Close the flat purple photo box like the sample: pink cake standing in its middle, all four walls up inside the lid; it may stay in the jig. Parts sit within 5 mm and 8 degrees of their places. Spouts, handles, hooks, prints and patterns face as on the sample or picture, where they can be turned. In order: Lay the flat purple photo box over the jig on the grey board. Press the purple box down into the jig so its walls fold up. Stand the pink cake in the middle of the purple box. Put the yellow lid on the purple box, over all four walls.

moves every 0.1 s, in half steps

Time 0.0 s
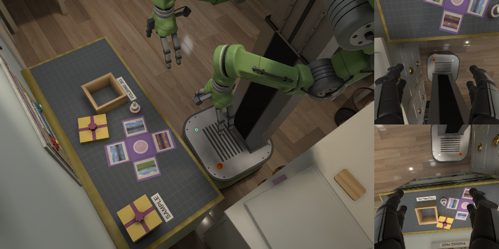C562 R498684422500600500548500412126t518426647i518574647m482574647r482426647e557649463 L540698369500600500452500588126t518574647i518426647m482426647r482574647e613658374

hold
B502496500
B505486500
R499500502 L499500502 B510472500
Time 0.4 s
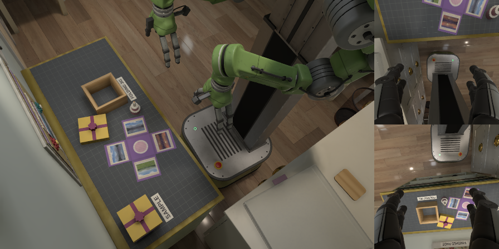C562 R496683423499600501548501412126t518426647i518574647m482574647r482426647e555649464 L538698371500600501452499588126t518574647i518426647m482426647r482574647e611658376

B515459500
B519450500
B521445500
B521446499
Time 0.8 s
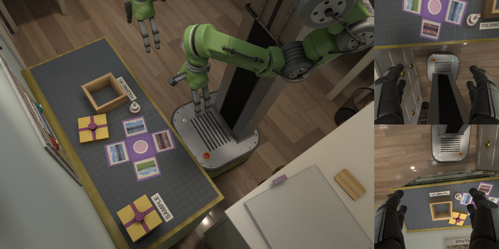C562 R477684440500600500548500412126t518426647i518574647m482574647r482426647e539649478 L519698387500600500452500588126t518574647i518426647m482426647r482574647e595658389

B519451499
B515461500
B510472500
B505486500
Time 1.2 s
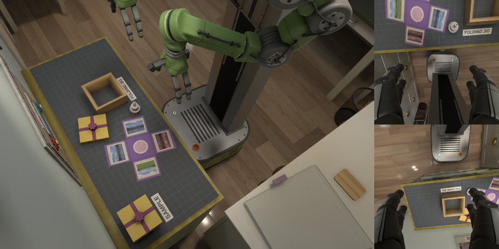C562 R464684451500600500548500412126t518426647i518574647m482574647r482426647e525649490 L506698398501600500452500588126t518574647i518426647m482426647r482574647e581658402

hold
hold
hold
hold
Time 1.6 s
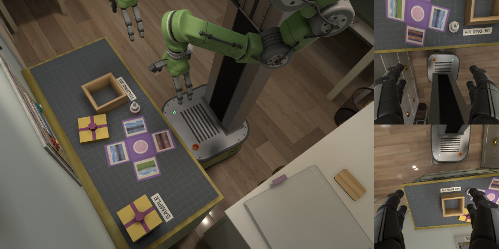C562 R466684449500600500548500412126t518426647i518574647m482574647r482426647e524649491 L508698397500600500452500588126t518574647i518426647m482426647r482574647e581658402

hold
hold
R499506502 L499504502
R503516499e500516500 L503516499e500516500
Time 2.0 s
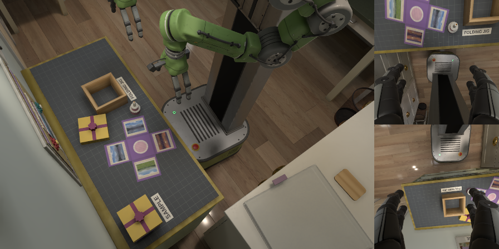C562 R465684450500600500548500412126t518426647i518574647m482574647r482426647e524649491 L507699397500600500452500588126t518574647i518426647m482426647r482574647e580658402

R503530499e500530500 L503532499e500532500
R503542499e500544500 L503544499e500542500
R503550499e500552500 L502550501e502548501
R500550500e500550500 L502550501e502548501
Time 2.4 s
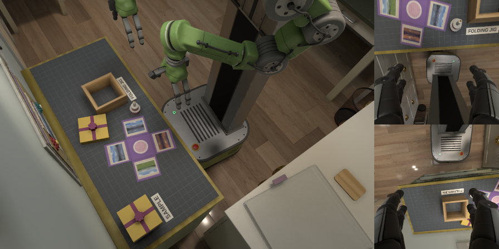C562 R465693450500600500548500412126t518426647i518574647m482574647r482426647e524658491 L507707397500600500452500588126t518574647i518426647m482426647r482574647e581666402

R499548502e500546500 L502548501e500548500
R502546501e500546500 L500546500e500546500
R502546501e500548500 L500546500e500546500
R502544501e500544500 L502544501e500546500
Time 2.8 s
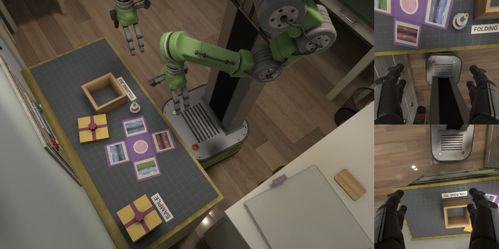C562 R465704450500600500548500412126t518426647i518574647m482574647r482426647e524668491 L507719397500600500452500588126t518574647i518426647m482426647r482574647e581676402

R502544501e500544500 L502544501e500546500
R500542500e500542500 L500542500e500544500
R500538500e500540500 L500538500e500540500
R502528501e498532499 L500528500e497534501
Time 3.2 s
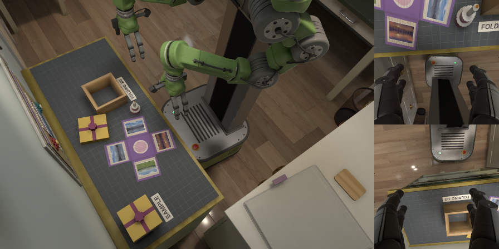C562 R465713450500600500548500412126t518426647i518574647m482574647r482426647e524677491 L507727397500600500452500588126t518574647i518426647m482426647r482574647e581685402

R502514501e498518499 Le497520501
Re500504500 L502502501
hold
hold
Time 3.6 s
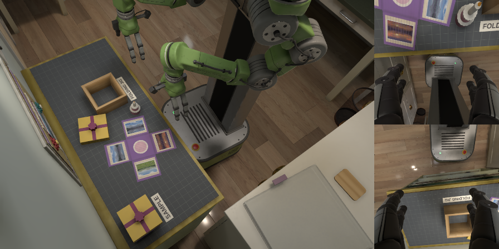C562 R465714450500600500548500412126t518426647i518574647m482574647r482426647e524679491 L507728397500600500452500588126t518574647i518426647m482426647r482574647e580688402

hold
R497502486t500502500i500499500m500499500r500501500 L490498493
R493506471499502502500t500507500i500493500m500493500r500507500 L476496486500498500500
R489508456498502503500t500512500i500488500m500488500r500512500 L454492471500496500500
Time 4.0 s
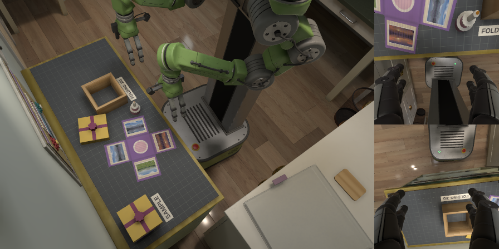C562 R464714447499600500547500412126t518429647i518572647m482572647r482428647e523680489 L505728396500600500452500588126t518574647i518426647m482426647r482574647e578687402

R486512447499502504500i500491500m500491500r500509500 L436488459500494500500
R484512441499502504500t500508502i500487503m500487503r500513503 L421482449500494500500e419482488
R484512441498504503500t500496500i500500499m500500499r500500499e470510473 L416480438499494502500e413478482
R487512441498504503500t500499499i500499499m500499499r500501499e473506472 L420480429499492502500
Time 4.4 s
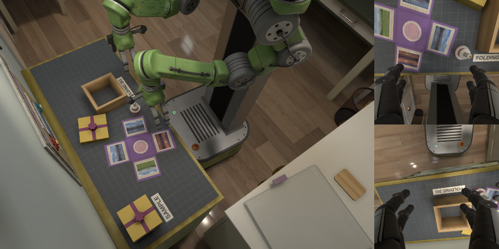C562 R460717434497600500545501411107t518437648i518559648m482559648r482441648e516683484 L487724384501600500447500585126t518574647i518426647m482426647r482574647e561684400

R489512442497504505500e474506470 L430480421499492502500
R490512440497502505500t500504500i500495500m500495500r500505500e477502470 L446480412499490502500
R490512440497502505500t500520502i500472501m500472501r500528501e477498470 L463480402499486502500
R490510440497502505500t500501500i500501500m500501500r500499500e476502467 L489484396499478502500
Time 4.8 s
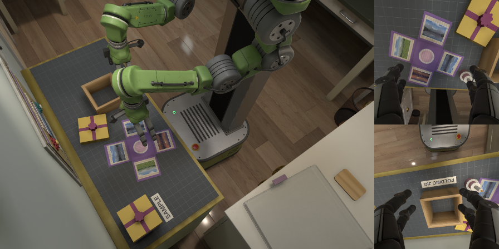C562 R458720421494600499544502410085t518447648i518547648m482547648r482453648e511683477 L476720364501600501440500580126t518574647i518426647m482426647r482574647e546680393

R493512439497504505500t500497499e479508467 L513488395499470502500e488484465
R493512439497504505500 L539490400499466502500e505486472
R494512441497502505500 L557492408497468501500e519490479
R494512441497502505500e489508478 L572496416497470501500e526500484
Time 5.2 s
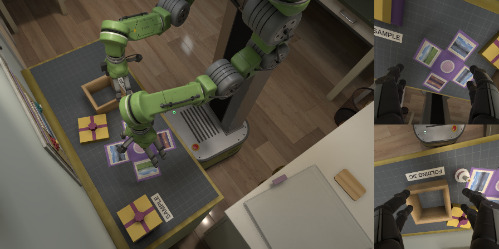C562 R456723408491600498542502409105t518439647i518560647m482560647r482440647e506685469 L485719344500600501423500564126t518574647i518426647m482426647r482574647e545677386

R494510441497504505500e483504462 L577496422497474501500e516500491
R496512442498504503500 L583498428498476499500
R496514442498502503500 L587500433498476499500
R497512440497502505500 L588500434498474499500
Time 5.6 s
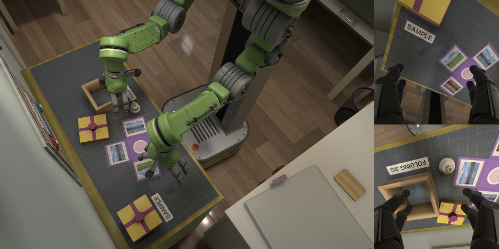C562 R454726395488599497539502408105t518439647i518560647m482560647r482440647e503685460 L502719328500600500413499549126t518574647i518426647m482426647r482574647e551677384

R499514441496504507500 L590500438498474499500
R500514440496504507500 L593500442500476500500
R501512442497504505500 L595500446500478500500
R501512442495504504500 L596500447499478497500
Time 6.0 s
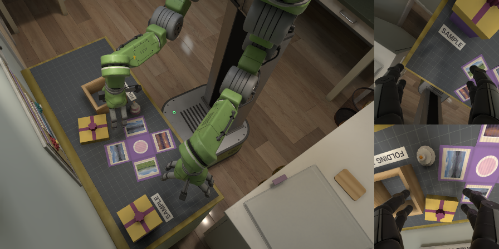C562 R454729382484599496536502407106t518439647i518560647m482560647r482440647e500685451 L522719316499600501405499532126t518574647i518426647m482426647r482574647e557677381

R502514441494504505500 L596498451499478497500
R503514442496504507500 L596498454498478499500
R505514443496504507500 L600500457498478499500
R505514443496504507500 L602500460498478499500
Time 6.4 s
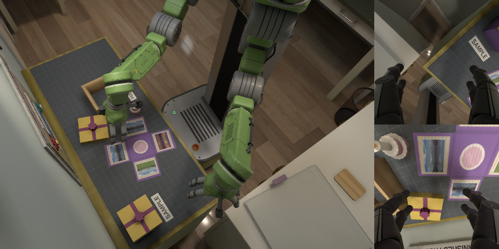C562 R455732369480598494533501406106t518439647i518560647m482560647r482440647e499684443 L543719305499600501401499517126t518574647i518426647m482426647r482574647e561676378

R506514441497504505500 L602498463498478499500
R508514442497504505500 L605500467499478497500
R509514444497502505500 L605500467499480497500
R507512454497502505500 L606500468498480499500
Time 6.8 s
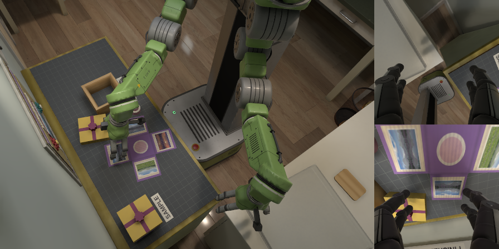C562 R456735356477597494531501405106t518439647i518560647m482560647r482440647e499680433 L565720297499600500400499501126t518574647i518426647m482426647r482574647e567676373

R505506467495502504500 L604500472498480499500
R505502486 L598500477498480499500
R502500497 L587498479498482499500
L562498487499486497500
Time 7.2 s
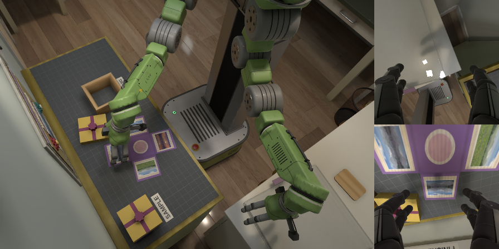C562 R457736353475597492530500405106t518439647i518560647m482560647r482440647e499678430 L582720292499600500401499489126t518574647i518426647m482426647r482574647e573675367

L537498491499492497500
L517498497
hold
L501498503500500500500
L501498503
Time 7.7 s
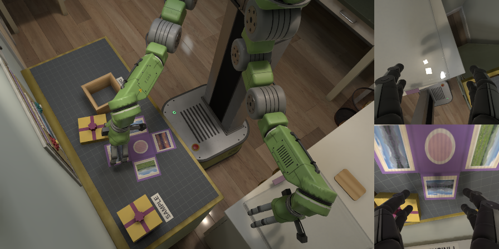C562 R456736353475597492530500405106t518439647i518560647m482560647r482440647e499678430 L587720291500600500401500485126t518574647i518426647m482426647r482574647e575674365

hold
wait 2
R502498504 L502496504
hold
R502496504
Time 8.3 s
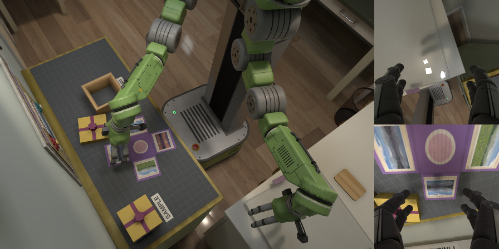C562 R457736353475597492530500405106t518439647i518560647m482560647r482440647e499679430 L588720291500600500401500485126t518574647i518426647m482426647r482574647e575674365

hold
hold
hold
R513500499t500504500i500497500m500497500r500503500
R523504494t500512501i500485502m500485502r500515502
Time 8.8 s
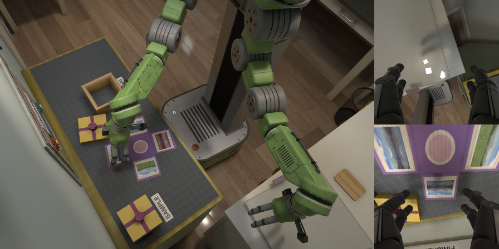C562 R457736353475597492530500405105t518439647i518560647m482560647r482440647e500679430 L588720291500600500401500485126t518574647i518426647m482426647r482574647e575674365

R526518494t500504501i500496501m500496501r500504501
R521530495t500511501i500485501m500485501r500515501
R513530499t500495500i500506499m500506499r500494499
R504522501t500495499
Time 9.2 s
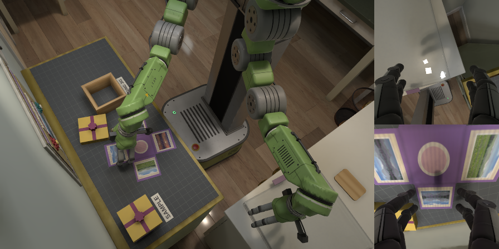C562 R462741351475597492530500405083t518449648i518549648m482549648r482451648e501680430 L588720291500600500401500485126t518574647i518426647m482426647r482574647e575674365

hold
hold
R501500503i500504499r500498499
hold
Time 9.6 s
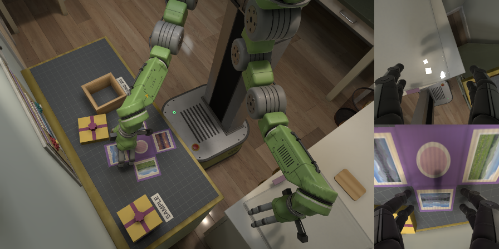C562 R462743351475597492530500405099t518442647i518557647m482557647r482442647e501680430 L588720291500600500401500485126t518574647i518426647m482426647r482574647e575674365

Ri500504499
hold
R502498501
R513500499500498500500
R524500497500496500500i500499500
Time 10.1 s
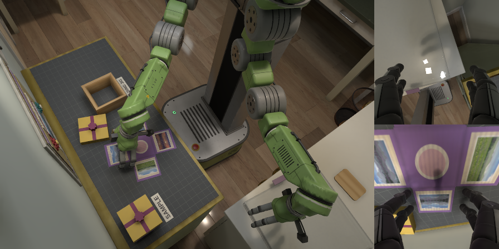C562 R463743350476597492531500405102t518442647i518560646m482558647r482442646e502680430 L588720291500600500401500485126t518574647i518426647m482426647r482574647e575674365

R537500491500492500500
R545500487502490501500
R547500484502488501500 L501498503
R546502485500488500500
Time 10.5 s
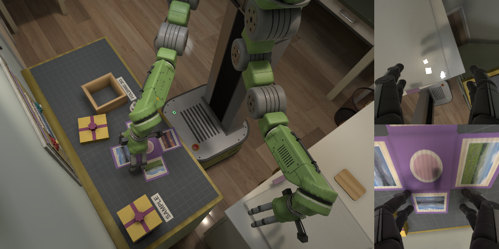C562 R472743347476597490538500407100t518442647i518557646m482558647r482442646e505680429 L588720291500600500401500485126t518574647i518426647m482426647r482574647e575674365

R548502487500486500500
R549502488500486500500
R549502488500486500500i500501501
R549502488500486500500
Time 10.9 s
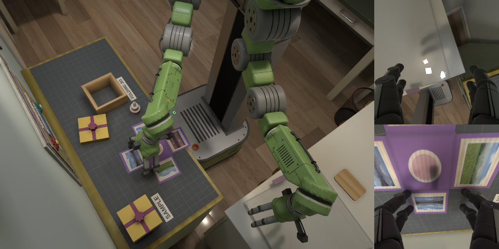C562 R481743344477596488545500411100t518442647i518557646m482558647r482442646e510681428 L587720291500600500401500485126t518574647i518426647m482426647r482574647e575674365

R550502490501486498500
R552502492503486499500i500502500
R551502493502488501500
R549502495502490501500i500503500
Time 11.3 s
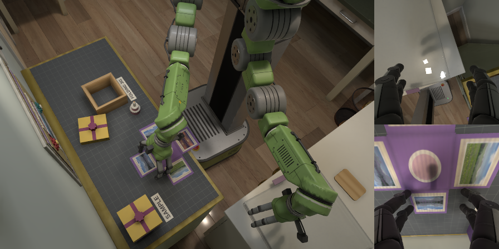C562 R491743341478597486553500415099t518442647i518556647m482558647r482442646e514681427 L587720291500600500401500485126t518574647i518426647m482426647r482574647e575674365

R543502498
R534502499
Ri500503499
hold
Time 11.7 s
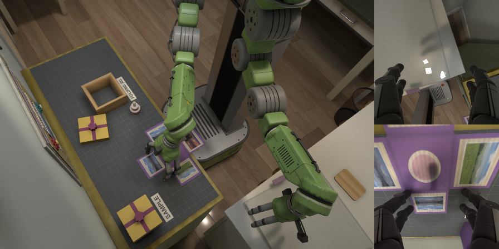C562 R498743340478597486555500417100t518442647i518558647m482558647r482442646e517680427 L588720291500600500401500485126t518574647i518426647m482426647r482574647e575674365

R502502504
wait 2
Rt500501500
Rt501500500i500502500m500501499r500499500
R501490503t501500500
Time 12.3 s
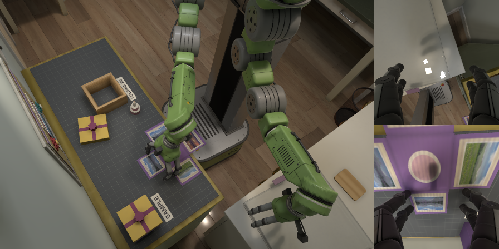C562 R498743340478597486555500417102t519441646i518559646m482558647r482442646e517680426 L588720291500600500401500485126t518574647i518426647m482426647r482574647e575674365

R504480505502500497500
R516470516503500492500t499500500i500499500m500501500
R534470532505500489500t499500500
R553480550508500488500
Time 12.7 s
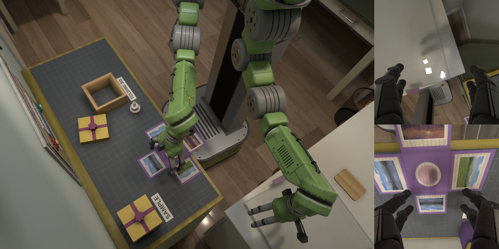C562 R503738345484598489555499417102t518441646i518559646m482559646r482441646e517681428 L588720291500600500401500485126t518574647i518426647m482426647r482574647e575674365

R569490562511500488500
R576498569512500486500
R578500567510498485500
R574500565509498487500
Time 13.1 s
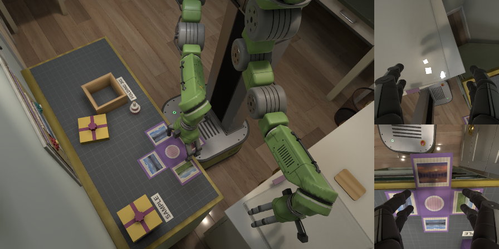C562 R517737357492600495556500417102t518441646i518559646m482559646r482441646e521685437 L588720291500600500401500485126t518574647i518426647m482426647r482574647e575674365

R569504562509500487500e518510534
R552518548508500491500e511508527
R534534532506500495500
R516548518503500495500
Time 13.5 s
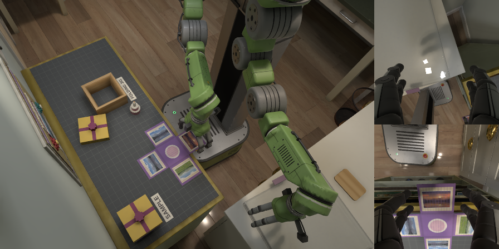C562 R529742367499600500556500417102t518441646i518559646m482559646r482441646e524688443 L588720291500600500401500485126t518574647i518426647m482426647r482574647e575673365

R505550506
R499542502
R499530502
R501516503
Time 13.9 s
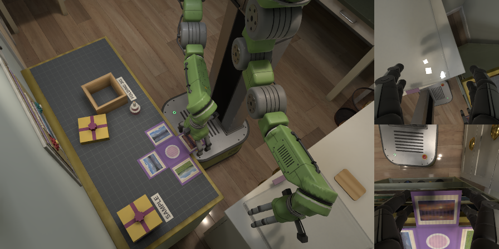C562 R529750367500600500556500417102t518441646i518559646m482559646r482441646e524691444 L587720291500600500401500485126t518574647i518426647m482426647r482574647e575674365

hold
hold
hold
Rt500505500i500494500m500494500r500506500
Rt500511500i500488500m500488500r500512500
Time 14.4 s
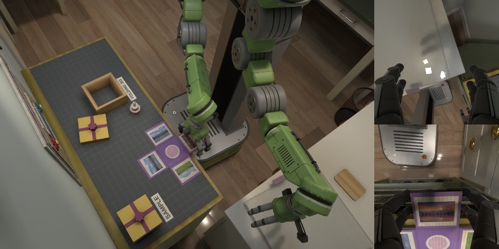C562 R529751367500600500556500417097t518444646i518557646m482557646r482444646e524691444 L588720291500600500401500485126t518574647i518426647m482426647r482574647e575674365

Rt500511500i500487500m500488500r500512500
Rt500508500i500487500m500488500r500512500
Rt500505500i500487500m500488500r500512500
Ri500487500m500488500r500512500
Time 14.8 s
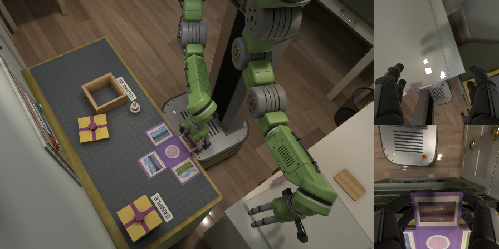C562 R529751367500600500556500417074t518454646i518543646m482544646r482457646e524691444 L588720291500600500401500485126t518574647i518426647m482426647r482574647e575674365

Rt500505500i500495500m500495500r500505500
Rt500497500i500499500m500499500r500501500
Rt500501501i500495500m500495500r500505500
Rt500505500i500489499m500489499r500510499
R501492503m500490499r500509499
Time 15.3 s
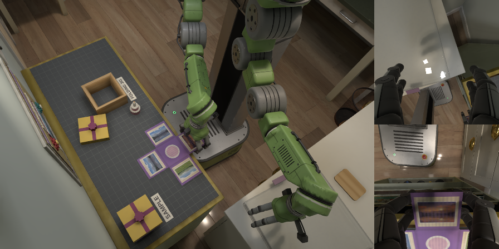C562 R529751367500600500556500417070t518452647i518538646m482538646r482462646e524691444 L588720291500600500401500485126t518574647i518426647m482426647r482574647e575674365

R501478503i500491499m500492499
R499456502
R499432502
R482418502
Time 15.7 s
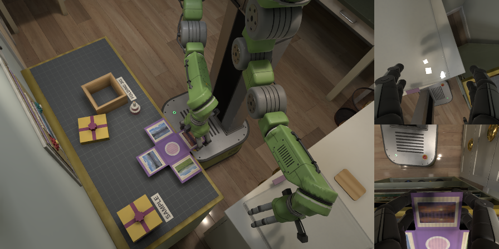C562 R529745367500600500556500417068t518453646i518537646m482537646r482463646e524689444 L588720291500600500401500485126t518574647i518426647m482426647r482574647e575674365

R456414504
R433420510
R419428520
R415444539
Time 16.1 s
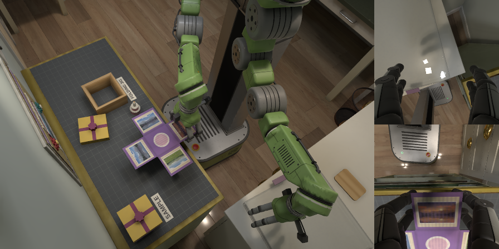C562 R516726369501600499556499417068t518453646i518537646m482537646r482463646e519683444 L588720291500600500401500485126t518574647i518426647m482426647r482574647e575674365

R415460558
R417478572
R420490581
R422498587
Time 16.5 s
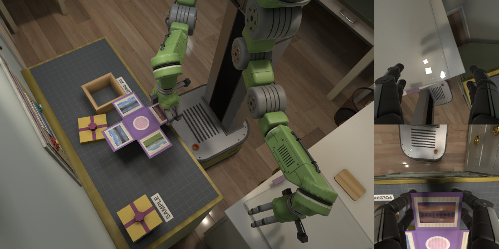C562 R501720380501600499556499417068t518453646i518537646m482537646r482463646e514682455 L587720291500600500401500485126t518574647i518426647m482426647r482574647e575674365

R424500586
R424500586502502501500
R426500588
R425502589
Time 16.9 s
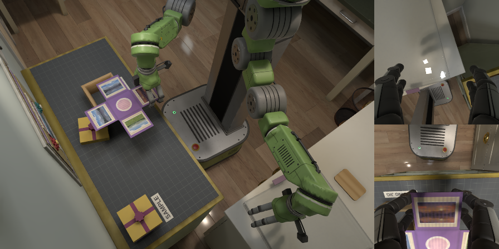C562 R483720400501600499555499417068t518453646i518537646m482537646r482463646e512682468 L588720291500600500401500485126t518574647i518426647m482426647r482574647e575674365

R423502588
R427500583
R433500578
R445502567
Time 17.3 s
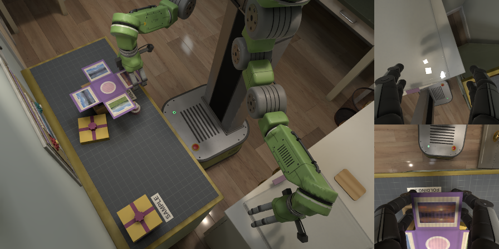C562 R468720417501600499555499417068t518453646i518537646m482537646r482463646e512682476 L588720291500600500401500485126t518574647i518426647m482426647r482574647e575674365

R461502546
R479500527
R491498513
hold
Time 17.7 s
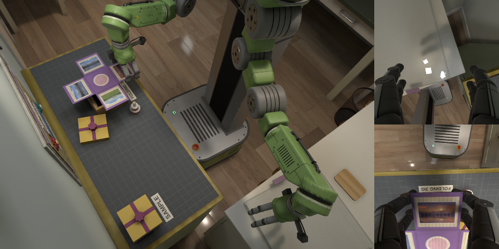C562 R463720423501600500555499417068t518453646i518537646m482537646r482463646e512681478 L588720291500600500401500485126t518574647i518426647m482426647r482574647e575674365

R501500503e503488502 Le500502500
hold
hold
hold
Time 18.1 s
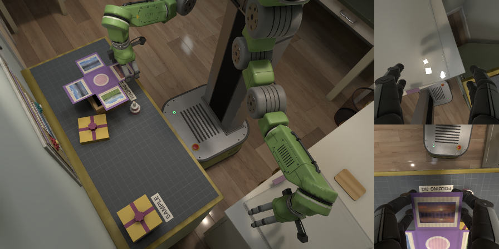C562 R463720423500600500555500417068t518453646i518537646m482537646r482463646e512680478 L588720291500600500401500485126t518574647i518426647m482426647r482574647e575674365

R501508503
R501520503
R501532503499498502500
R501540503
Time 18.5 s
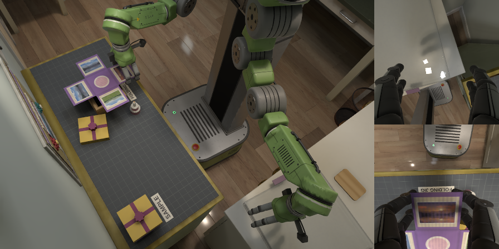C562 R463724423500600500556500417068t518453646i518537646m482537646r482463646e512682479 L588720291500600500401500485126t518574647i518426647m482426647r482574647e575674365

R501544503500498500500
R501542503
R501538503
R501530503
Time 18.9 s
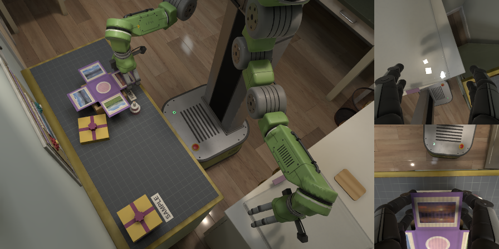C562 R463733423500600500557500418068t518453646i518537646m482537646r482463646e513687479 L587720291500600500401500485126t518574647i518426647m482426647r482574647e575674365

R501524503
R501518503
R501510503
hold
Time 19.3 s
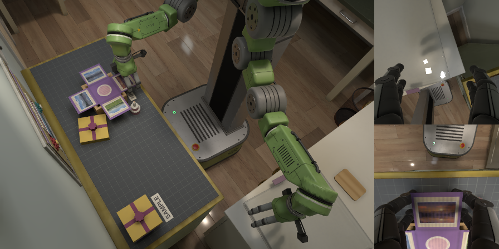C562 R462737424500600500557500418068t518453646i518537646m482537646r482463646e513689480 L588720291500600500401500485126t518574647i518426647m482426647r482574647e575674365

hold
Rt500504500i500494500m500495500r500505500
Rt500501500i500498500m500498500r500502500
Rt500499500i500501500m500501500r500499500
Rt500499500i500501500m500501500r500499500
Rt500498500i500502500m500502500r500499500
Rt500498500i500502500m500502500r500498500
Rt500494500i500507500m500507500r500493500
Rt500490500i500516500m500516500r500482500
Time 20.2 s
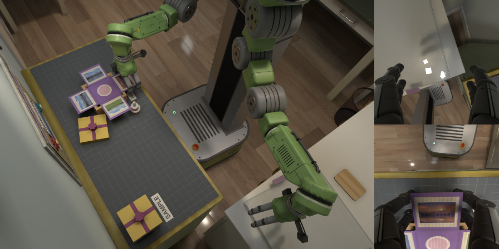C562 R463737424500600500557500418077t518449646i518541646m482541646r482459646e513689480 L588720291500600500401500485126t518574647i518426647m482426647r482574647e575674365

Rt500490500i500516500m500516500
Rt500495500i500511500m500511500r500489500
Rt500501500
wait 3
R501496503
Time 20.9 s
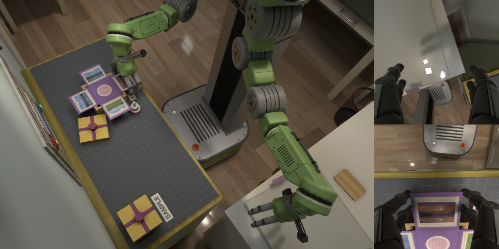C562 R463737424500600500557500418098t518443646i518556646m482556646r482443647e513689480 L588720291500600500401500485126t518574647i518426647m482426647r482574647e575674365

R501486503
R499470502
R498446499
R491430496
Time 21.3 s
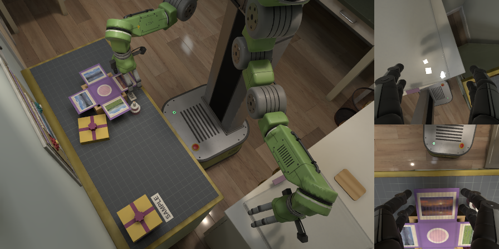C562 R462731423500600500557500418098t518443646i518556646m482556646r482443647e513686479 L588720291500600500401500485126t518574647i518426647m482426647r482574647e575674365

R466446479
R438474463500502500500
R427494455
R428500456
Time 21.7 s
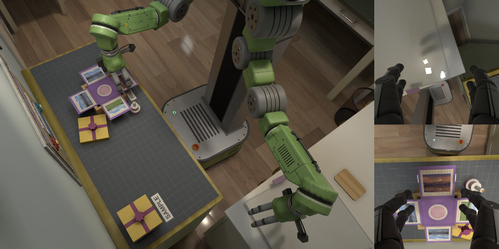C562 R452724417500600500556500417098t518443646i518556646m482556646r482443647e503681470 L588720291500600500401500485126t518574647i518426647m482426647r482574647e575674365

R445500467
R465500481499502502500
R486500493
R496500499
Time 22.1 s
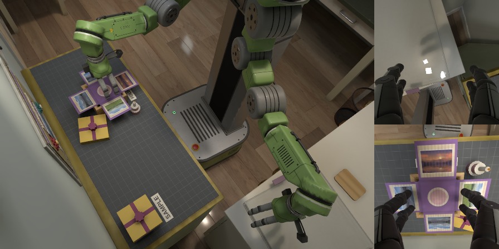C562 R443724411500600501555500417098t518443646i518556646m482556646r482443647e496680464 L587720291500600500401500485126t518574647i518426647m482426647r482574647e575674365

hold
hold
hold
hold
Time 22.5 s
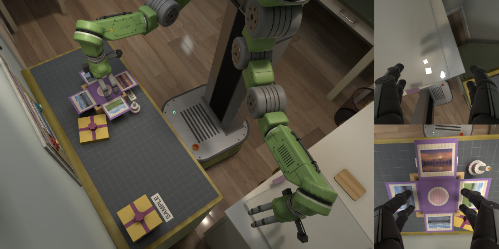C562 R443724411500600500555500417098t518443646i518556646m482556646r482443647e496680464 L587720291500600500401500485126t518574647i518426647m482426647r482574647e575674365

Rt500506502i500498501m500498502r500502501
Rt500527507i500487506m500488506r500517505
Rt500553506i500470509m500470509r500530509
Rt500572494i500458508m500458508r500541508
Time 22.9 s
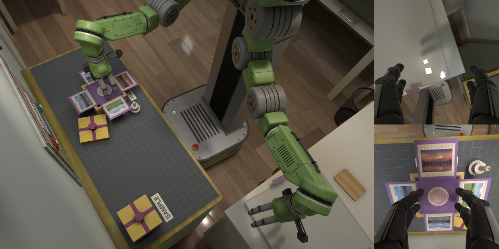C562 R443724411500600500555500417047t518478654i518541654m482541654r482460653e496680464 L588720291500600500401500485126t518574647i518426647m482426647r482574647e575674365

Rt500572479i500464504m500464504r500534504
Rt500550477r500523501
Rt500527483m500489499
Rt500516488i500484499m500494499r500506499
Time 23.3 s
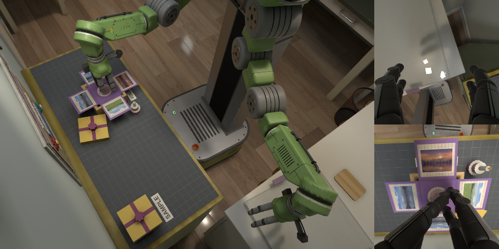C562 R443724411500600500555500417000t518522644i518531658m482513656r482487656e496680464 L588720291500600500401500485126t518574647i518426647m482426647r482574647e575674365

Rt500513490r500504499
R501502503t500513490i500483499
R499510502t500515487
R496516502i500488499
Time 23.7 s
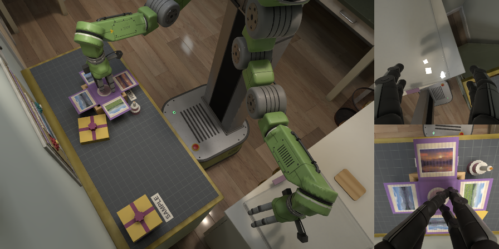C562 R443726411500600500555500417000t518520645i518531658m482510655r482491655e496681464 L588720291500600500401500485126t518574647i518426647m482426647r482574647e575674365

R496518502
R499520502t500516486i500485499
R502520501t500514487
R502528504t500514487i500486499
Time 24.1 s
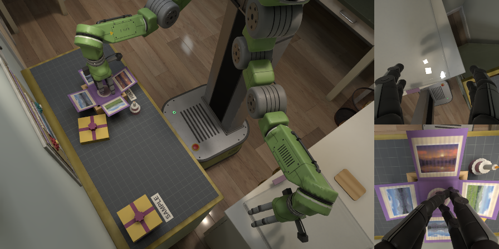C562 R442729411500600499555499417000t518521643i518531658m482510655r482491655e496682464 L588720291500600500401500485126t518574647i518426647m482426647r482574647e575674365

R502536504t500518482i500486499
R502546504t500514486i500485499
R502550504i500483499
R502544504t500513486i500486499
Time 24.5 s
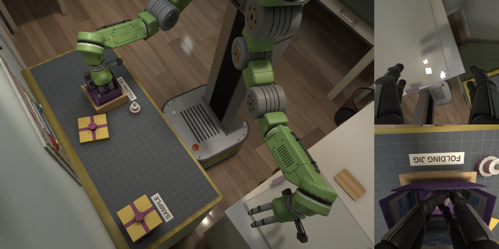C562 R442737411500600500555500417000t518521642i518531658m482510655r482491655e496686464 L587720291500600500401500485126t518574647i518426647m482426647r482574647e575674365

R503532502t500514485i500488499e503524502
R503522502t500518482i500492500
R502516504t500515485i500491500
R501510503t500516483i500493500
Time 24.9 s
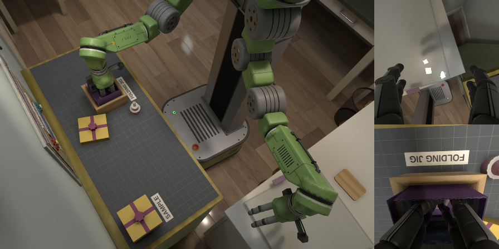C562 R442741411500600500555500417000t518520641i518531658m482510655r482491655e497689465 L588720291500600500401500485126t518574647i518426647m482426647r482574647e575674365

Rt500513486i500493500
Rt500516483i500493500
Rt500514486
Rt500514487i500493500
R501494503i500494500
R501482503t500513488
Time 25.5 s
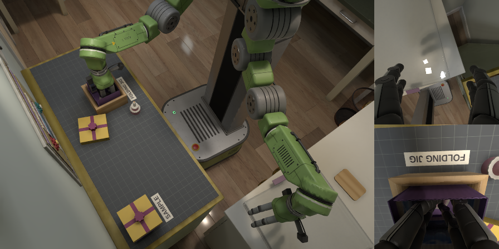C562 R442741411500600500555500417000t518520640i518532658m482510655r482491655e497689465 L588720291500600500401500485126t518574647i518426647m482426647r482574647e575674365

R499460502
R499434502t500513489
R501416503
R501412503t500514488
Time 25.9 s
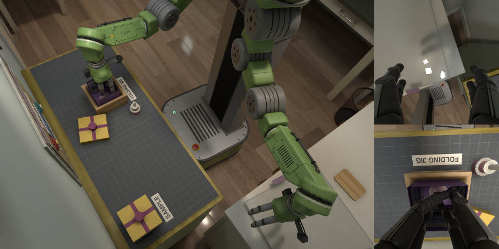C562 R442729411499600500555500417000t518521640i518532658m482510655r482491655e496684464 L588720291500600500401500485126t518574647i518426647m482426647r482574647e575674365

R501424503t500514487
R501446503t500511490i500493500
R501470503t500512490
R499488502t500510492i500493499
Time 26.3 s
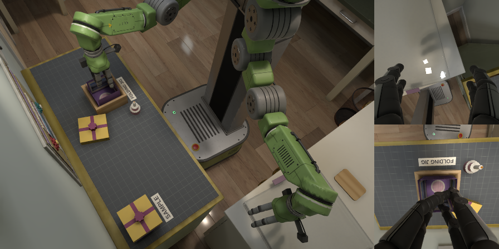C562 R442717411500600500555500417000t518521640i518533658m482510655r482491655e495678463 L588720291500600500401500485126t518574647i518426647m482426647r482574647e575674365

Ri500493499
Rt500512490i500492499
Rt500513490i500491498
Rt500508494i500494499m500503501r500496501
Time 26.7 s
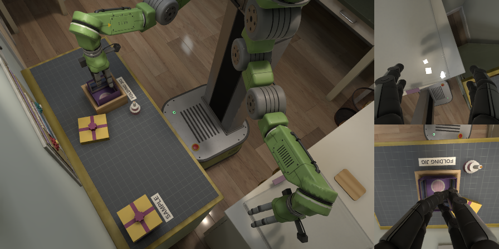C562 R442717411500600500555500417000t518521641i518533658m482510655r482491655e495677463 L588720291500600500401500485126t518574647i518426647m482426647r482574647e575674365

Rt500485508i500509498m500519502r500480502
Rt500450518i500530495m500542499r500457499
Rt500417512i500544489m500556492r500444492
Rt500415497i500540489m500549489r500451489
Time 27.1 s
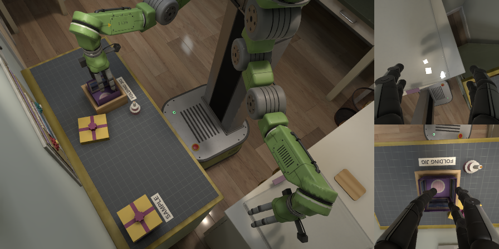C562 R442717411500600500555500417038t518494654i518548656m482534657r482466657e495677463 L588720291500600500401500485126t518574647i518426647m482426647r482574647e575674365

Rt500445490i500524492
Rt500474491i500509496
Rt500493497i500500499r500495498
Rt500499499i500498500
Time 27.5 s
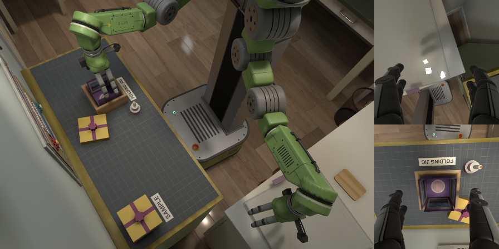C562 R442717411500600500555500417126t518423647i518576648m482573647r482426647e495677463 L588720291500600500401500485126t518574647i518426647m482426647r482574647e575674365

R503498502499502502500t501507500i500495499m500495500r500506500
R503494502498504503500t501513500i500491498m500489500r500512500
R508490498497508508500t500512500i500491497m500488500r500512500
R520486492498516513500t500509500m500489500r500511500
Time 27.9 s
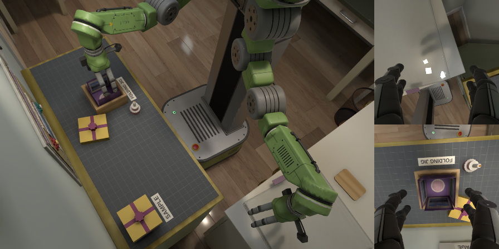C562 R442716411498600499554500416118t519433647i518566649m482566647r482435647e496678463 L588720291500600500401500485126t518574647i518426647m482426647r482574647e575674365

R538484483498522518500t500507500i500493499m500489500r500511500
R552484473495524521500t500506500i500489500m500488500r500511500
R559488470495526521500t500506500i500488500m500489500r500511500
R555492472494526520500t500507500i500488500m500489500r500511500
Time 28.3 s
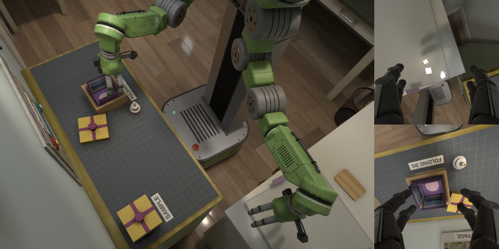C562 R450713406484599498539505408099t518442647i518556647m482553647r482448647e504682464 L588720291500600500401500485126t518574647i518426647m482426647r482574647e575674365

R551496474491526520500t500507500i500488500m500488500r500511500
R548500475490526522500t500508500i500488500m500488500r500511500e533522505
R545504477490526522500t500508500i500488500m500488500r500512500e530518506
R540510481490526522500t500509500i500488500m500488500r500512500
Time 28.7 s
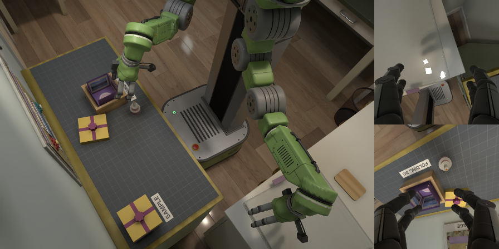C562 R462713400466594497518503402073t518452647i518541647m482538647r482462647e511687465 L587720291500600500401500485126t518574647i518426647m482426647r482574647e575675365

R535522485492522516500t500509500i500488500m500488500r500512500
R528540487493512510500t500509500i500489500m500495500r500505500
R518546491497506505500t500511500i500495500m500495500r500505500
R509538497t500512500i500495500
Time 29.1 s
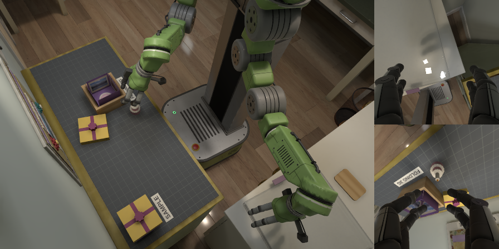C562 R467719397458591497507500400052t518462647i518529647m482528647r482471647e514693467 L588720291500600500401500485126t518574647i518426647m482426647r482574647e575675365

R504522501t500501499m500496499r500504499
Rt500504499i500490498m500491498r500509498
Rt500505500i500499500m500499500r500501500
R501500503t500507499i500496499m500496499r500504499
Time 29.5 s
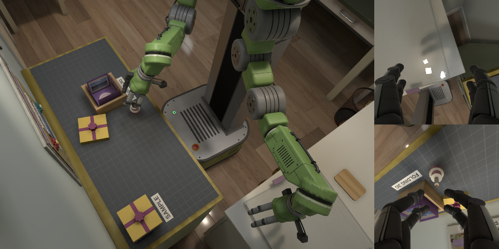C562 R468723396458591497506500400039t518469646i518523646m482523646r482477646e515694467 L587720291500600500401500485126t518574647i518426647m482426647r482574647e575675365

Rt500501500i500504501m500504501r500496501
Rt500501500
hold
hold
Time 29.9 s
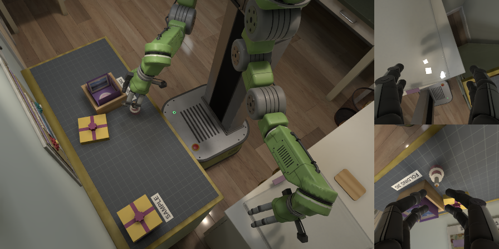C562 R468723396458591497506500400037t518473646i518526647m482525647r482475647e515694467 L588720291500600500401500485126t518574647i518426647m482426647r482574647e575675365

hold
R501500503500506500500t500505500i500495500m500495500r500505500
R501502503500512500500
R502502504500522500500t500505500i500495500m500495500r500505500
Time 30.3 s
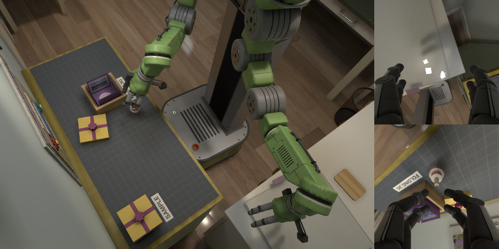C562 R468723396458591500501500400028t518478647i518522647m482522647r482478647e514694466 L588720291500600500401500485126t518574647i518426647m482426647r482574647e575675365

R502504504500532500500m500498500r500502500
R501506503500536500500t500504499i500494498m500494498r500506498
R501506503500538500500t500502500i500498500m500498500r500502500
R501506503500538500500i500497499m500497499r500504499
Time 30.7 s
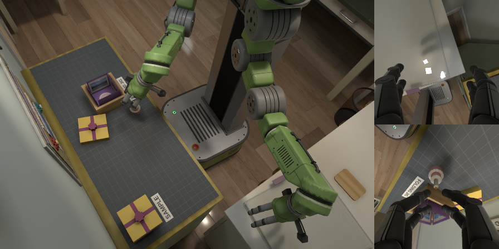C562 R468725397459591511474500403021t518481646i518518646m482518646r482482646e513692462 L588720291500600500401500485126t518574647i518426647m482426647r482574647e575675365

R501508503500538500500t500505499i500493498m500493498r500507498
R499514504500530500500t500501500i500499500m500499500r500501500
R501518506500520500500t500504499i500495499m500495499r500505499
R501524506500510500500t500498501i500503502m500504502r500496502
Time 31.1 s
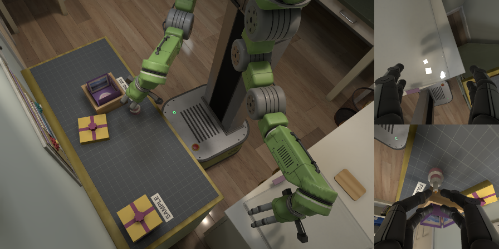C562 R468728397462591519456500410014t518484646i518515645m482514645r482486645e512691458 L588720291500600500401500485126t518574647i518426647m482426647r482574647e575675365

R501524503
R501518503
hold
Ri500501500
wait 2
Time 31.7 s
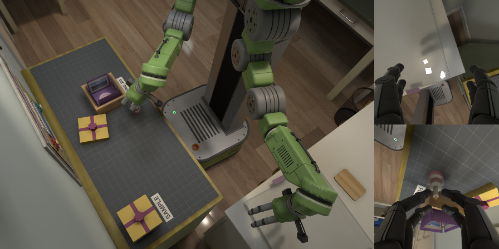C562 R468731398462591519456500410020t518482647i518518647m482518647r482482647e512693458 L588720291500600500401500485126t518574647i518426647m482426647r482574647e575675365

Rt500505500i500495500m500495500r500506500
hold
Rt500505500i500495500m500495500
Rt500505500i500494500m500494500r500506500
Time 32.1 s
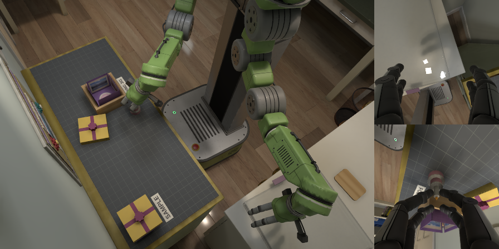C562 R468731398462591519456500410010t518487647i518513647m482513647r482487647e512693458 L588720291500600500401500485126t518574647i518426647m482426647r482574647e575675365

Rt500505500i500495500m500495500r500506500
Rt500501500i500499500m500494500r500506500
Rt500500499m500494499r500506499
Rt500503499i500496498m500498499r500502499
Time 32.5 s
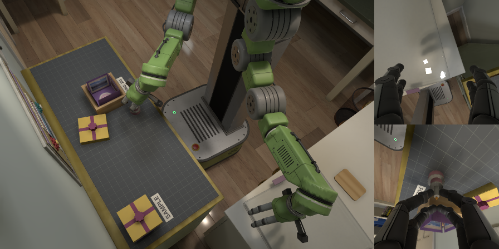C562 R468731398462591519456500410009t518488647i518513647m482508647r482493647e512693458 L588720291500600500401500485126t518574647i518426647m482426647r482574647e575675365

Rt500508497i500489496m500493496r500507496
Rt500512495i500484493m500488493r500513493
Rt500514494i500481491m500485492r500516492
Rm500486493r500515493
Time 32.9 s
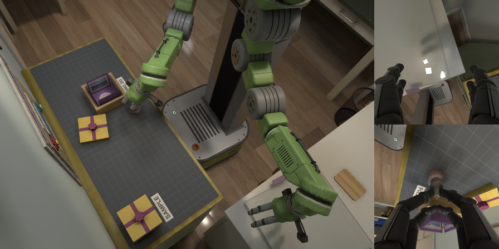C562 R468731398462591519456500410006t518490647i518511647m482506645r482495645e512693458 L588720291500600500401500485126t518574647i518426647m482426647r482574647e575675365

R501492503500496500500
R501480503500490500500
R502460504500480500500
R502436504498468499500
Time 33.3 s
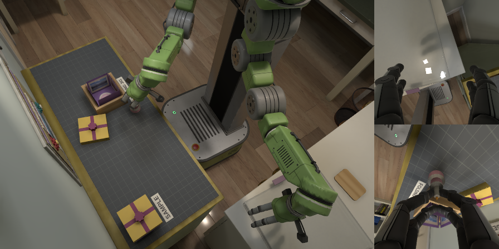C562 R468726398461591515466500406005t518490647i518511647m482506645r482495646e513692459 L587720291500600500401500485126t518574647i518426647m482426647r482574647e575675365

R499416504498458499500
R497408505499450502500
R483418510501446503500
R459442518502446501500
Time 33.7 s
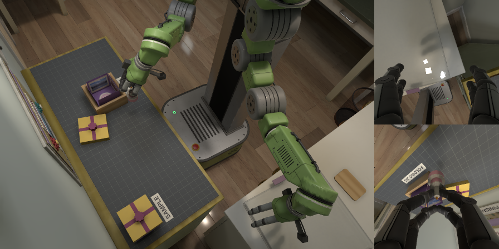C562 R465708398457590499502499400005t518490647i518511647m482506645r482495646e513687464 L588720291500600500401500485126t518574647i518426647m482426647r482574647e575675365

R433468527501446498500e487498530
R413490532500444500500
R406502535499446502500
R410506536499450502500
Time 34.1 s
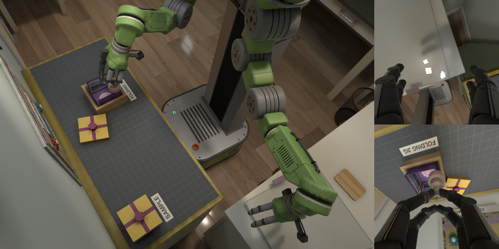C562 R447706404462591483540500408005t518490647i518511647m482506645r482495646e509688470 L587720291500600500401500485126t518574647i518426647m482426647r482574647e575675365

R429502529499460502500
R453500519500474500500
R476500510500486500500
R491500506
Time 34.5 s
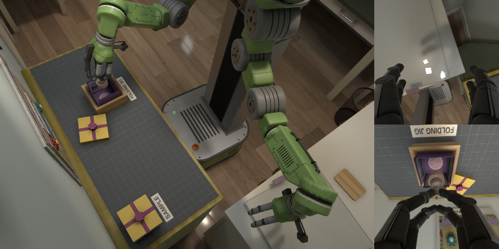C562 R438707407465591476556499417005t518490647i518511647m482506645r482495646e505689471 L588720291500600500401500485126t518574647i518426647m482426647r482574647e575675365

hold
R501498503
hold
R501504503
R501516503
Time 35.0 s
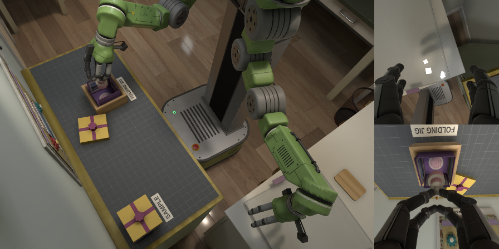C562 R438708407465591476555499417005t518490647i518511647m482506645r482495646e505689471 L588720291500600500401500485126t518574647i518426647m482426647r482574647e575675365

R501534503
R501554503
R501566503
R501570503
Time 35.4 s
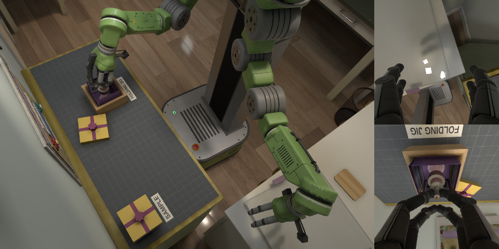C562 R438718407465591476555500417005t518490647i518511647m482506645r482495646e507694474 L588720291500600500401500485126t518574647i518426647m482426647r482574647e575675365

R501564503
R501552503
R501536503
R501524503
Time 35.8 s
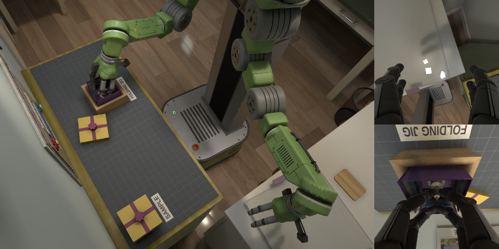C562 R438730408465591476555500417005t518490647i518511647m482506645r482495646e509698476 L588720291500600500401500485126t518574647i518426647m482426647r482574647e575675365

R501514503
R502506501
hold
hold
R501500503
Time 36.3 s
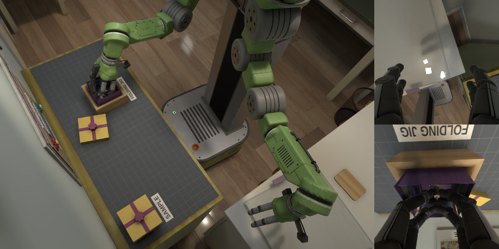C562 R438731407465591476555499417005t518490647i518511647m482506645r482495646e510698476 L588720291500600500401500485126t518574647i518426647m482426647r482574647e575675365

Rt500506498i500490497m500493497r500507497
Rt500499500i500499500m500499500r500501500
Ri500501500m500501500r500499500
Rt500499500i500502500m500501500r500498500
Rt500499499i500502499m500502499r500498499
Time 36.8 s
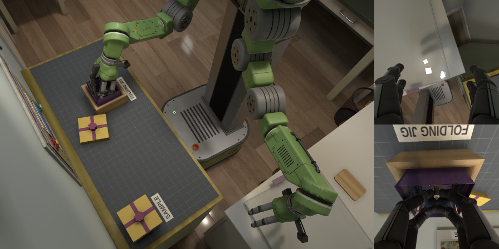C562 R438731407465591476555499417010t518488647i518513647m482508646r482493646e510698476 L588720291500600500401500485126t518574647i518426647m482426647r482574647e575675365

Rt500498500i500503500m500503500r500498500
Rt500496500i500504500m500503500r500497500
Rt500497500i500504500
Rt500499500i500504500
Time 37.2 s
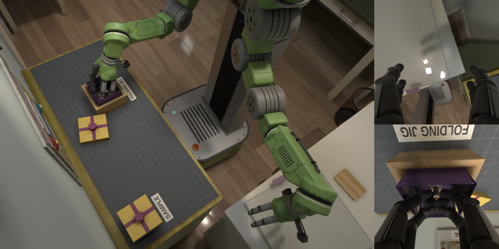C562 R438731407465591476555499417015t518485647i518516647m482511646r482490646e510698476 L588720291500600500401500485126t518574647i518426647m482426647r482574647e575675365

hold
R501492503
R501482503
R499464502i500501500m500501500r500499500
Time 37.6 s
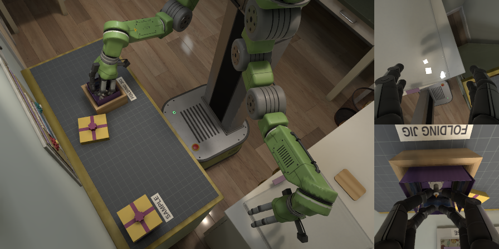C562 R438729408465591476555499417017t518485647i518518647m482511646r482490646e510698476 L588720291500600500401500485126t518574647i518426647m482426647r482574647e575675365

R499446502501500498500i500498500m500502500r500496500
R499446502507500490500i500497500m500503501
R497466501513500480500m500503501
R497482498518500474500r500498501
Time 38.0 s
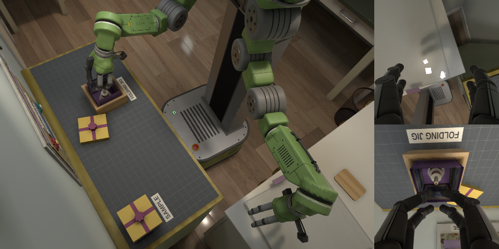C562 R438720408474595482555500417015t518485647i518516647m482514646r482486646e505693471 L588720291500600500401500485126t518574647i518426647m482426647r482574647e575675365

R495488497520500470500
R497486498520500470500m500501500
R496488499519500472500
R497490501516500477500
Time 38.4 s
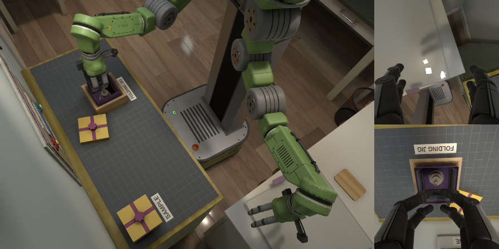C562 R437718407494600496555500417014t518485647i518515647m482515647r482485647e494682462 L587720291500600500401500485126t518574647i518426647m482426647r482574647e575675365

R500492500511500483500
R502494501506500492500
hold
hold
hold
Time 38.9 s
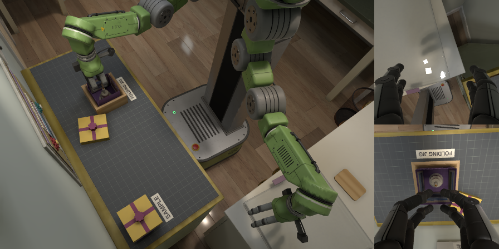C562 R438717407500600500555500417014t518485647i518515647m482515647r482485647e491677459 L588720291500600500401500485126t518574647i518426647m482426647r482574647e575675365

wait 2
R501498503
R501498503500498500500t500497500i500502500m500503500r500497500
R500498500500496500500t500492500i500508500m500508500r500492500
R501496496500490500500t500487500i500513500m500513500r500487500
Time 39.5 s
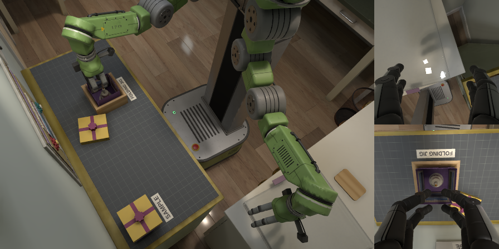C562 R438717407500600500556500417019t518482647i518517647m482517646r482483647e491677459 L588720291500600500401500485126t518574647i518426647m482426647r482574647e575675365

R501496488498482499500t500483500i500517500m500517500r500483500
R498494482498474499500t500482500i500518500m500519500r500481500
R499494477500468500500t500482500i500519500m500519500r500481500
R498494474500466500500t500482500i500519500m500519500r500480500
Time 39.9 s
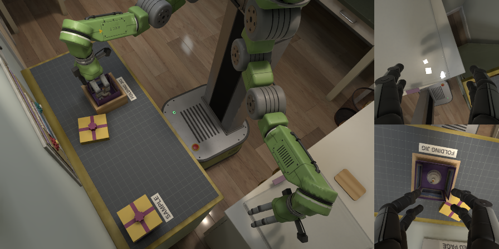C562 R437717402500600500572500431065t518459647i518540647m482540647r482460647e489675456 L587720291500600500401500485126t518574647i518426647m482426647r482574647e575675365

R498496474499464502500t500482500i500520500m500519500r500481500e492480483 Le500502500
R498496474499464502500t500486500i500516500m500516500r500484500
R500498476500464500500r500490499
R498502474498464499500
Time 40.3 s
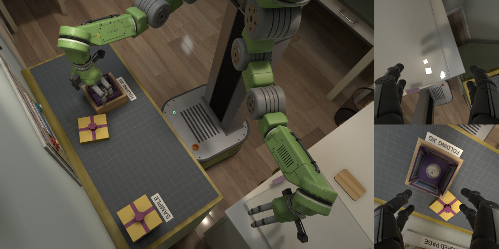C562 R437716396500600500588500452099t518443647i518558647m482558647r482442647e488671452 L588720291500600500401500485126t518574647i518426647m482426647r482574647e575675365

R497506472497464501500
R497508469499464502500
R498512467500464500500
R496516463500464500500
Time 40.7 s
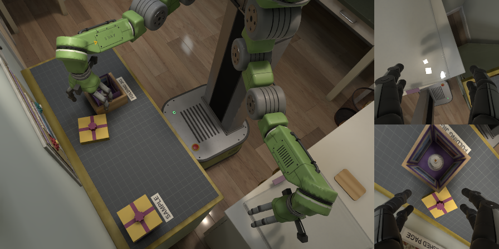C562 R436719389501600501597500477100t518442647i518558647m482558647r482441647e485669447 L588720291500600500401500485126t518574647i518426647m482426647r482574647e575675365

R497522462497466501500
R497524462497466501500
R497530462499464502500
R497532462499464502500
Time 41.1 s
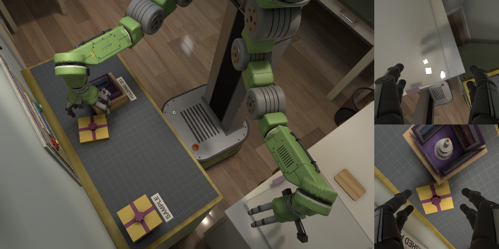C562 R435725380500600501600500503100t518442647i518558647m482558647r482441646e483668441 L588720291500600500401500485126t518574647i518426647m482426647r482574647e575675365

R496534466497466501500
R499532470497470501500
R499526480499480502500
R501516488499488502500
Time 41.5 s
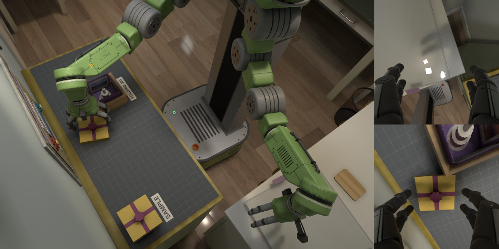C562 R434731374500600501598500521100t518442647i518558647m482558647r482441646e481667436 L587720291500600500401500485126t518574647i518426647m482426647r482574647e575675365

R499506497
hold
hold
hold
hold
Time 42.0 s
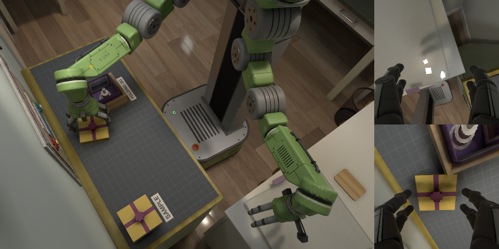C562 R434732374500600500597500523100t518442647i518558647m482558647r482441646e481667436 L588720291500600500401500485126t518574647i518426647m482426647r482574647e575675365

R501506503t500494499i500505499m500506499r500495500
R501516503500498500500t500491499i500508499m500508499r500492500
R501524503m500507500
R501530503t500496500m500504500
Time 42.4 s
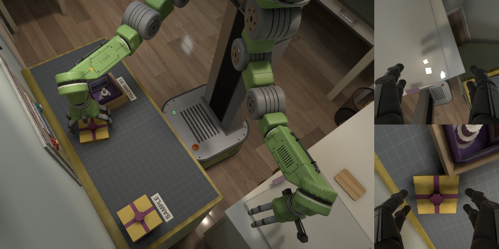C562 R434735374500600500597500524114t519435646i518565646m482565646r482435647e481668435 L588720291500600500401500485126t518574647i518426647m482426647r482574647e575675365

R501532503i500502500
R501532503
R501526503
R501520503
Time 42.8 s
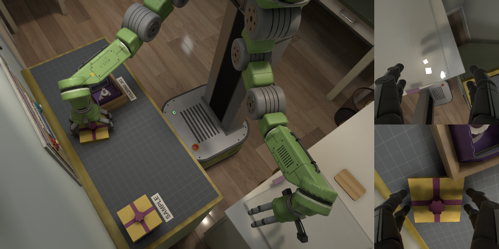C562 R434742374500600500597500523118t519433646i518567646m482566646r482434647e480670435 L588720291500600500401500485126t518574647i518426647m482426647r482574647e575675365

hold
hold
R502498501
hold
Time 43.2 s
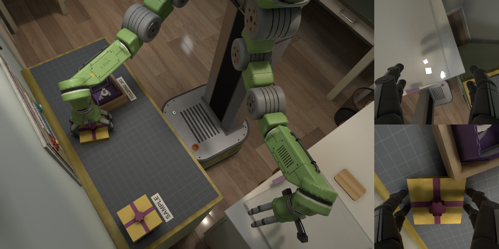C562 R434743373500600500597500523118t519433646i518567646m482566646r482434647e480670435 L588720291500600500401500485126t518574647i518426647m482426647r482574647e575675365

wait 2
Rt500507500i500494500m500494500r500506500
Rt500512500i500488500m500488500r500511500
Rt500512500i500487500m500488500r500512500
Rt500508500i500487500m500488500r500512500
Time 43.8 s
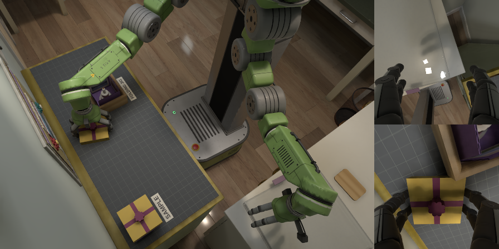C562 R434743373500600500597500523098t518443646i518557646m482557646r482443646e480670435 L588720291500600500401500485126t518574647i518426647m482426647r482574647e575675365

Rt500497501i500498501m500498501r500501501
Rt500500501i500490501m500490501r500509501
Rt500507502i500482501m500482501r500518501
Rt500513501i500476500m500476500r500525500
R501492503i500478500m500478500
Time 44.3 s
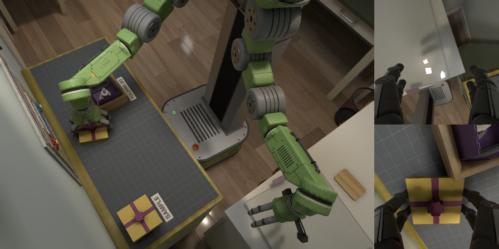C562 R434743373500600500597500523097t518442647i518554647m482554647r482442647e480670435 L588720291500600500401500485126t518574647i518426647m482426647r482574647e575675365

R501478503498498499500m500479500
R501454503498492496500t500511501
R501428503499488494500
R501410506497486493500
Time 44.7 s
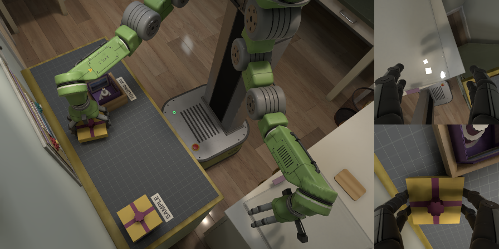C562 R434734373502600499596498528096t518442647i518554647m482554647r482443646e480668435 L587720291500600500401500485126t518574647i518426647m482426647r482574647e575675365

R502400508497484493500
R503412531497482493500
R507440568498480492500
R512472600498480492500
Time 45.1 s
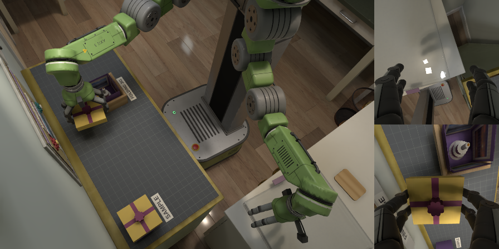C562 R435717380507600497591495540096t518442647i518554647m482554647r482443646e480663441 L588720291500600501401500485126t518574647i518426647m482426647r482574647e575675365

R514492611498480492500
R514502611498482492500
R513504606498482492500
R511502587500486493500
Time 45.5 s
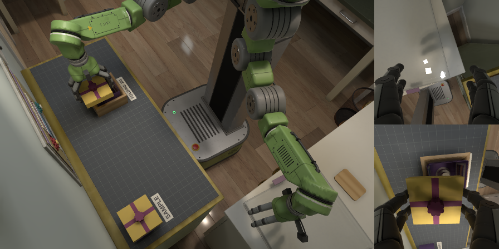C562 R437716402512599496585492552096t518442647i518554647m482554647r482443646e486666456 L588720291500600500401500485126t518574647i518426647m482426647r482574647e575675365

R507502561502490494500
R504502534
R502502516
hold
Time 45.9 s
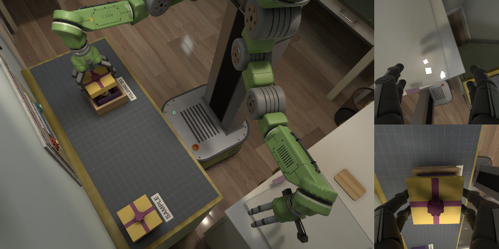C562 R438717410514599497582490556096t518442647i518554647m482554647r482443646e488666461 L588720291500600500401500485126t518574647i518426647m482426647r482574647e575675365

hold
hold
R502508504500498500500
R503518507
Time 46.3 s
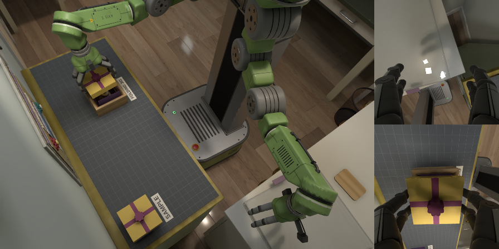C562 R439718410515599497582489556096t518442647i518554647m482554647r482443646e488666461 L588720291500600500401500485126t518574647i518426647m482426647r482574647e575675365

R503520507
R505516503
R509510501
R514504500
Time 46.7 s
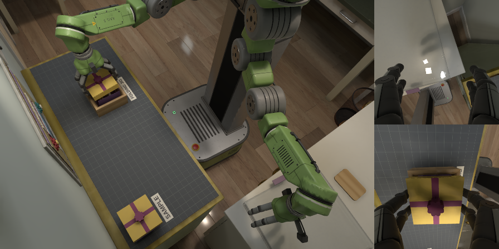C562 R440721411515599497582489556096t518442647i518554647m482554647r482443646e489669462 L587720291500600500401500485126t518574647i518426647m482426647r482574647e575675365

R514502500499500504500
R512504501502500508500
R509506501504500512500
R507508500502500516500
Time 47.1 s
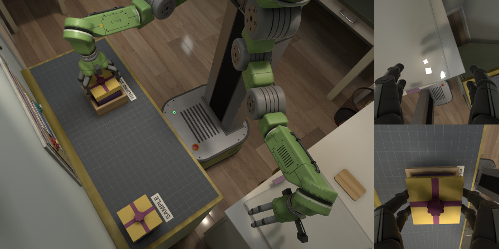C562 R442722410509600499582493556096t518442647i518554647m482554647r482443646e493671463 L588720291500600500401500485126t518574647i518426647m482426647r482574647e575675365

R504512501502500516500
R503514502501500513500
R498514503
R495516504501500503500
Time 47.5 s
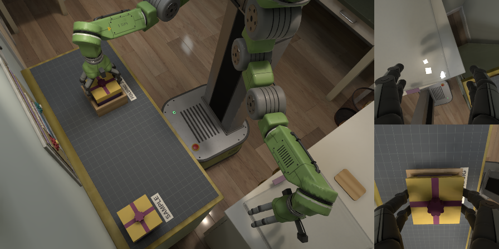C562 R442725410500600499583500556096t518442647i518554647m482554647r482443646e496674464 L588720291500600500401500485126t518574647i518426647m482426647r482574647e575675365

R495518504
R501516503
R501508503
hold
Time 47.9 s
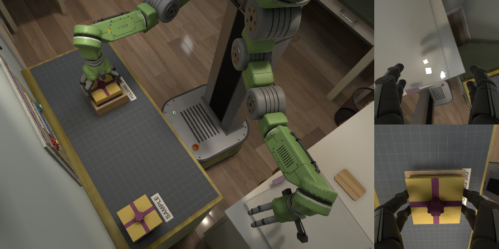C562 R441728410500600500583500556096t518442647i518554647m482554647r482442646e496676464 L588720291500600500401500485126t518574647i518426647m482426647r482574647e575675365

hold
Rt500506501i500489501m500489501r500512501
Rt500501500i500499500m500499500r500501500
Rt500499500i500501500m500501500r500499500
Rt500499500i500501500m500501500r500499500
Rt500498500i500502500m500502500r500499500
Rt500498500i500502500m500502500r500498500
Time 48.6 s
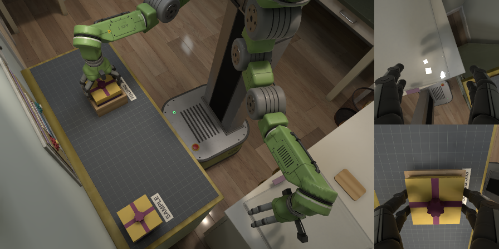C562 R441728410500600500583500556102t518439647i518557646m482557647r482440646e496676464 L588720291500600500401500485126t518574647i518426647m482426647r482574647e575675365

Rt500494500i500509500m500509500r500493500
Rt500496500i500508500m500508500
Rr500497501
hold
hold
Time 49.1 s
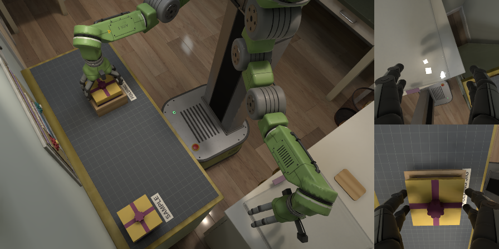C562 R441728410500600500583500556114t518435647i518565647m482565647r482434647e496676464 L588720291500600500401500485126t518574647i518426647m482426647r482574647e575675365

Rr500501500
R502494501
R501486503
R501470503
R501452503
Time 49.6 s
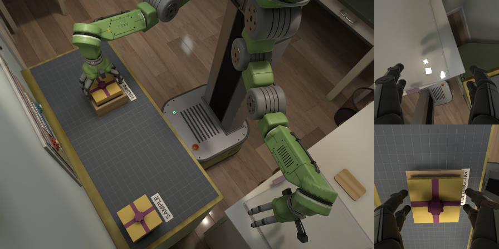C562 R441725410500600500583500556115t518435647i518565647m482565647r482435647e496674464 L588720291500600500401500485126t518574647i518426647m482426647r482574647e575675365

R507438507
R517430514e507474504 Le500502500
R529436522e512486511
R539448529e520496516
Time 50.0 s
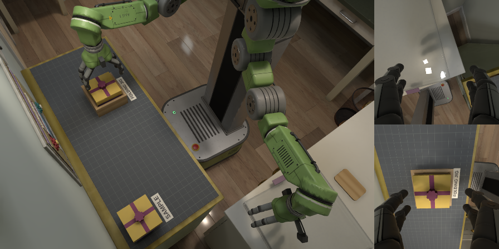C562 R444712413500600499583501556115t518435647i518565647m482565647r482435647e498670465 L588720291500600500401500485126t518574647i518426647m482426647r482574647e575675365

R538464526e520500516
R528478519e514502512
R515490513
R505496506
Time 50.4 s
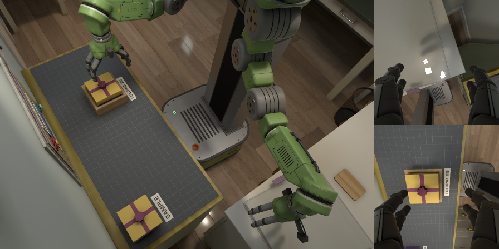C562 R450707417500600499583501556115t518435647i518565647m482565647r482435647e501670469 L588720291500600500401500485126t518574647i518426647m482426647r482574647e575675365

hold
hold
R502500504
hold
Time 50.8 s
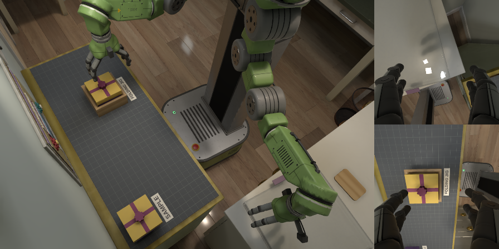C562 R450707417500600500583500556115t518435647i518565647m482565647r482435647e501670469 L587720291500600500401500485126t518574647i518426647m482426647r482574647e575675365

hold
hold
hold
hold
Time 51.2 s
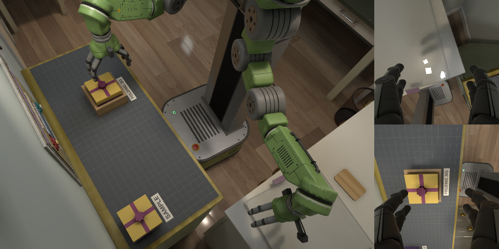C562 R450707417500600500583500556115t518435647i518565647m482565647r482435647e501670469 L588720291500600500401500485126t518574647i518426647m482426647r482574647e575675365

hold
hold
hold
hold
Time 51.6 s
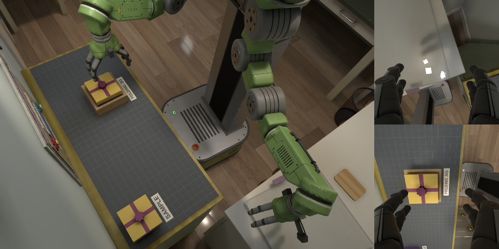C562 R450707417500600500583500556115t518435647i518565647m482565647r482435647e501670469 L588720291500600500401500485126t518574647i518426647m482426647r482574647e575675365

done
